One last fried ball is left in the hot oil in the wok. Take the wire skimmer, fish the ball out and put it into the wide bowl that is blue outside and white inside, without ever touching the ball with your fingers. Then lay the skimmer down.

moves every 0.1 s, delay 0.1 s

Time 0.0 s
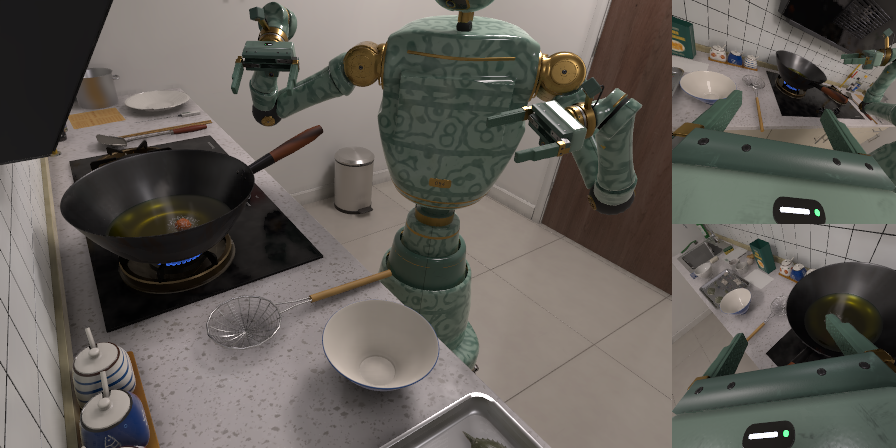C533 R462571487490550414401501512110e454607566 L580579443403519486482483597110e667627477

hold
R500497501 L500497501e504496500
R500492501e499489508 L500492501e511486500
R501485502e499480513 L501485501e516476501
R501479502e499473514 L501479502e516469502
R501474501e499469512 L501474502e515465501
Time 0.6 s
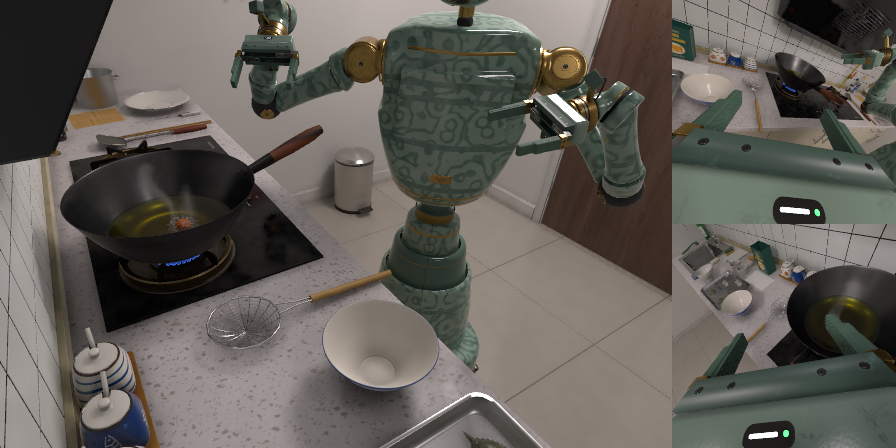C533 R462567488490550414401501512110e454603568 L581574443403519485482483597110e671622477

R500471500e498466511 L500471501e513463500
R500473500e498468509 L500473500e510466501
R500477501e500473508 L500477500e508470503
R501478501e501476507 L500479500e507472504
R501477500e500475506 L501477500e507471503
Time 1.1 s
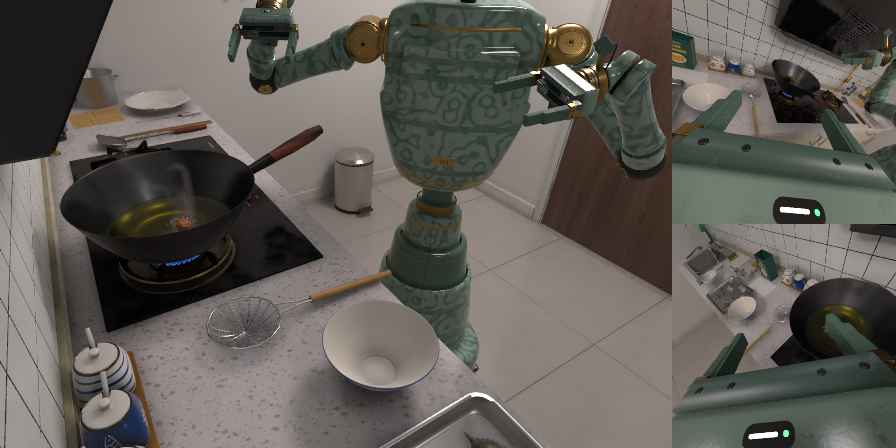C533 R462553488490550414401501512110e453586573 L580561443403519486482483597110e677604478

R500477500e500475506 L501477500e506472503
R500477500e500475506 L500477500e506472502
R500477500e500474506 L500478500e506471502
R500479500e500476505 L500479500e506472503
R500479500e501476505 L500479500e506472502
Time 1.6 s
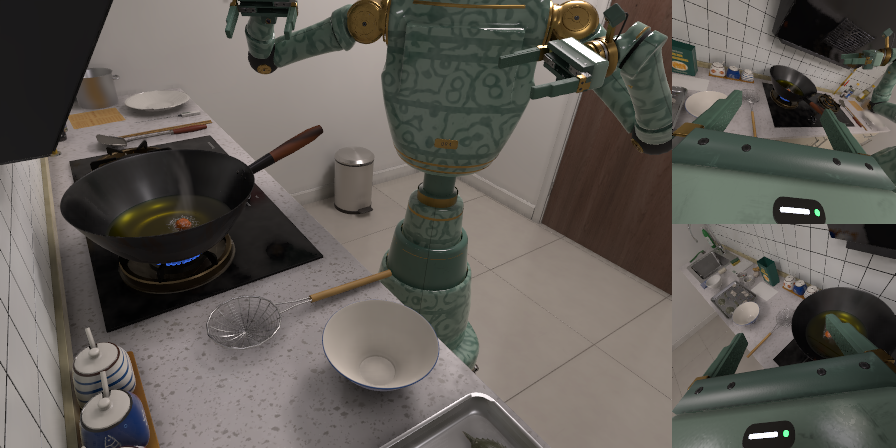C533 R462541488490550414401501512110e453572576 L581549443403519486482483597110e680589479

R500479500e501476505 L500479500e507471502
R500483500e502480505 L500483500e507473504
R500489500e503487505 L500490500e507479505
R500496500e502494503 Le506488503
hold
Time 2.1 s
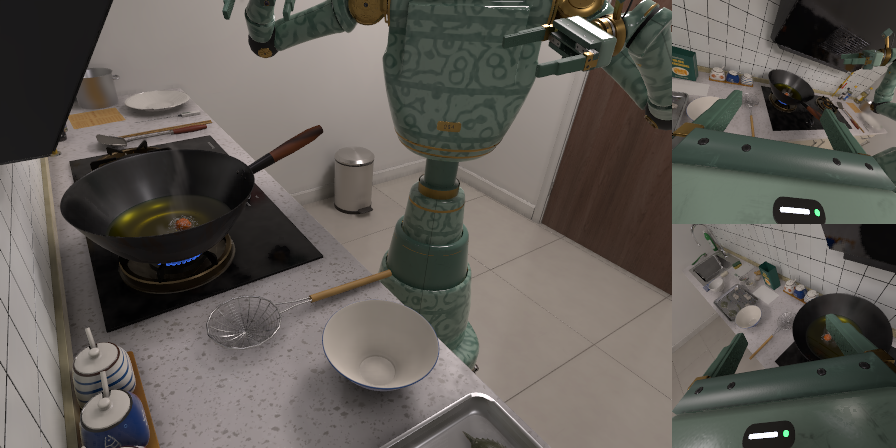C533 R462533488490550414401501512110e453561579 L580541443403519485482483597110e684574481

hold
hold
hold
R502503497
R503508492500500500480
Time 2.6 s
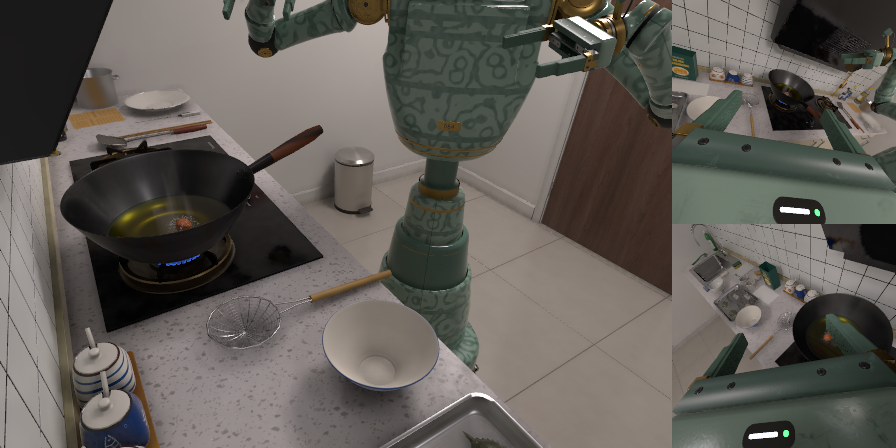C533 R462534487490550414401501512110e453561579 L580541443403519485482483597110e684574481

R505516485501501499500
R507523478501502499500
R509531471502503499500
R511536466502503499500
R513536466503503499500
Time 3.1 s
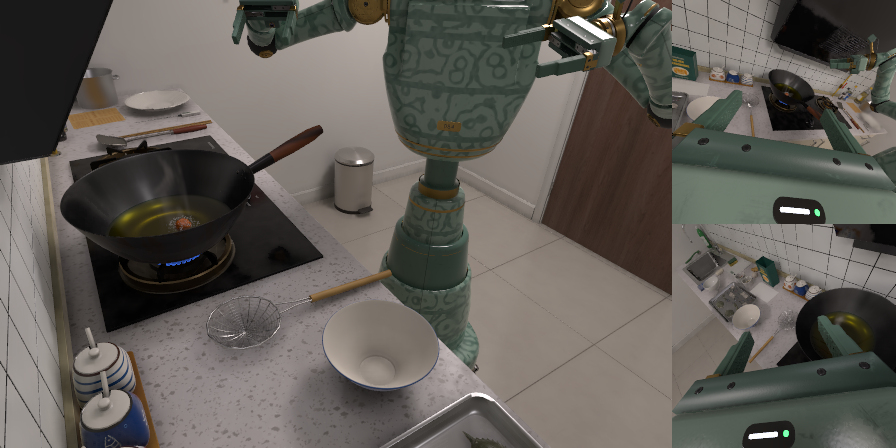C533 R465545476488552415401502516090e453561577 L580541443403519485482483597110e684574481

R514533470503504499480e489472485
R514529477503506499500e491478480
R515524483504507500500e498503468 L501499500
R516520486505508500500
R523520486507510500500
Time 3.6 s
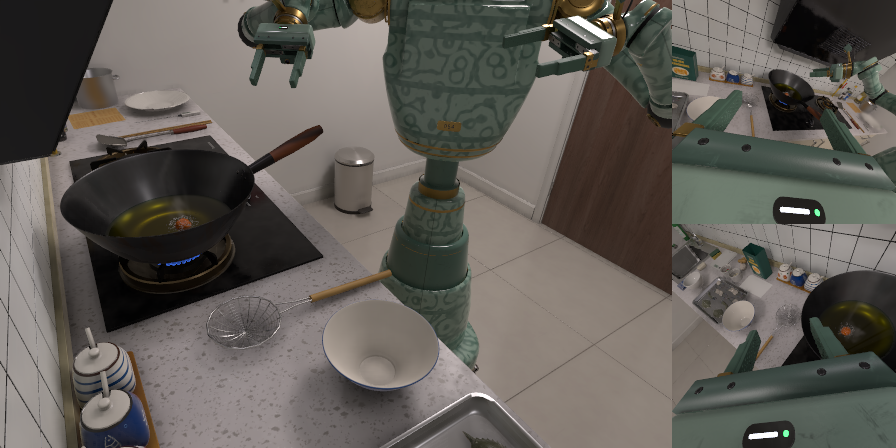C533 R472561463480558421403502525070e449553568 L581541443403519485482483597110e684574481

R529521487510513500500
R533520489511515500500
R534519490511516501500
R534520491511517501500e525498437
R533519491511516501500e521478442
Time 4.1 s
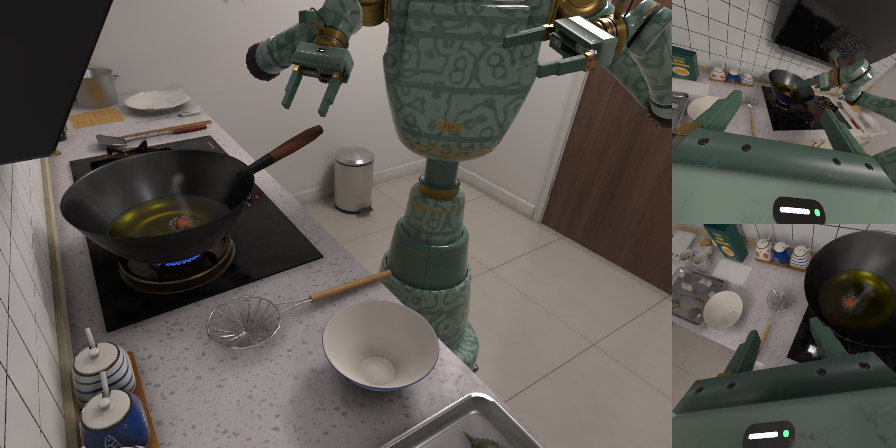C533 R488572457463570439412495548070e458566536 L581541443403519485482483597110e684574481

R531521491511516501500e517464448
R528523491510515500485e518461455
R524529489508514498500e519471464
R520535487506512497500e520485473
R515543484503510495500e520508483
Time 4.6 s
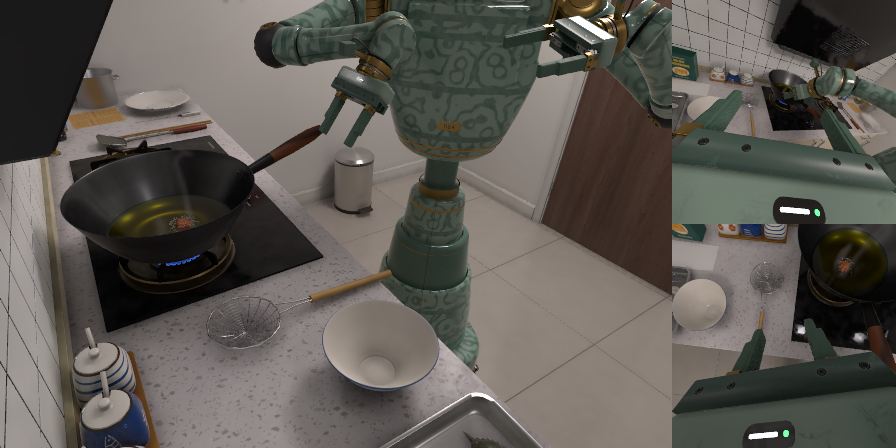C533 R503585450450578463428486567055e468552510 L581541443403519485482483597110e684574481

R511549482500508494500
R509553481499507493500
R508552481499506493500
R508553480499506493500
R508554479499507493500e524530500
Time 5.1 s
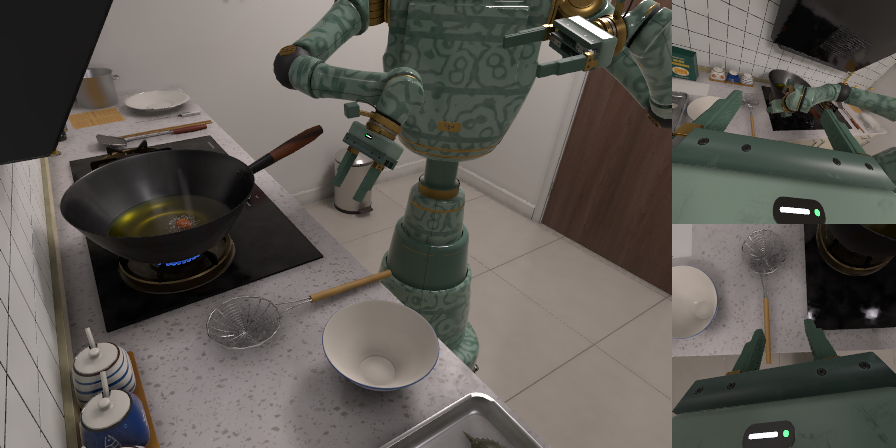C533 R508610441453584472437491577055e479562505 L581541443403519485482483597110e684574481

R507555479498507494500
R507554480498506494500
R506548482498505494500
R505540485498504495500
R504529490499503496500
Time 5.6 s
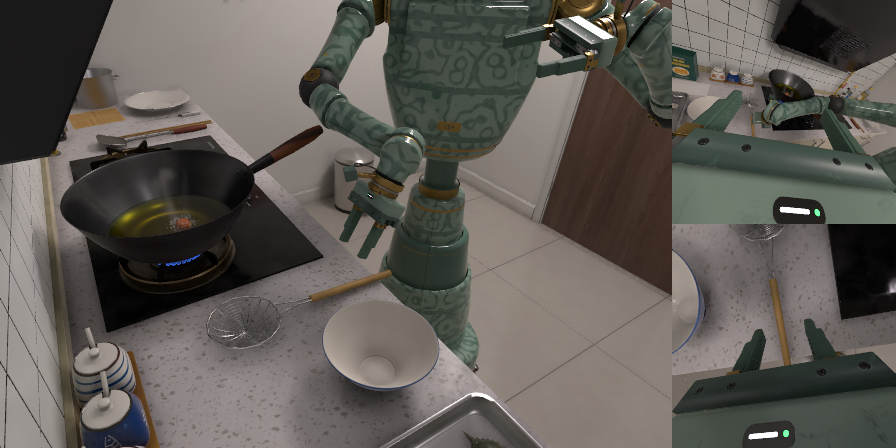C533 R512636430458588476447498585055e493574502 L581541443403519485482483597110e684574481

R503520494499502497500
R501510497
hold
hold
hold
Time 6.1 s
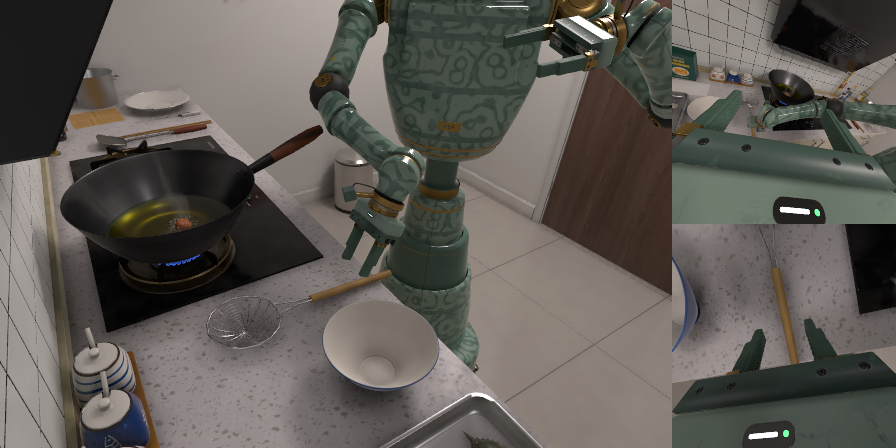C533 R513643428460589477449500586055e499576501 L581541443403519485482483597110e684574481

R498506499500500500490
R495512498
R492519496
R490523495
R490523495
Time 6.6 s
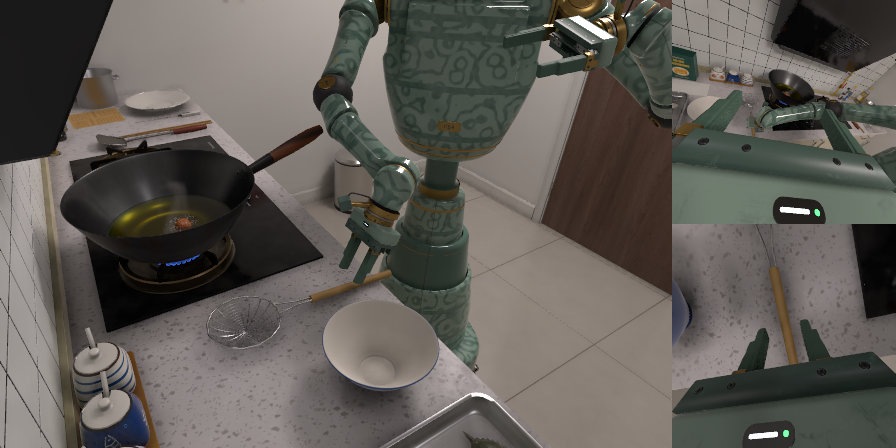C533 R510649427460589477449500586045e501577501 L581541443403519485482483597110e684574481

R491519496
R494512497
R497507498
R499503499
hold
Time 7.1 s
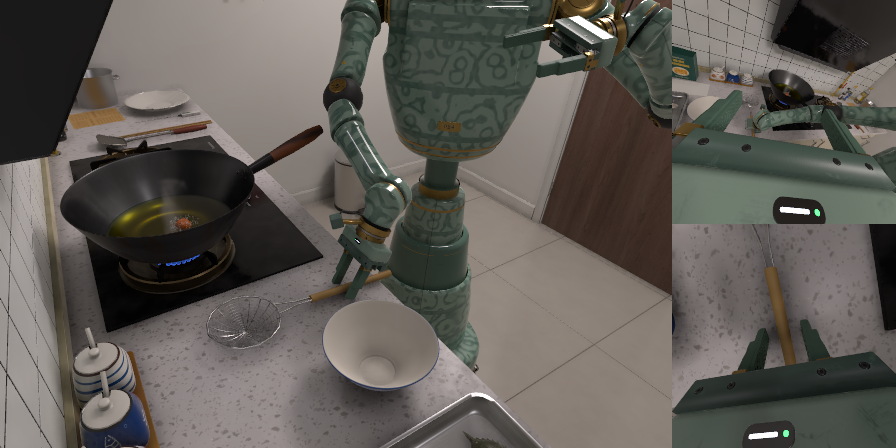C533 R507657425460589477449500586045e507578500 L581541443403519485482483597110e684574481

hold
R500499501500500500460
R500499501500500500460
R500500500500500500466
R500500500
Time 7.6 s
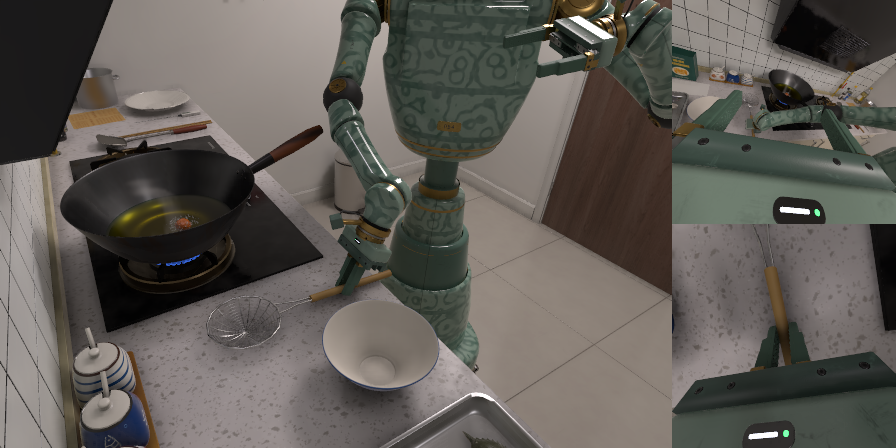C533 R507657425460589477449500586015e507578500 L581541443403519485482483597110e684574481

hold
hold
hold
hold
R500496500
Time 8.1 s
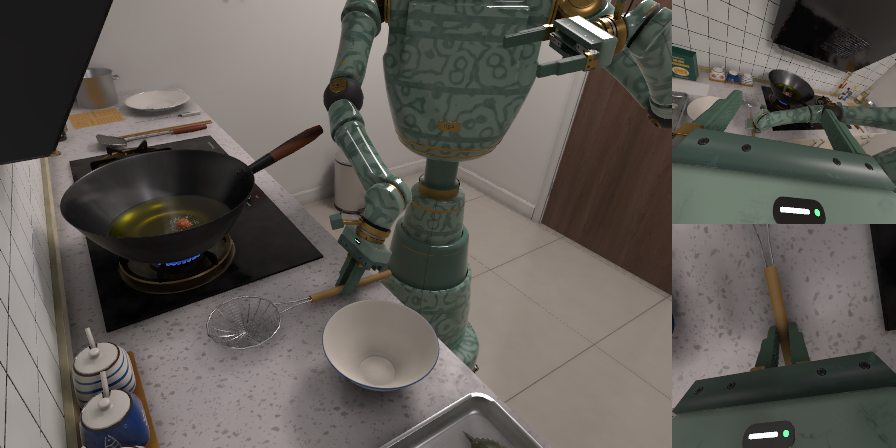C533 R507657425460589477449500586015e507578500 L581541443403519485482483597110e684574481

R500490501
R500480500500501499500
R501470500
R501458499500503499500
R502451499501504498500e483483496
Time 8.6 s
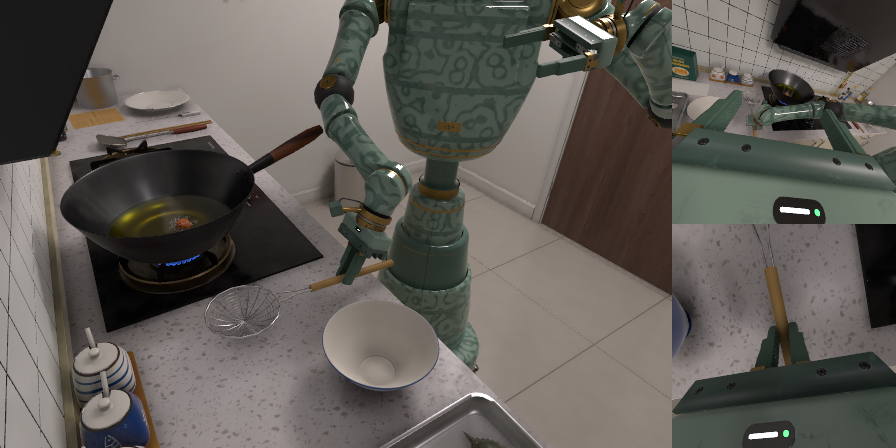C533 R508648425462589477450501587015e502576500 L581541443403519485482483597110e684574481

R503445498502505497500e485479493
R503443498502505497500
R503443498502505497500
R503443497502505497500
R502442497502505497500
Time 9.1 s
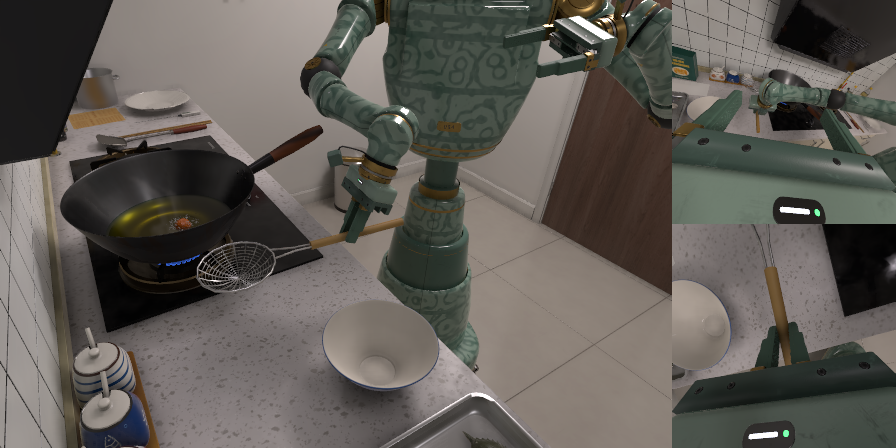C533 R509620424466592483458501591015e495567498 L581541443403519485482483597110e684574481

R502443499502505497500
R500446503502506495500
R497450509502507494500
R494457517502509492500
R490463523503510490500
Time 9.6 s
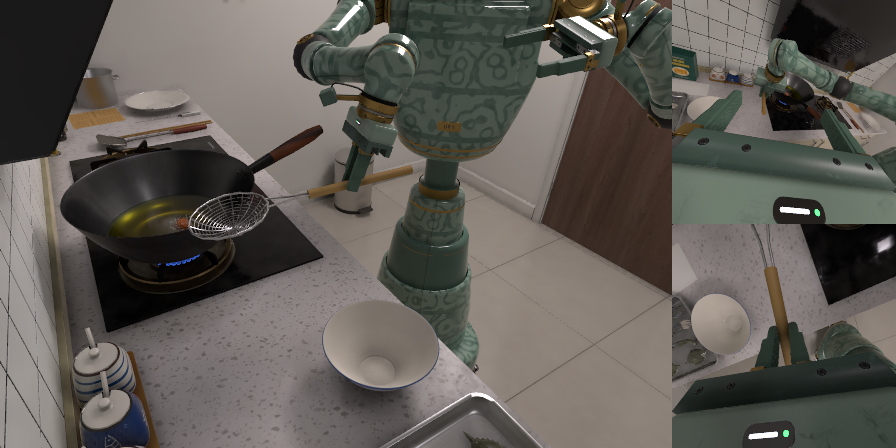C533 R509593425473596490469501595015e491554494 L581541443403518485482483597110e684574481

R486467528504510489500
R484468530504510488500
R483472530503510488500
R481476528503509487500
R481485525503508487500
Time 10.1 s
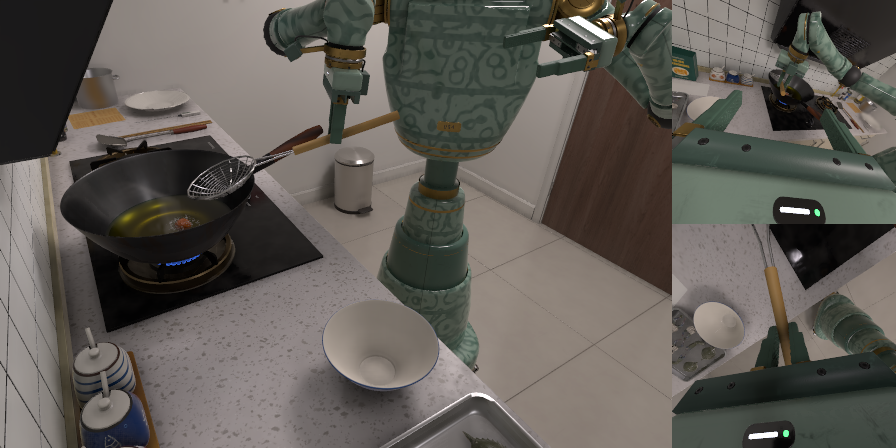C533 R501577439493600497486502599015e476543502 L581541443403518485482483597110e684574481

R480492523502506487500
R480500521502505486500
R479505519502504486500
R481508517501504488500
R483507515501503490500
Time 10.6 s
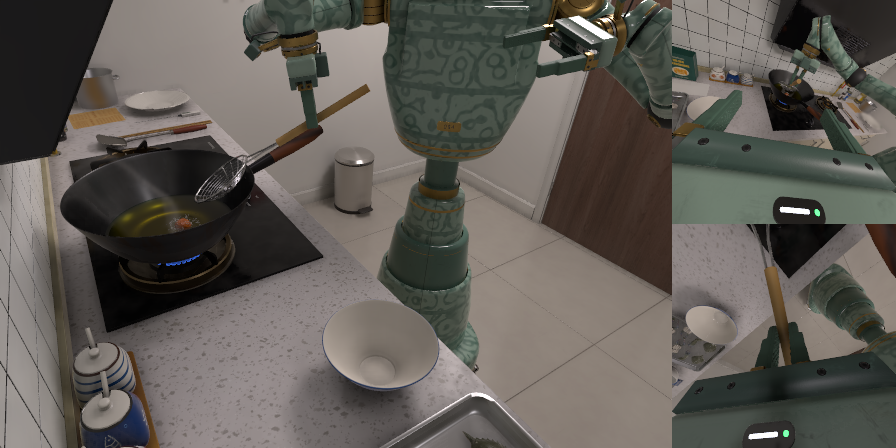C533 R491576450518598500496500600015e463544515 L581541443403519485482483597110e684574481

R487505511501502493500
R492503507501501496500
R497501503
R499500501
hold
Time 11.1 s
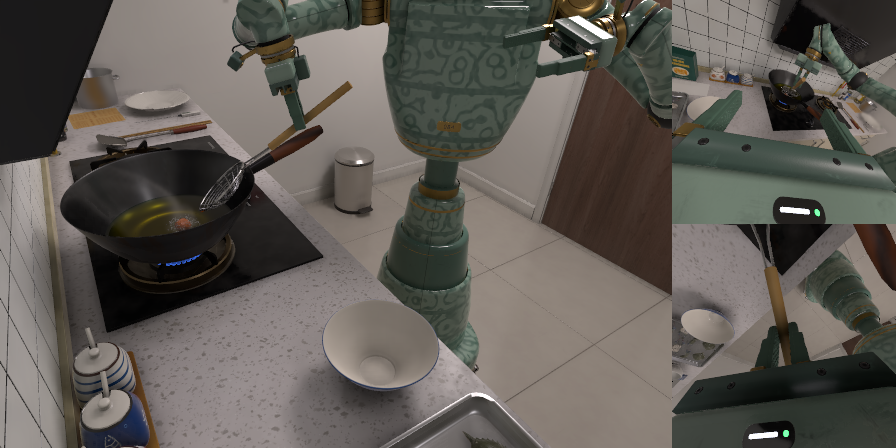C533 R486578454527596501498500600015e459547522 L581541443403519485482483597110e684574481

hold
R498502501499500500500
R496506500499500499500
R493513500500501498500
R491518500500501497500
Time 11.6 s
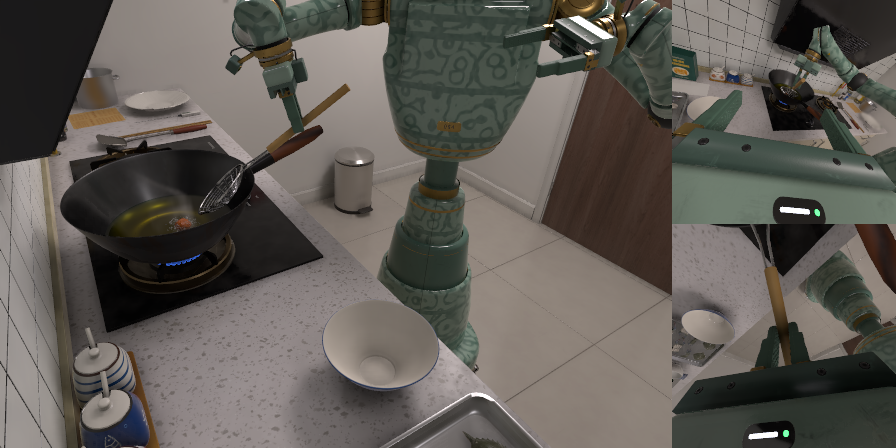C533 R485580454528596500499501600015e458548523 L581541443403519485482483597110e684574481

R488521500500500497500
R488520500500500497500
R487519500
R486517499
R485515500
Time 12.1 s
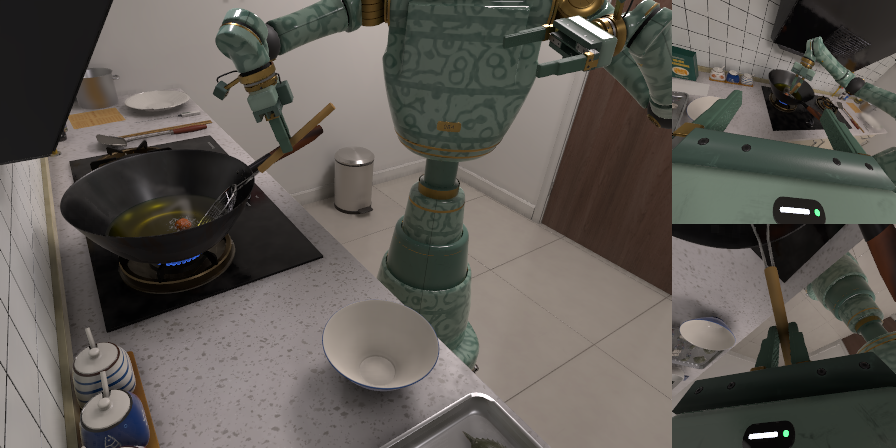C533 R478591454533594500499500600015e459554525 L581541443403519485482483597110e684574481

R485512500500500502500
R485511500500500505500
R486512500499500506500
R487512500499501507500
R486512501500500507500
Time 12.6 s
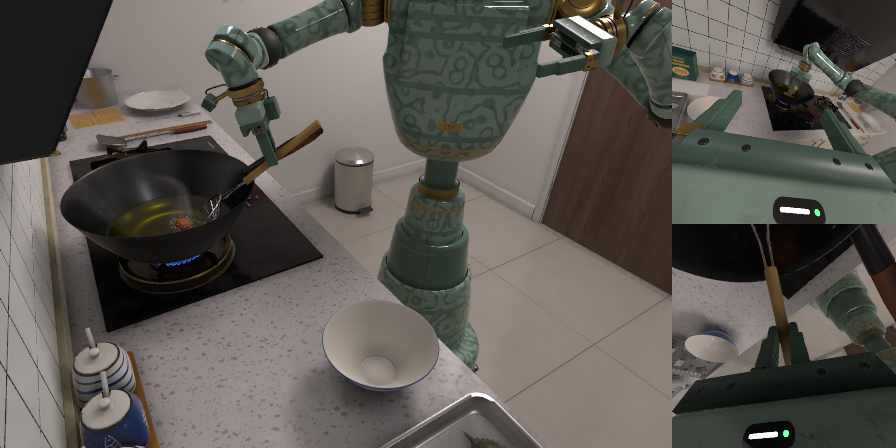C533 R471598453528596499499501600015e459556525 L581541443403519485482483597110e684574481

R486512501500500507500
R486512500500500507500
R485510500500500507500
R484509500500500506500
R483506500500500505500e503505500
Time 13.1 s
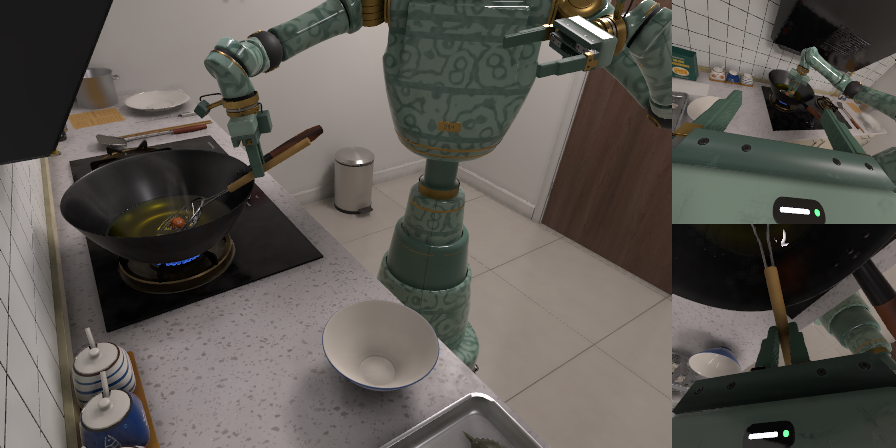C533 R463604454516599500499500600015e460558525 L581541443403519485482483597110e684574481

R484504500500500505500
R488502500500500507500
R494501500499500508500
R499499501499500509500
R502499502500500510500
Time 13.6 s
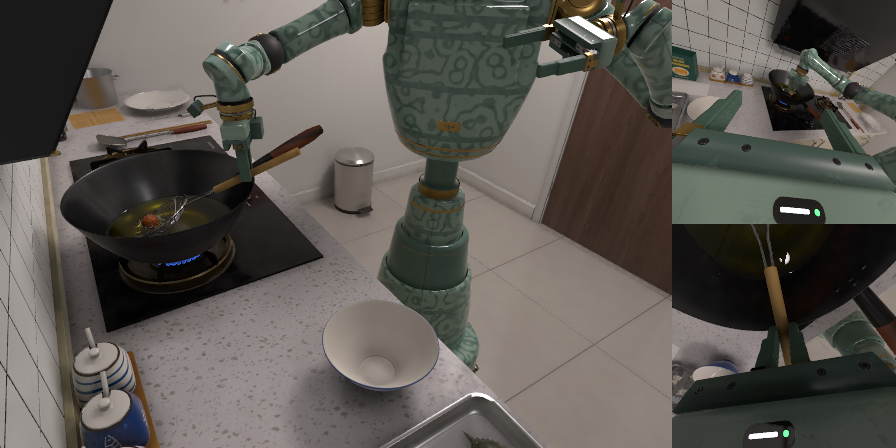C533 R457606453505600499499501600015e460560525 L581541443403519485482483597110e684574481

R505498501500500510500
R507498501500500511500
R509497501500500511500
R510496501499500512500
R510494501499500512500
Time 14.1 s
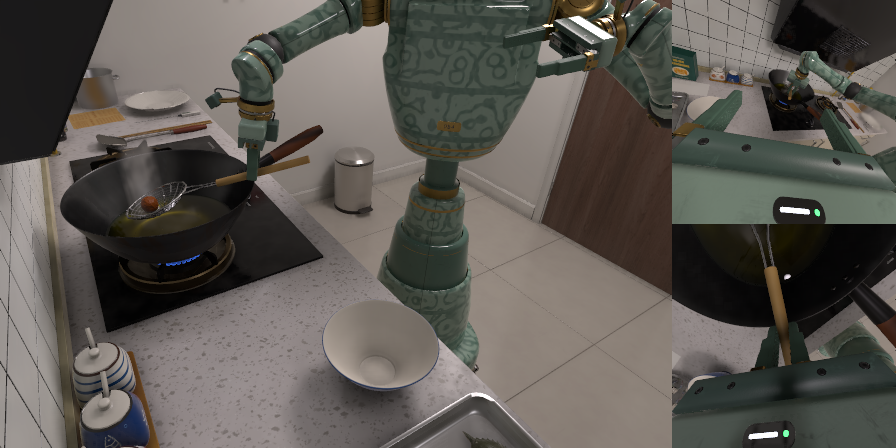C533 R461605454485599499499500600015e460560526 L581541443403519485482483597110e684574481

R510494501500500512500
R510493501500500512500
R509493501500499512500
R506494501500499509500
R503496500500500506500
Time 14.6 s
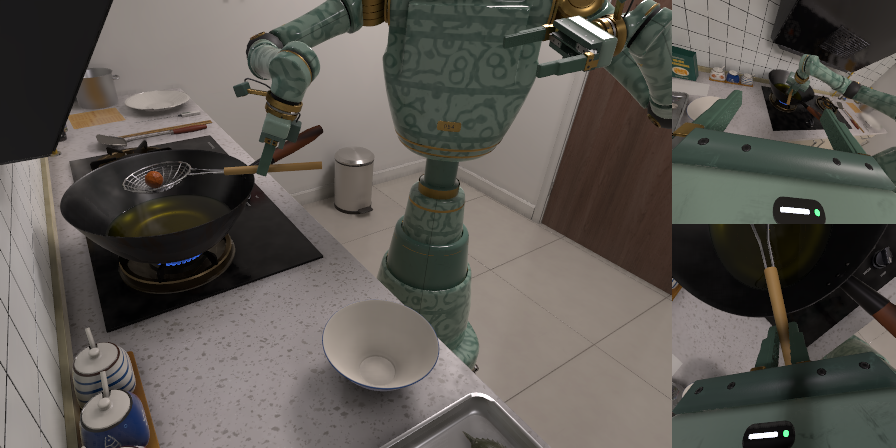C533 R465602454465593499498501600015e461559523 L581541443403519485482483597110e684574481

hold
R501499500
R501499501500500501500
hold
hold
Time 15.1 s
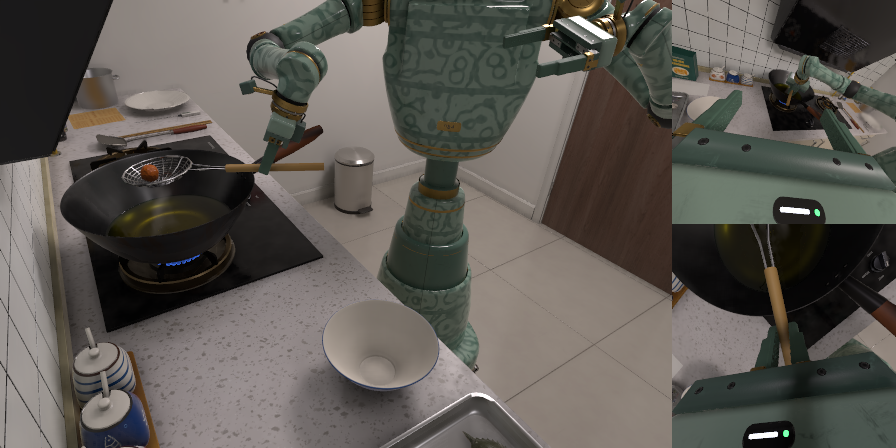C533 R466602454461592499499501600015e462558522 L581541443403519485482483597110e684574481

hold
hold
hold
R503498500500499501500
R507497498500498501500
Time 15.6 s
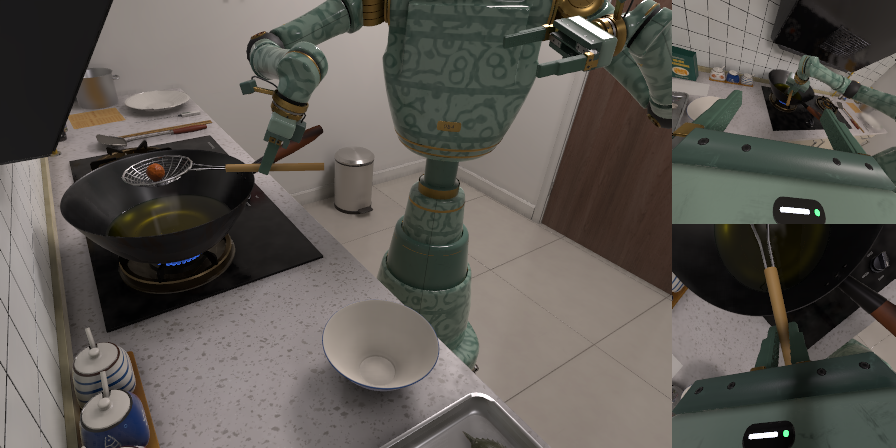C533 R466602454461592499499501600015e462558522 L581541443403519485482483597110e684574481

R514495496500497500500
R520493495500495500500
R528491493499493500500
R534490492499492500500
R537491491500492500500
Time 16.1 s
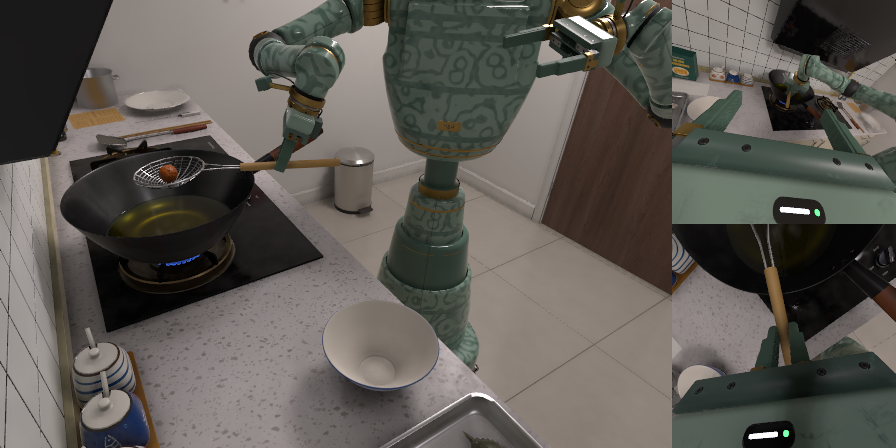C533 R476599451462592495490501599015e464558519 L580541443403519485482483597110e684574481

R537493489500491500500
R538495488499490499500
R539496489499489499500e517505484
R538497489499490500500
R538499488499490500500
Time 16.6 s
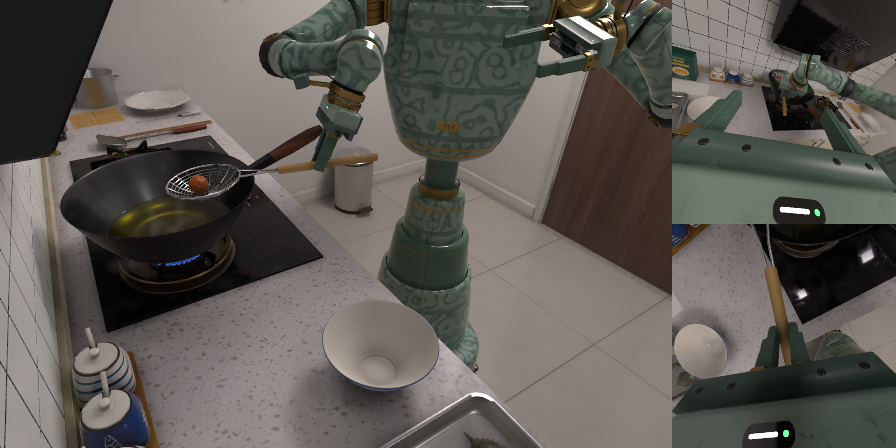C533 R496596445465593488473502596015e471557510 L581541443403519485482483597110e684574481

R537501487499490499500
R536503488499490499500
R535506488499490500500
R534509488499490500500
R533512488499491499500e525516492
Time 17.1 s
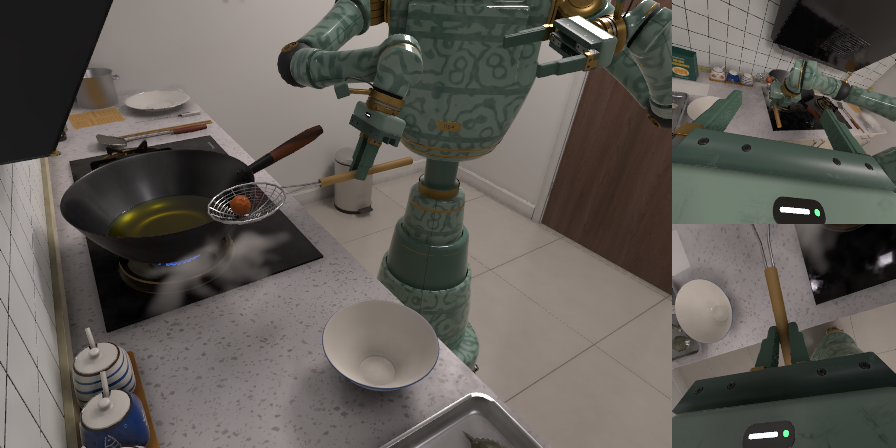C533 R515598439469593481456503590015e482560502 L581541443403519485482483597110e684574481

R533514487498491499500
R532516487498490500500
R531516487498490500500
R530517486499490499500
R529516485499491499500
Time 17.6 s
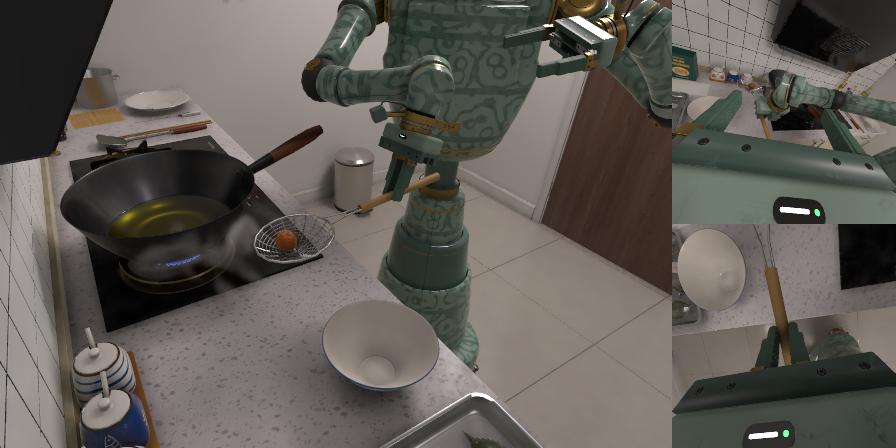C533 R531606432474593475441505581015e495567498 L581541443403519485482483597110e684574481

R529516485499491500500
R529517485498490500500
R527517485498491499500
R524516485498492499500
R522516485498492500500
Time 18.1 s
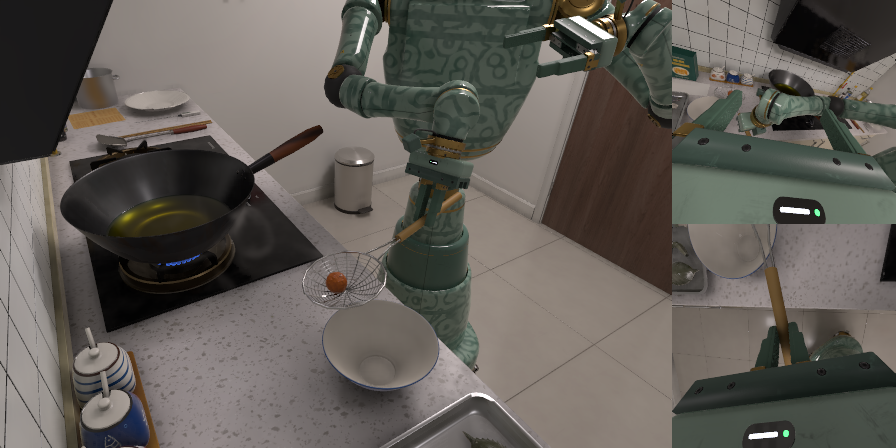C533 R547616423481593470428507569015e510570494 L581541443403519485482483597110e684574481

R520516486498492500500
R517514489499494500500
R512510492499496499500
R507507495
R503504497499499500500
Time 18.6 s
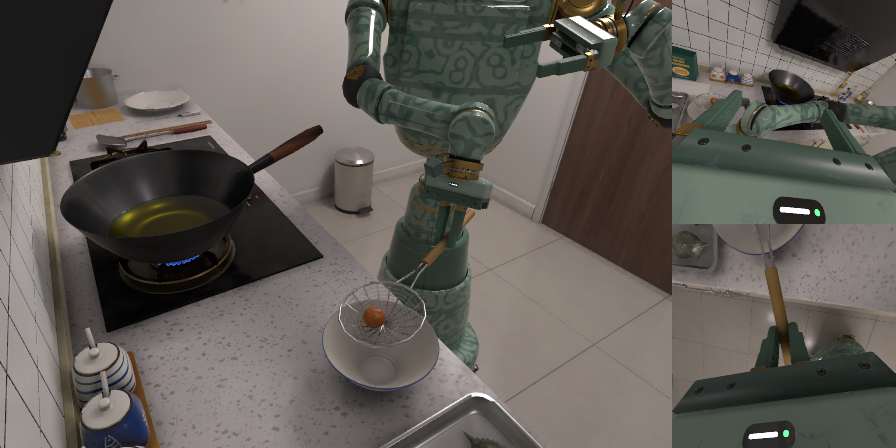C533 R555623418485593467421508561015e518569493 L581541443403519485482483597110e684574481

R502502499
hold
R500499500
hold
hold
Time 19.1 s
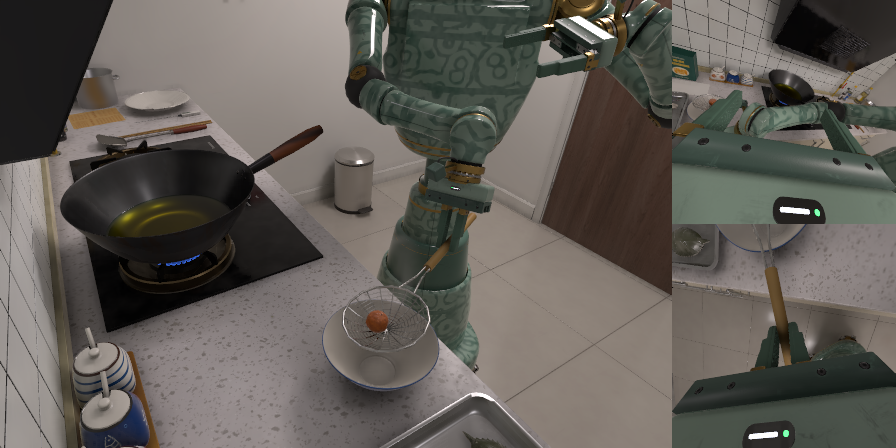C533 R556624417485593467421509561015e519569493 L581541443403519485482483597110e684574481

hold
hold
R500498501
hold
hold
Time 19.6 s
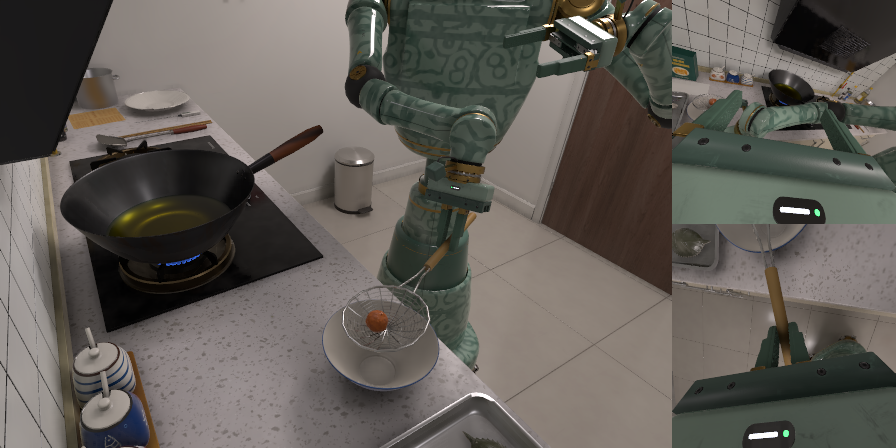C533 R556624417485593467421509561015e519569493 L581541443403519485482483597110e684574481

hold
R500500500500499499500
R500501500500499497500
R499503500502500493500
R498504500503500491500
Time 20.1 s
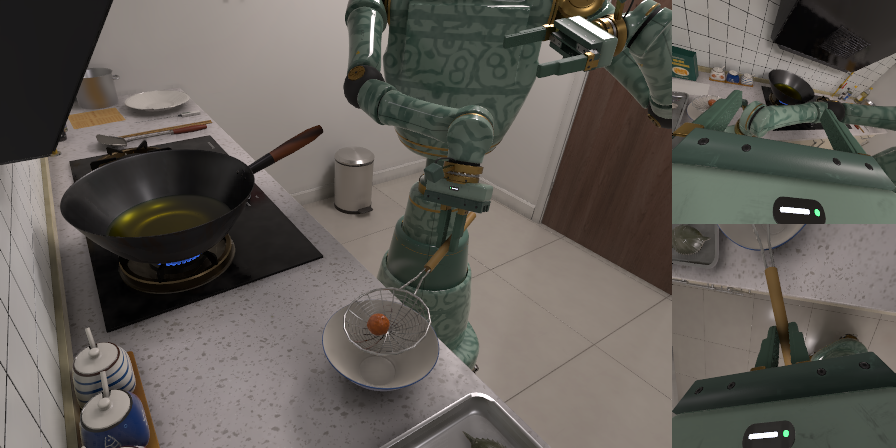C533 R556624417488594468421511560015e519569493 L581541443403519485482483597110e684574481

R497504499503500489500
R497503499503500489500
R496499499504500488500
R495494499504500488500
R494486498505501486500
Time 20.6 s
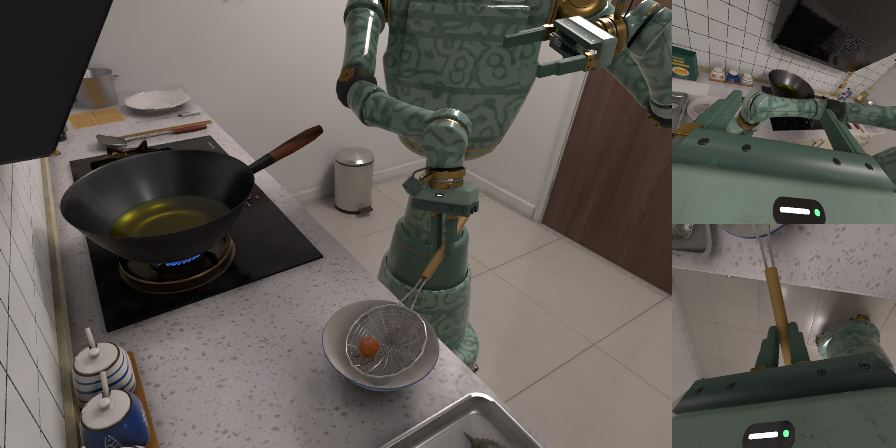C533 R554625417511596476425524561015e513570494 L581541443403519485482483597110e684574481

R493480498505501485500
R491477498504500486500
R491478498503500487500
R492480497503500488500
R492483497503500489500
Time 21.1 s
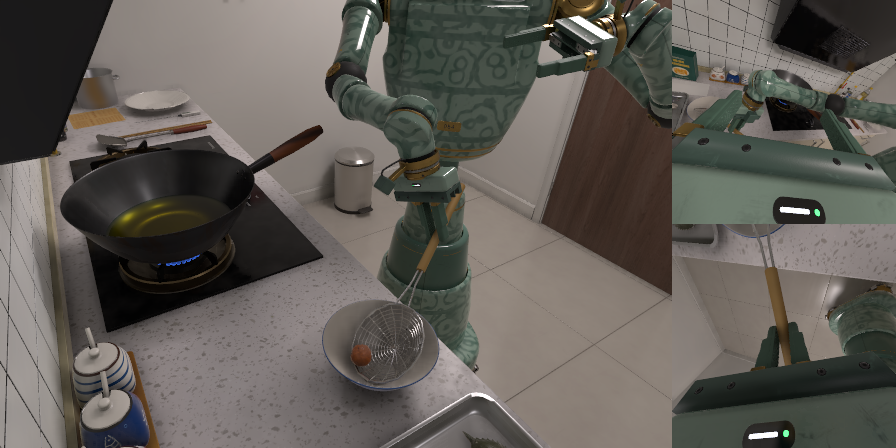C533 R550615415535592484433537564015e508567493 L581541443403519485482483597110e684574481

R492484497503500490500
R491485497503500491500
R493486498502500492500
R496488499502500494500
R500490500501500496500
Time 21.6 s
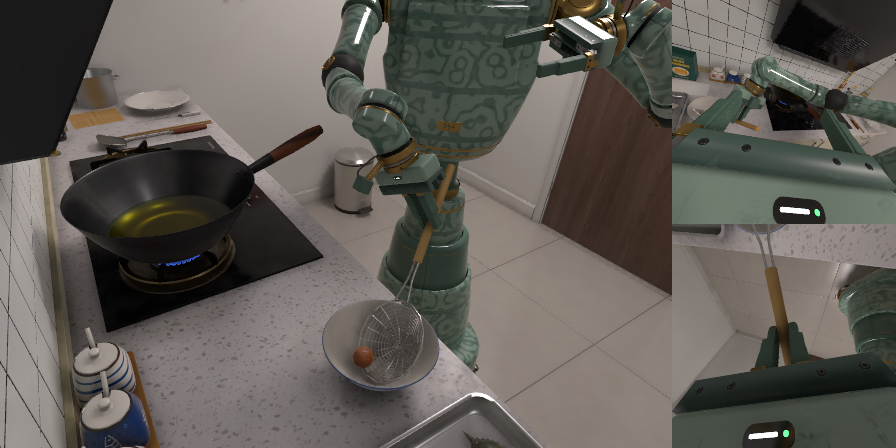C533 R547608414549586488439544566015e507564492 L581541443403519485482483597110e684574481

R504491502
R506489503
R507486503
R506480502
R506477502
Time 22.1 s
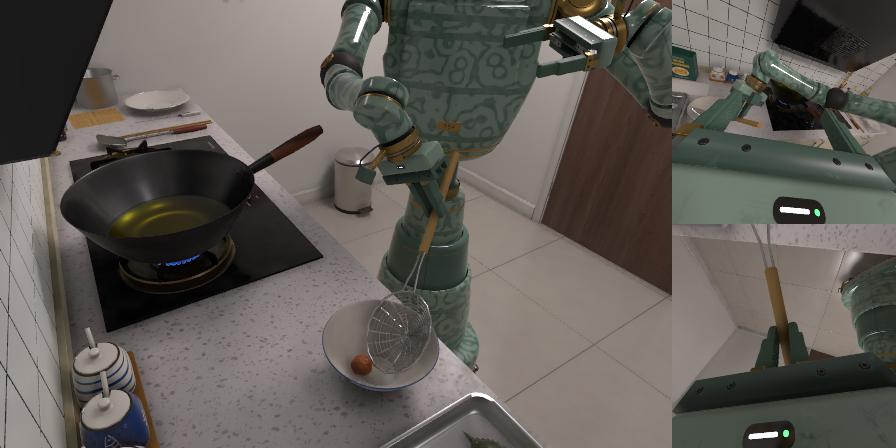C533 R549603415551585489440545567015e506562492 L581541443403519485482483597110e684574481

R504479502
R503486502
R501493501
hold
hold
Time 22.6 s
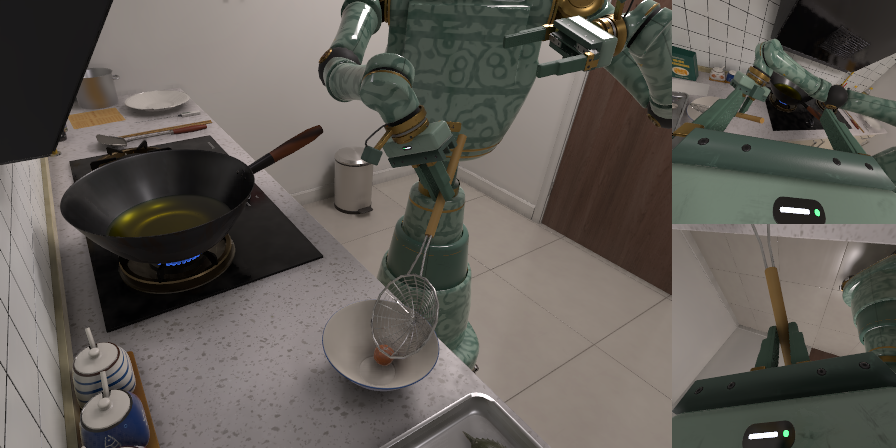C533 R550595416551585489440545566015e505560491 L581541443403519485482483597110e684574481

hold
R500499501500500500500
hold
hold
hold
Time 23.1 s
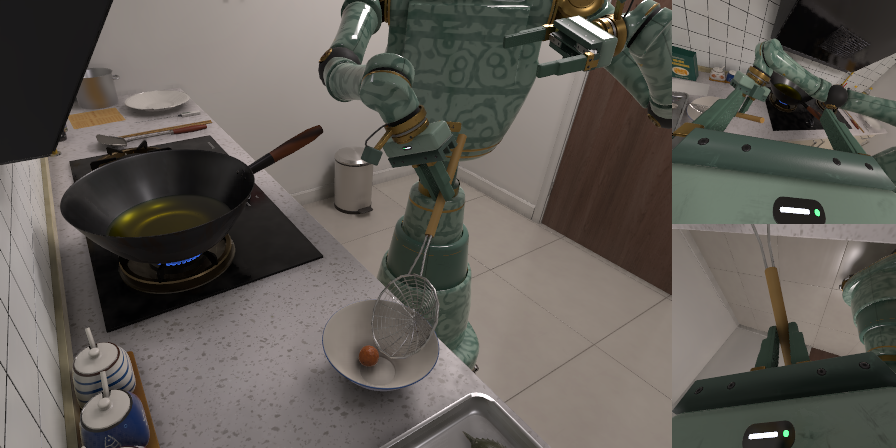C533 R550595416551585489440544567015e505560491 L581541443403519485482483597110e684574481

hold
hold
hold
hold
hold
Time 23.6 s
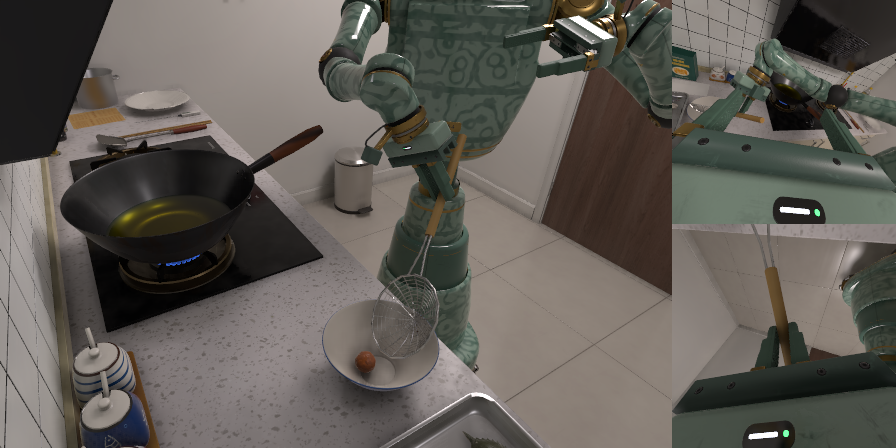C533 R550595416551585489440544567015e505560491 L581541443403519485482483597110e684574481

hold
hold
hold
R501499501499501501500
R503500501499502504500
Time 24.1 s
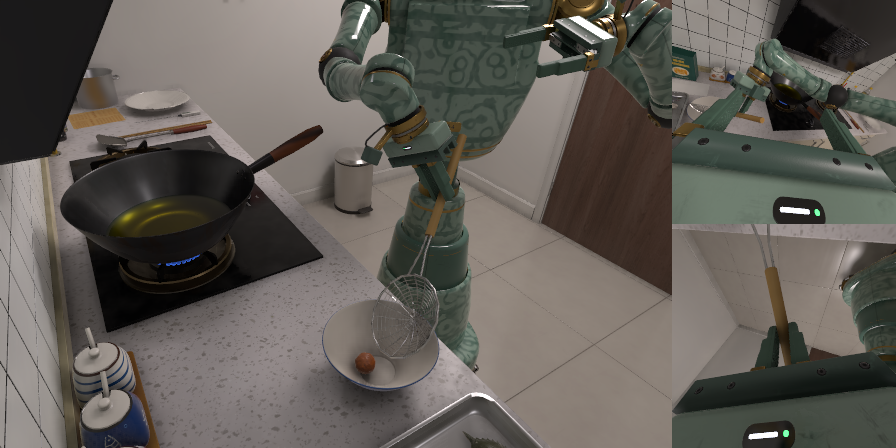C533 R550595416551585489440544567015e505560491 L581541443403519485482483597110e684574481

R505501502499503508500
R506502502498504511500
R505505502498506514500
R501509503498507516500
R494515504497507517500
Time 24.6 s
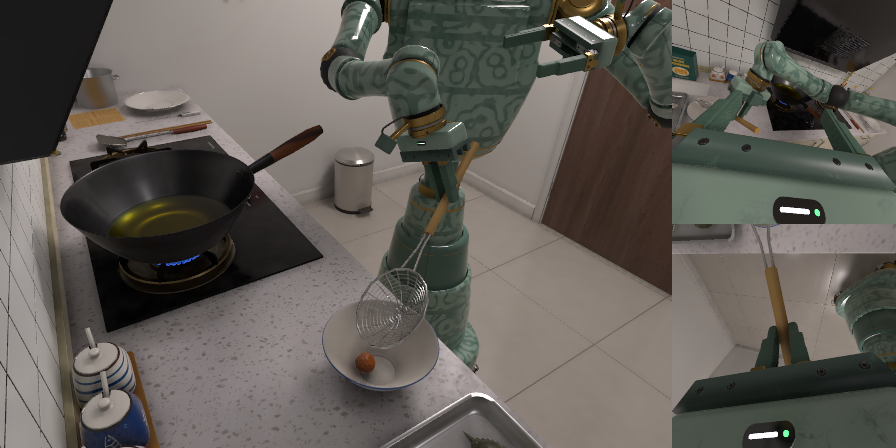C533 R553597416533593484438534571015e506560491 L581541443403519485482483597110e684574481

R486521505497506517500
R479527506498507517500
R474529506498507517500
R471531506498507517500
R468533506498506517500
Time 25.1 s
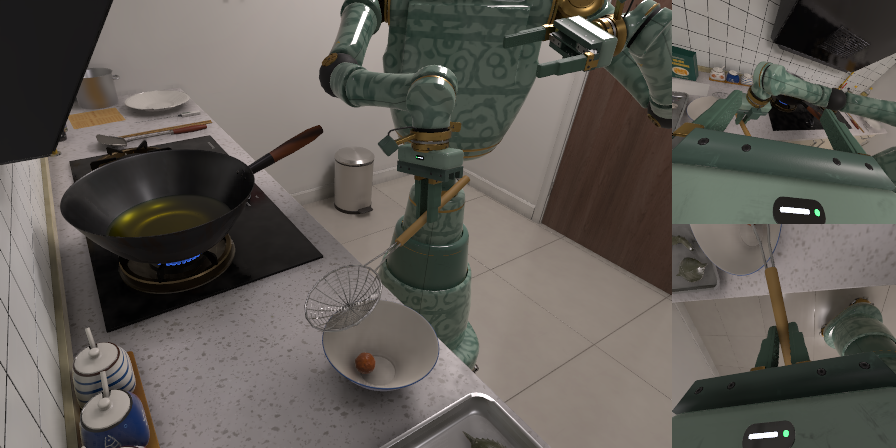C533 R543610419501597478440518578015e505563492 L581541443403519485482483597110e684574481

R465535506498506516500
R463537505498506514500
R463538506498505512500
R463538507498504510500
R463538507498503509500
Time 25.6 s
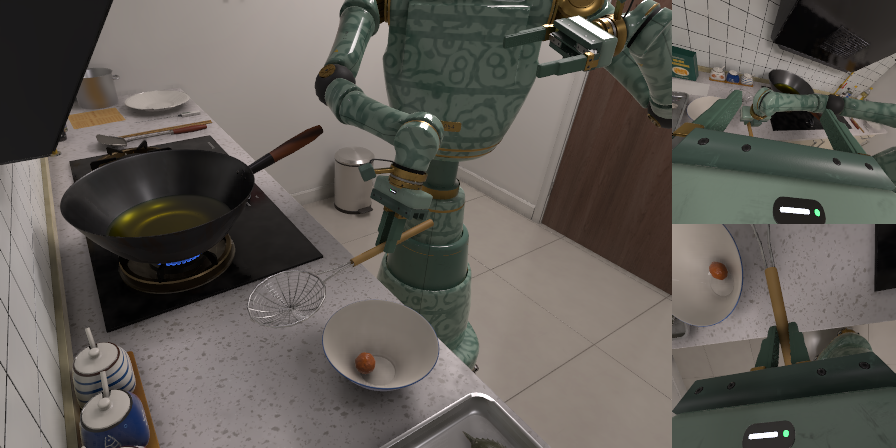C533 R525629422474594476445506583015e503570496 L581541443403519485482483597110e684574481

R465538507499503508500
R468537507499503507500
R474535505499502505500
R483530503499502504500
R491524502
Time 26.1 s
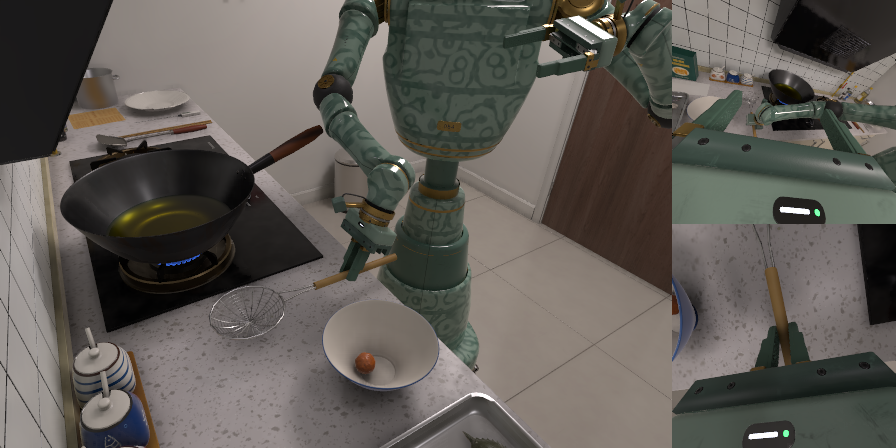C533 R508649425463590477448501586015e501576501 L581541443403519485482483597110e684574481

R497517501
R500512501
R501507500
R500504500
hold
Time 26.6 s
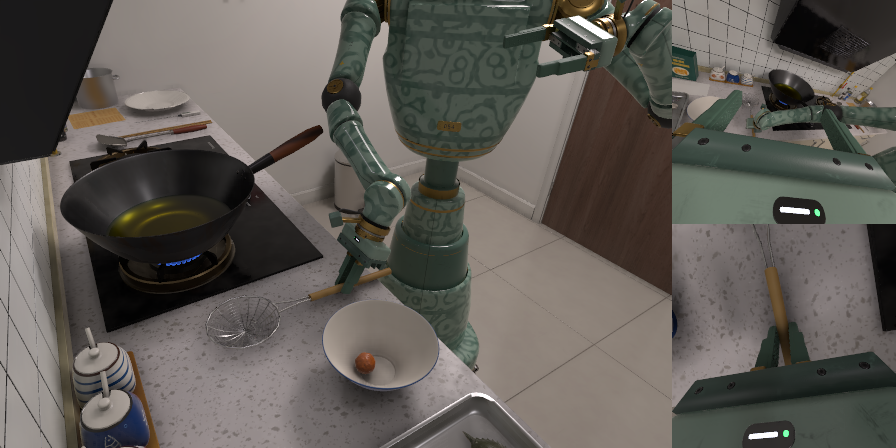C533 R507656425460589476449500586015e506578501 L581541443403519485482483597110e684574481

hold
hold
R500500501501500500535
hold
R501500500500500499500
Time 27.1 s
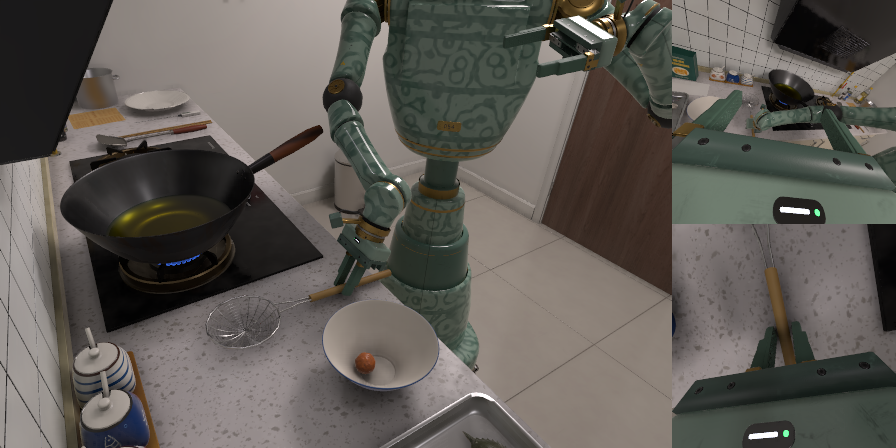C533 R507657425460589477449500586038e507578501 L581541443403519485482483597110e684574481

hold
R501498501
R501496502
R504490503500500500530
R508481505e486495501
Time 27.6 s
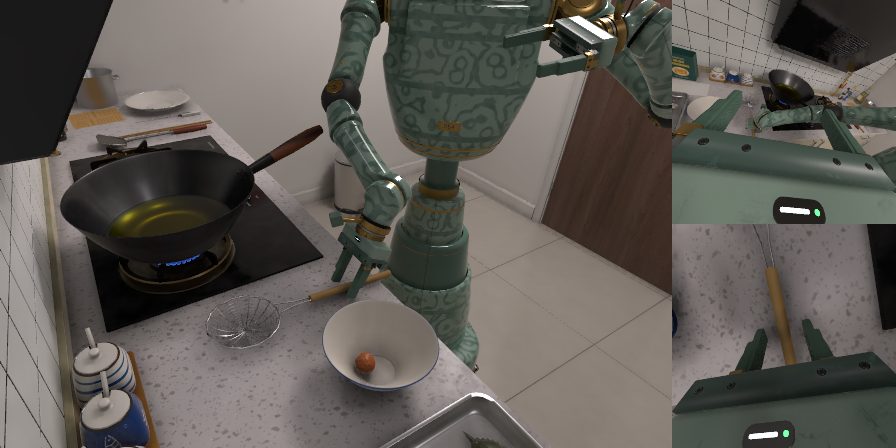C533 R507656425461589476449500586050e506578501 L581541443403519485482483597110e684574481

R511471507
R513463509
R514459509
R514458509
R512463508
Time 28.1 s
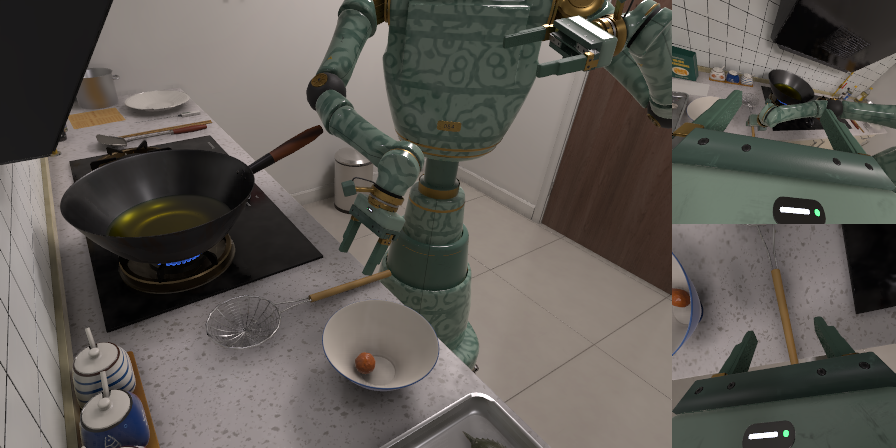C533 R514639429461589476449501586080e498576502 L581541443403519485482483597110e684574481

R508475505
R504486503
hold
hold
hold
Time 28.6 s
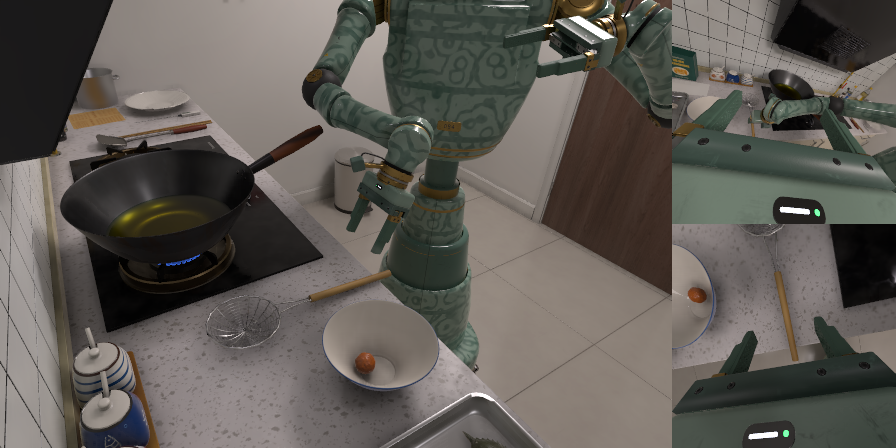C533 R517629431461589476449501586080e495574502 L581541443403519485482483597110e684574481

hold
hold
hold
hold
hold
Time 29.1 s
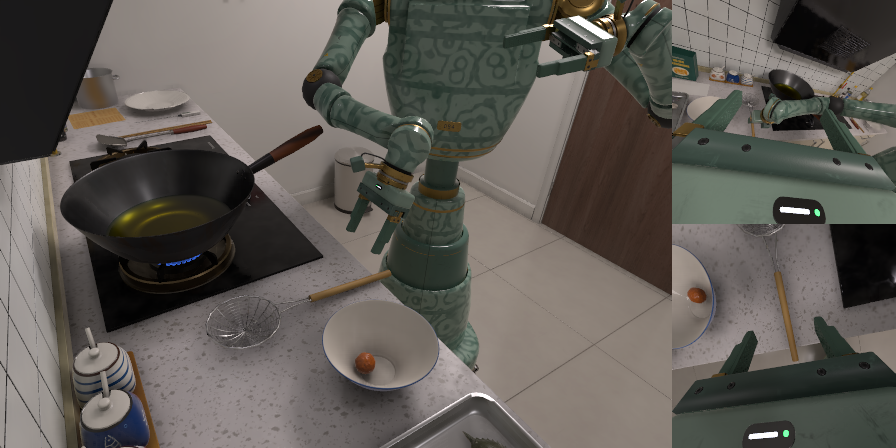C533 R517629431461589476449501586080e495574502 L581541443403519485482483597110e684574481

hold
hold
hold
hold
hold
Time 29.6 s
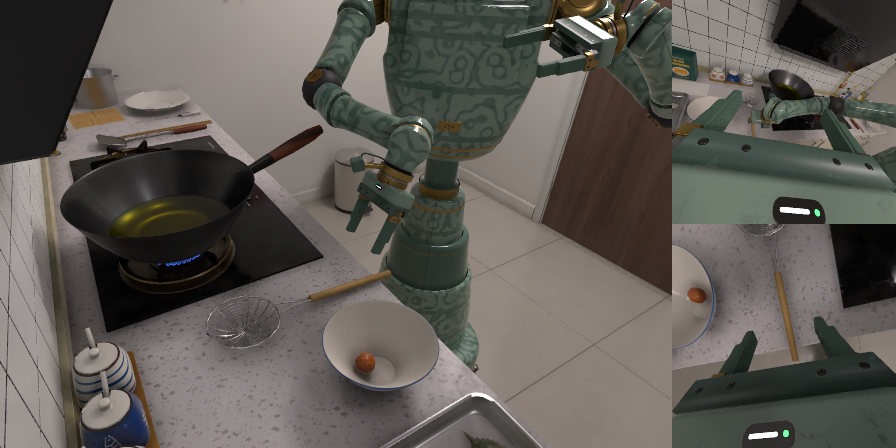C533 R517629431461589476449501586080e495574502 L581541443403519485482483597110e684574481

hold
hold
hold
hold
hold
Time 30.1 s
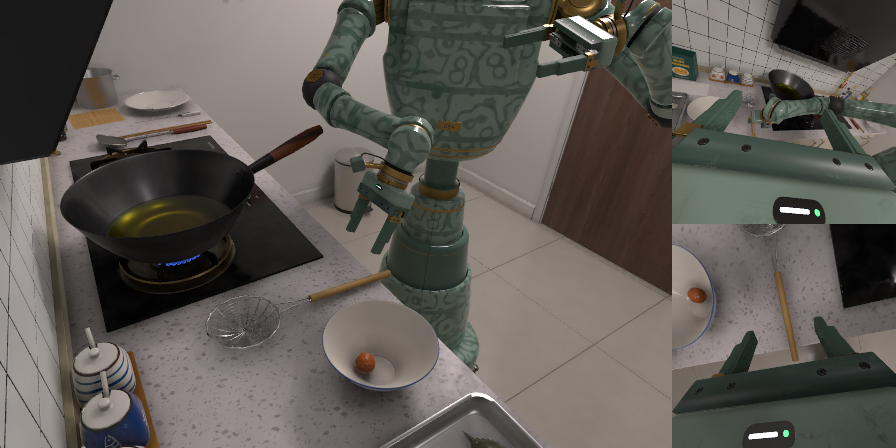C533 R517629431461589476449501586080e495574502 L581541443403519485482483597110e684574481

done
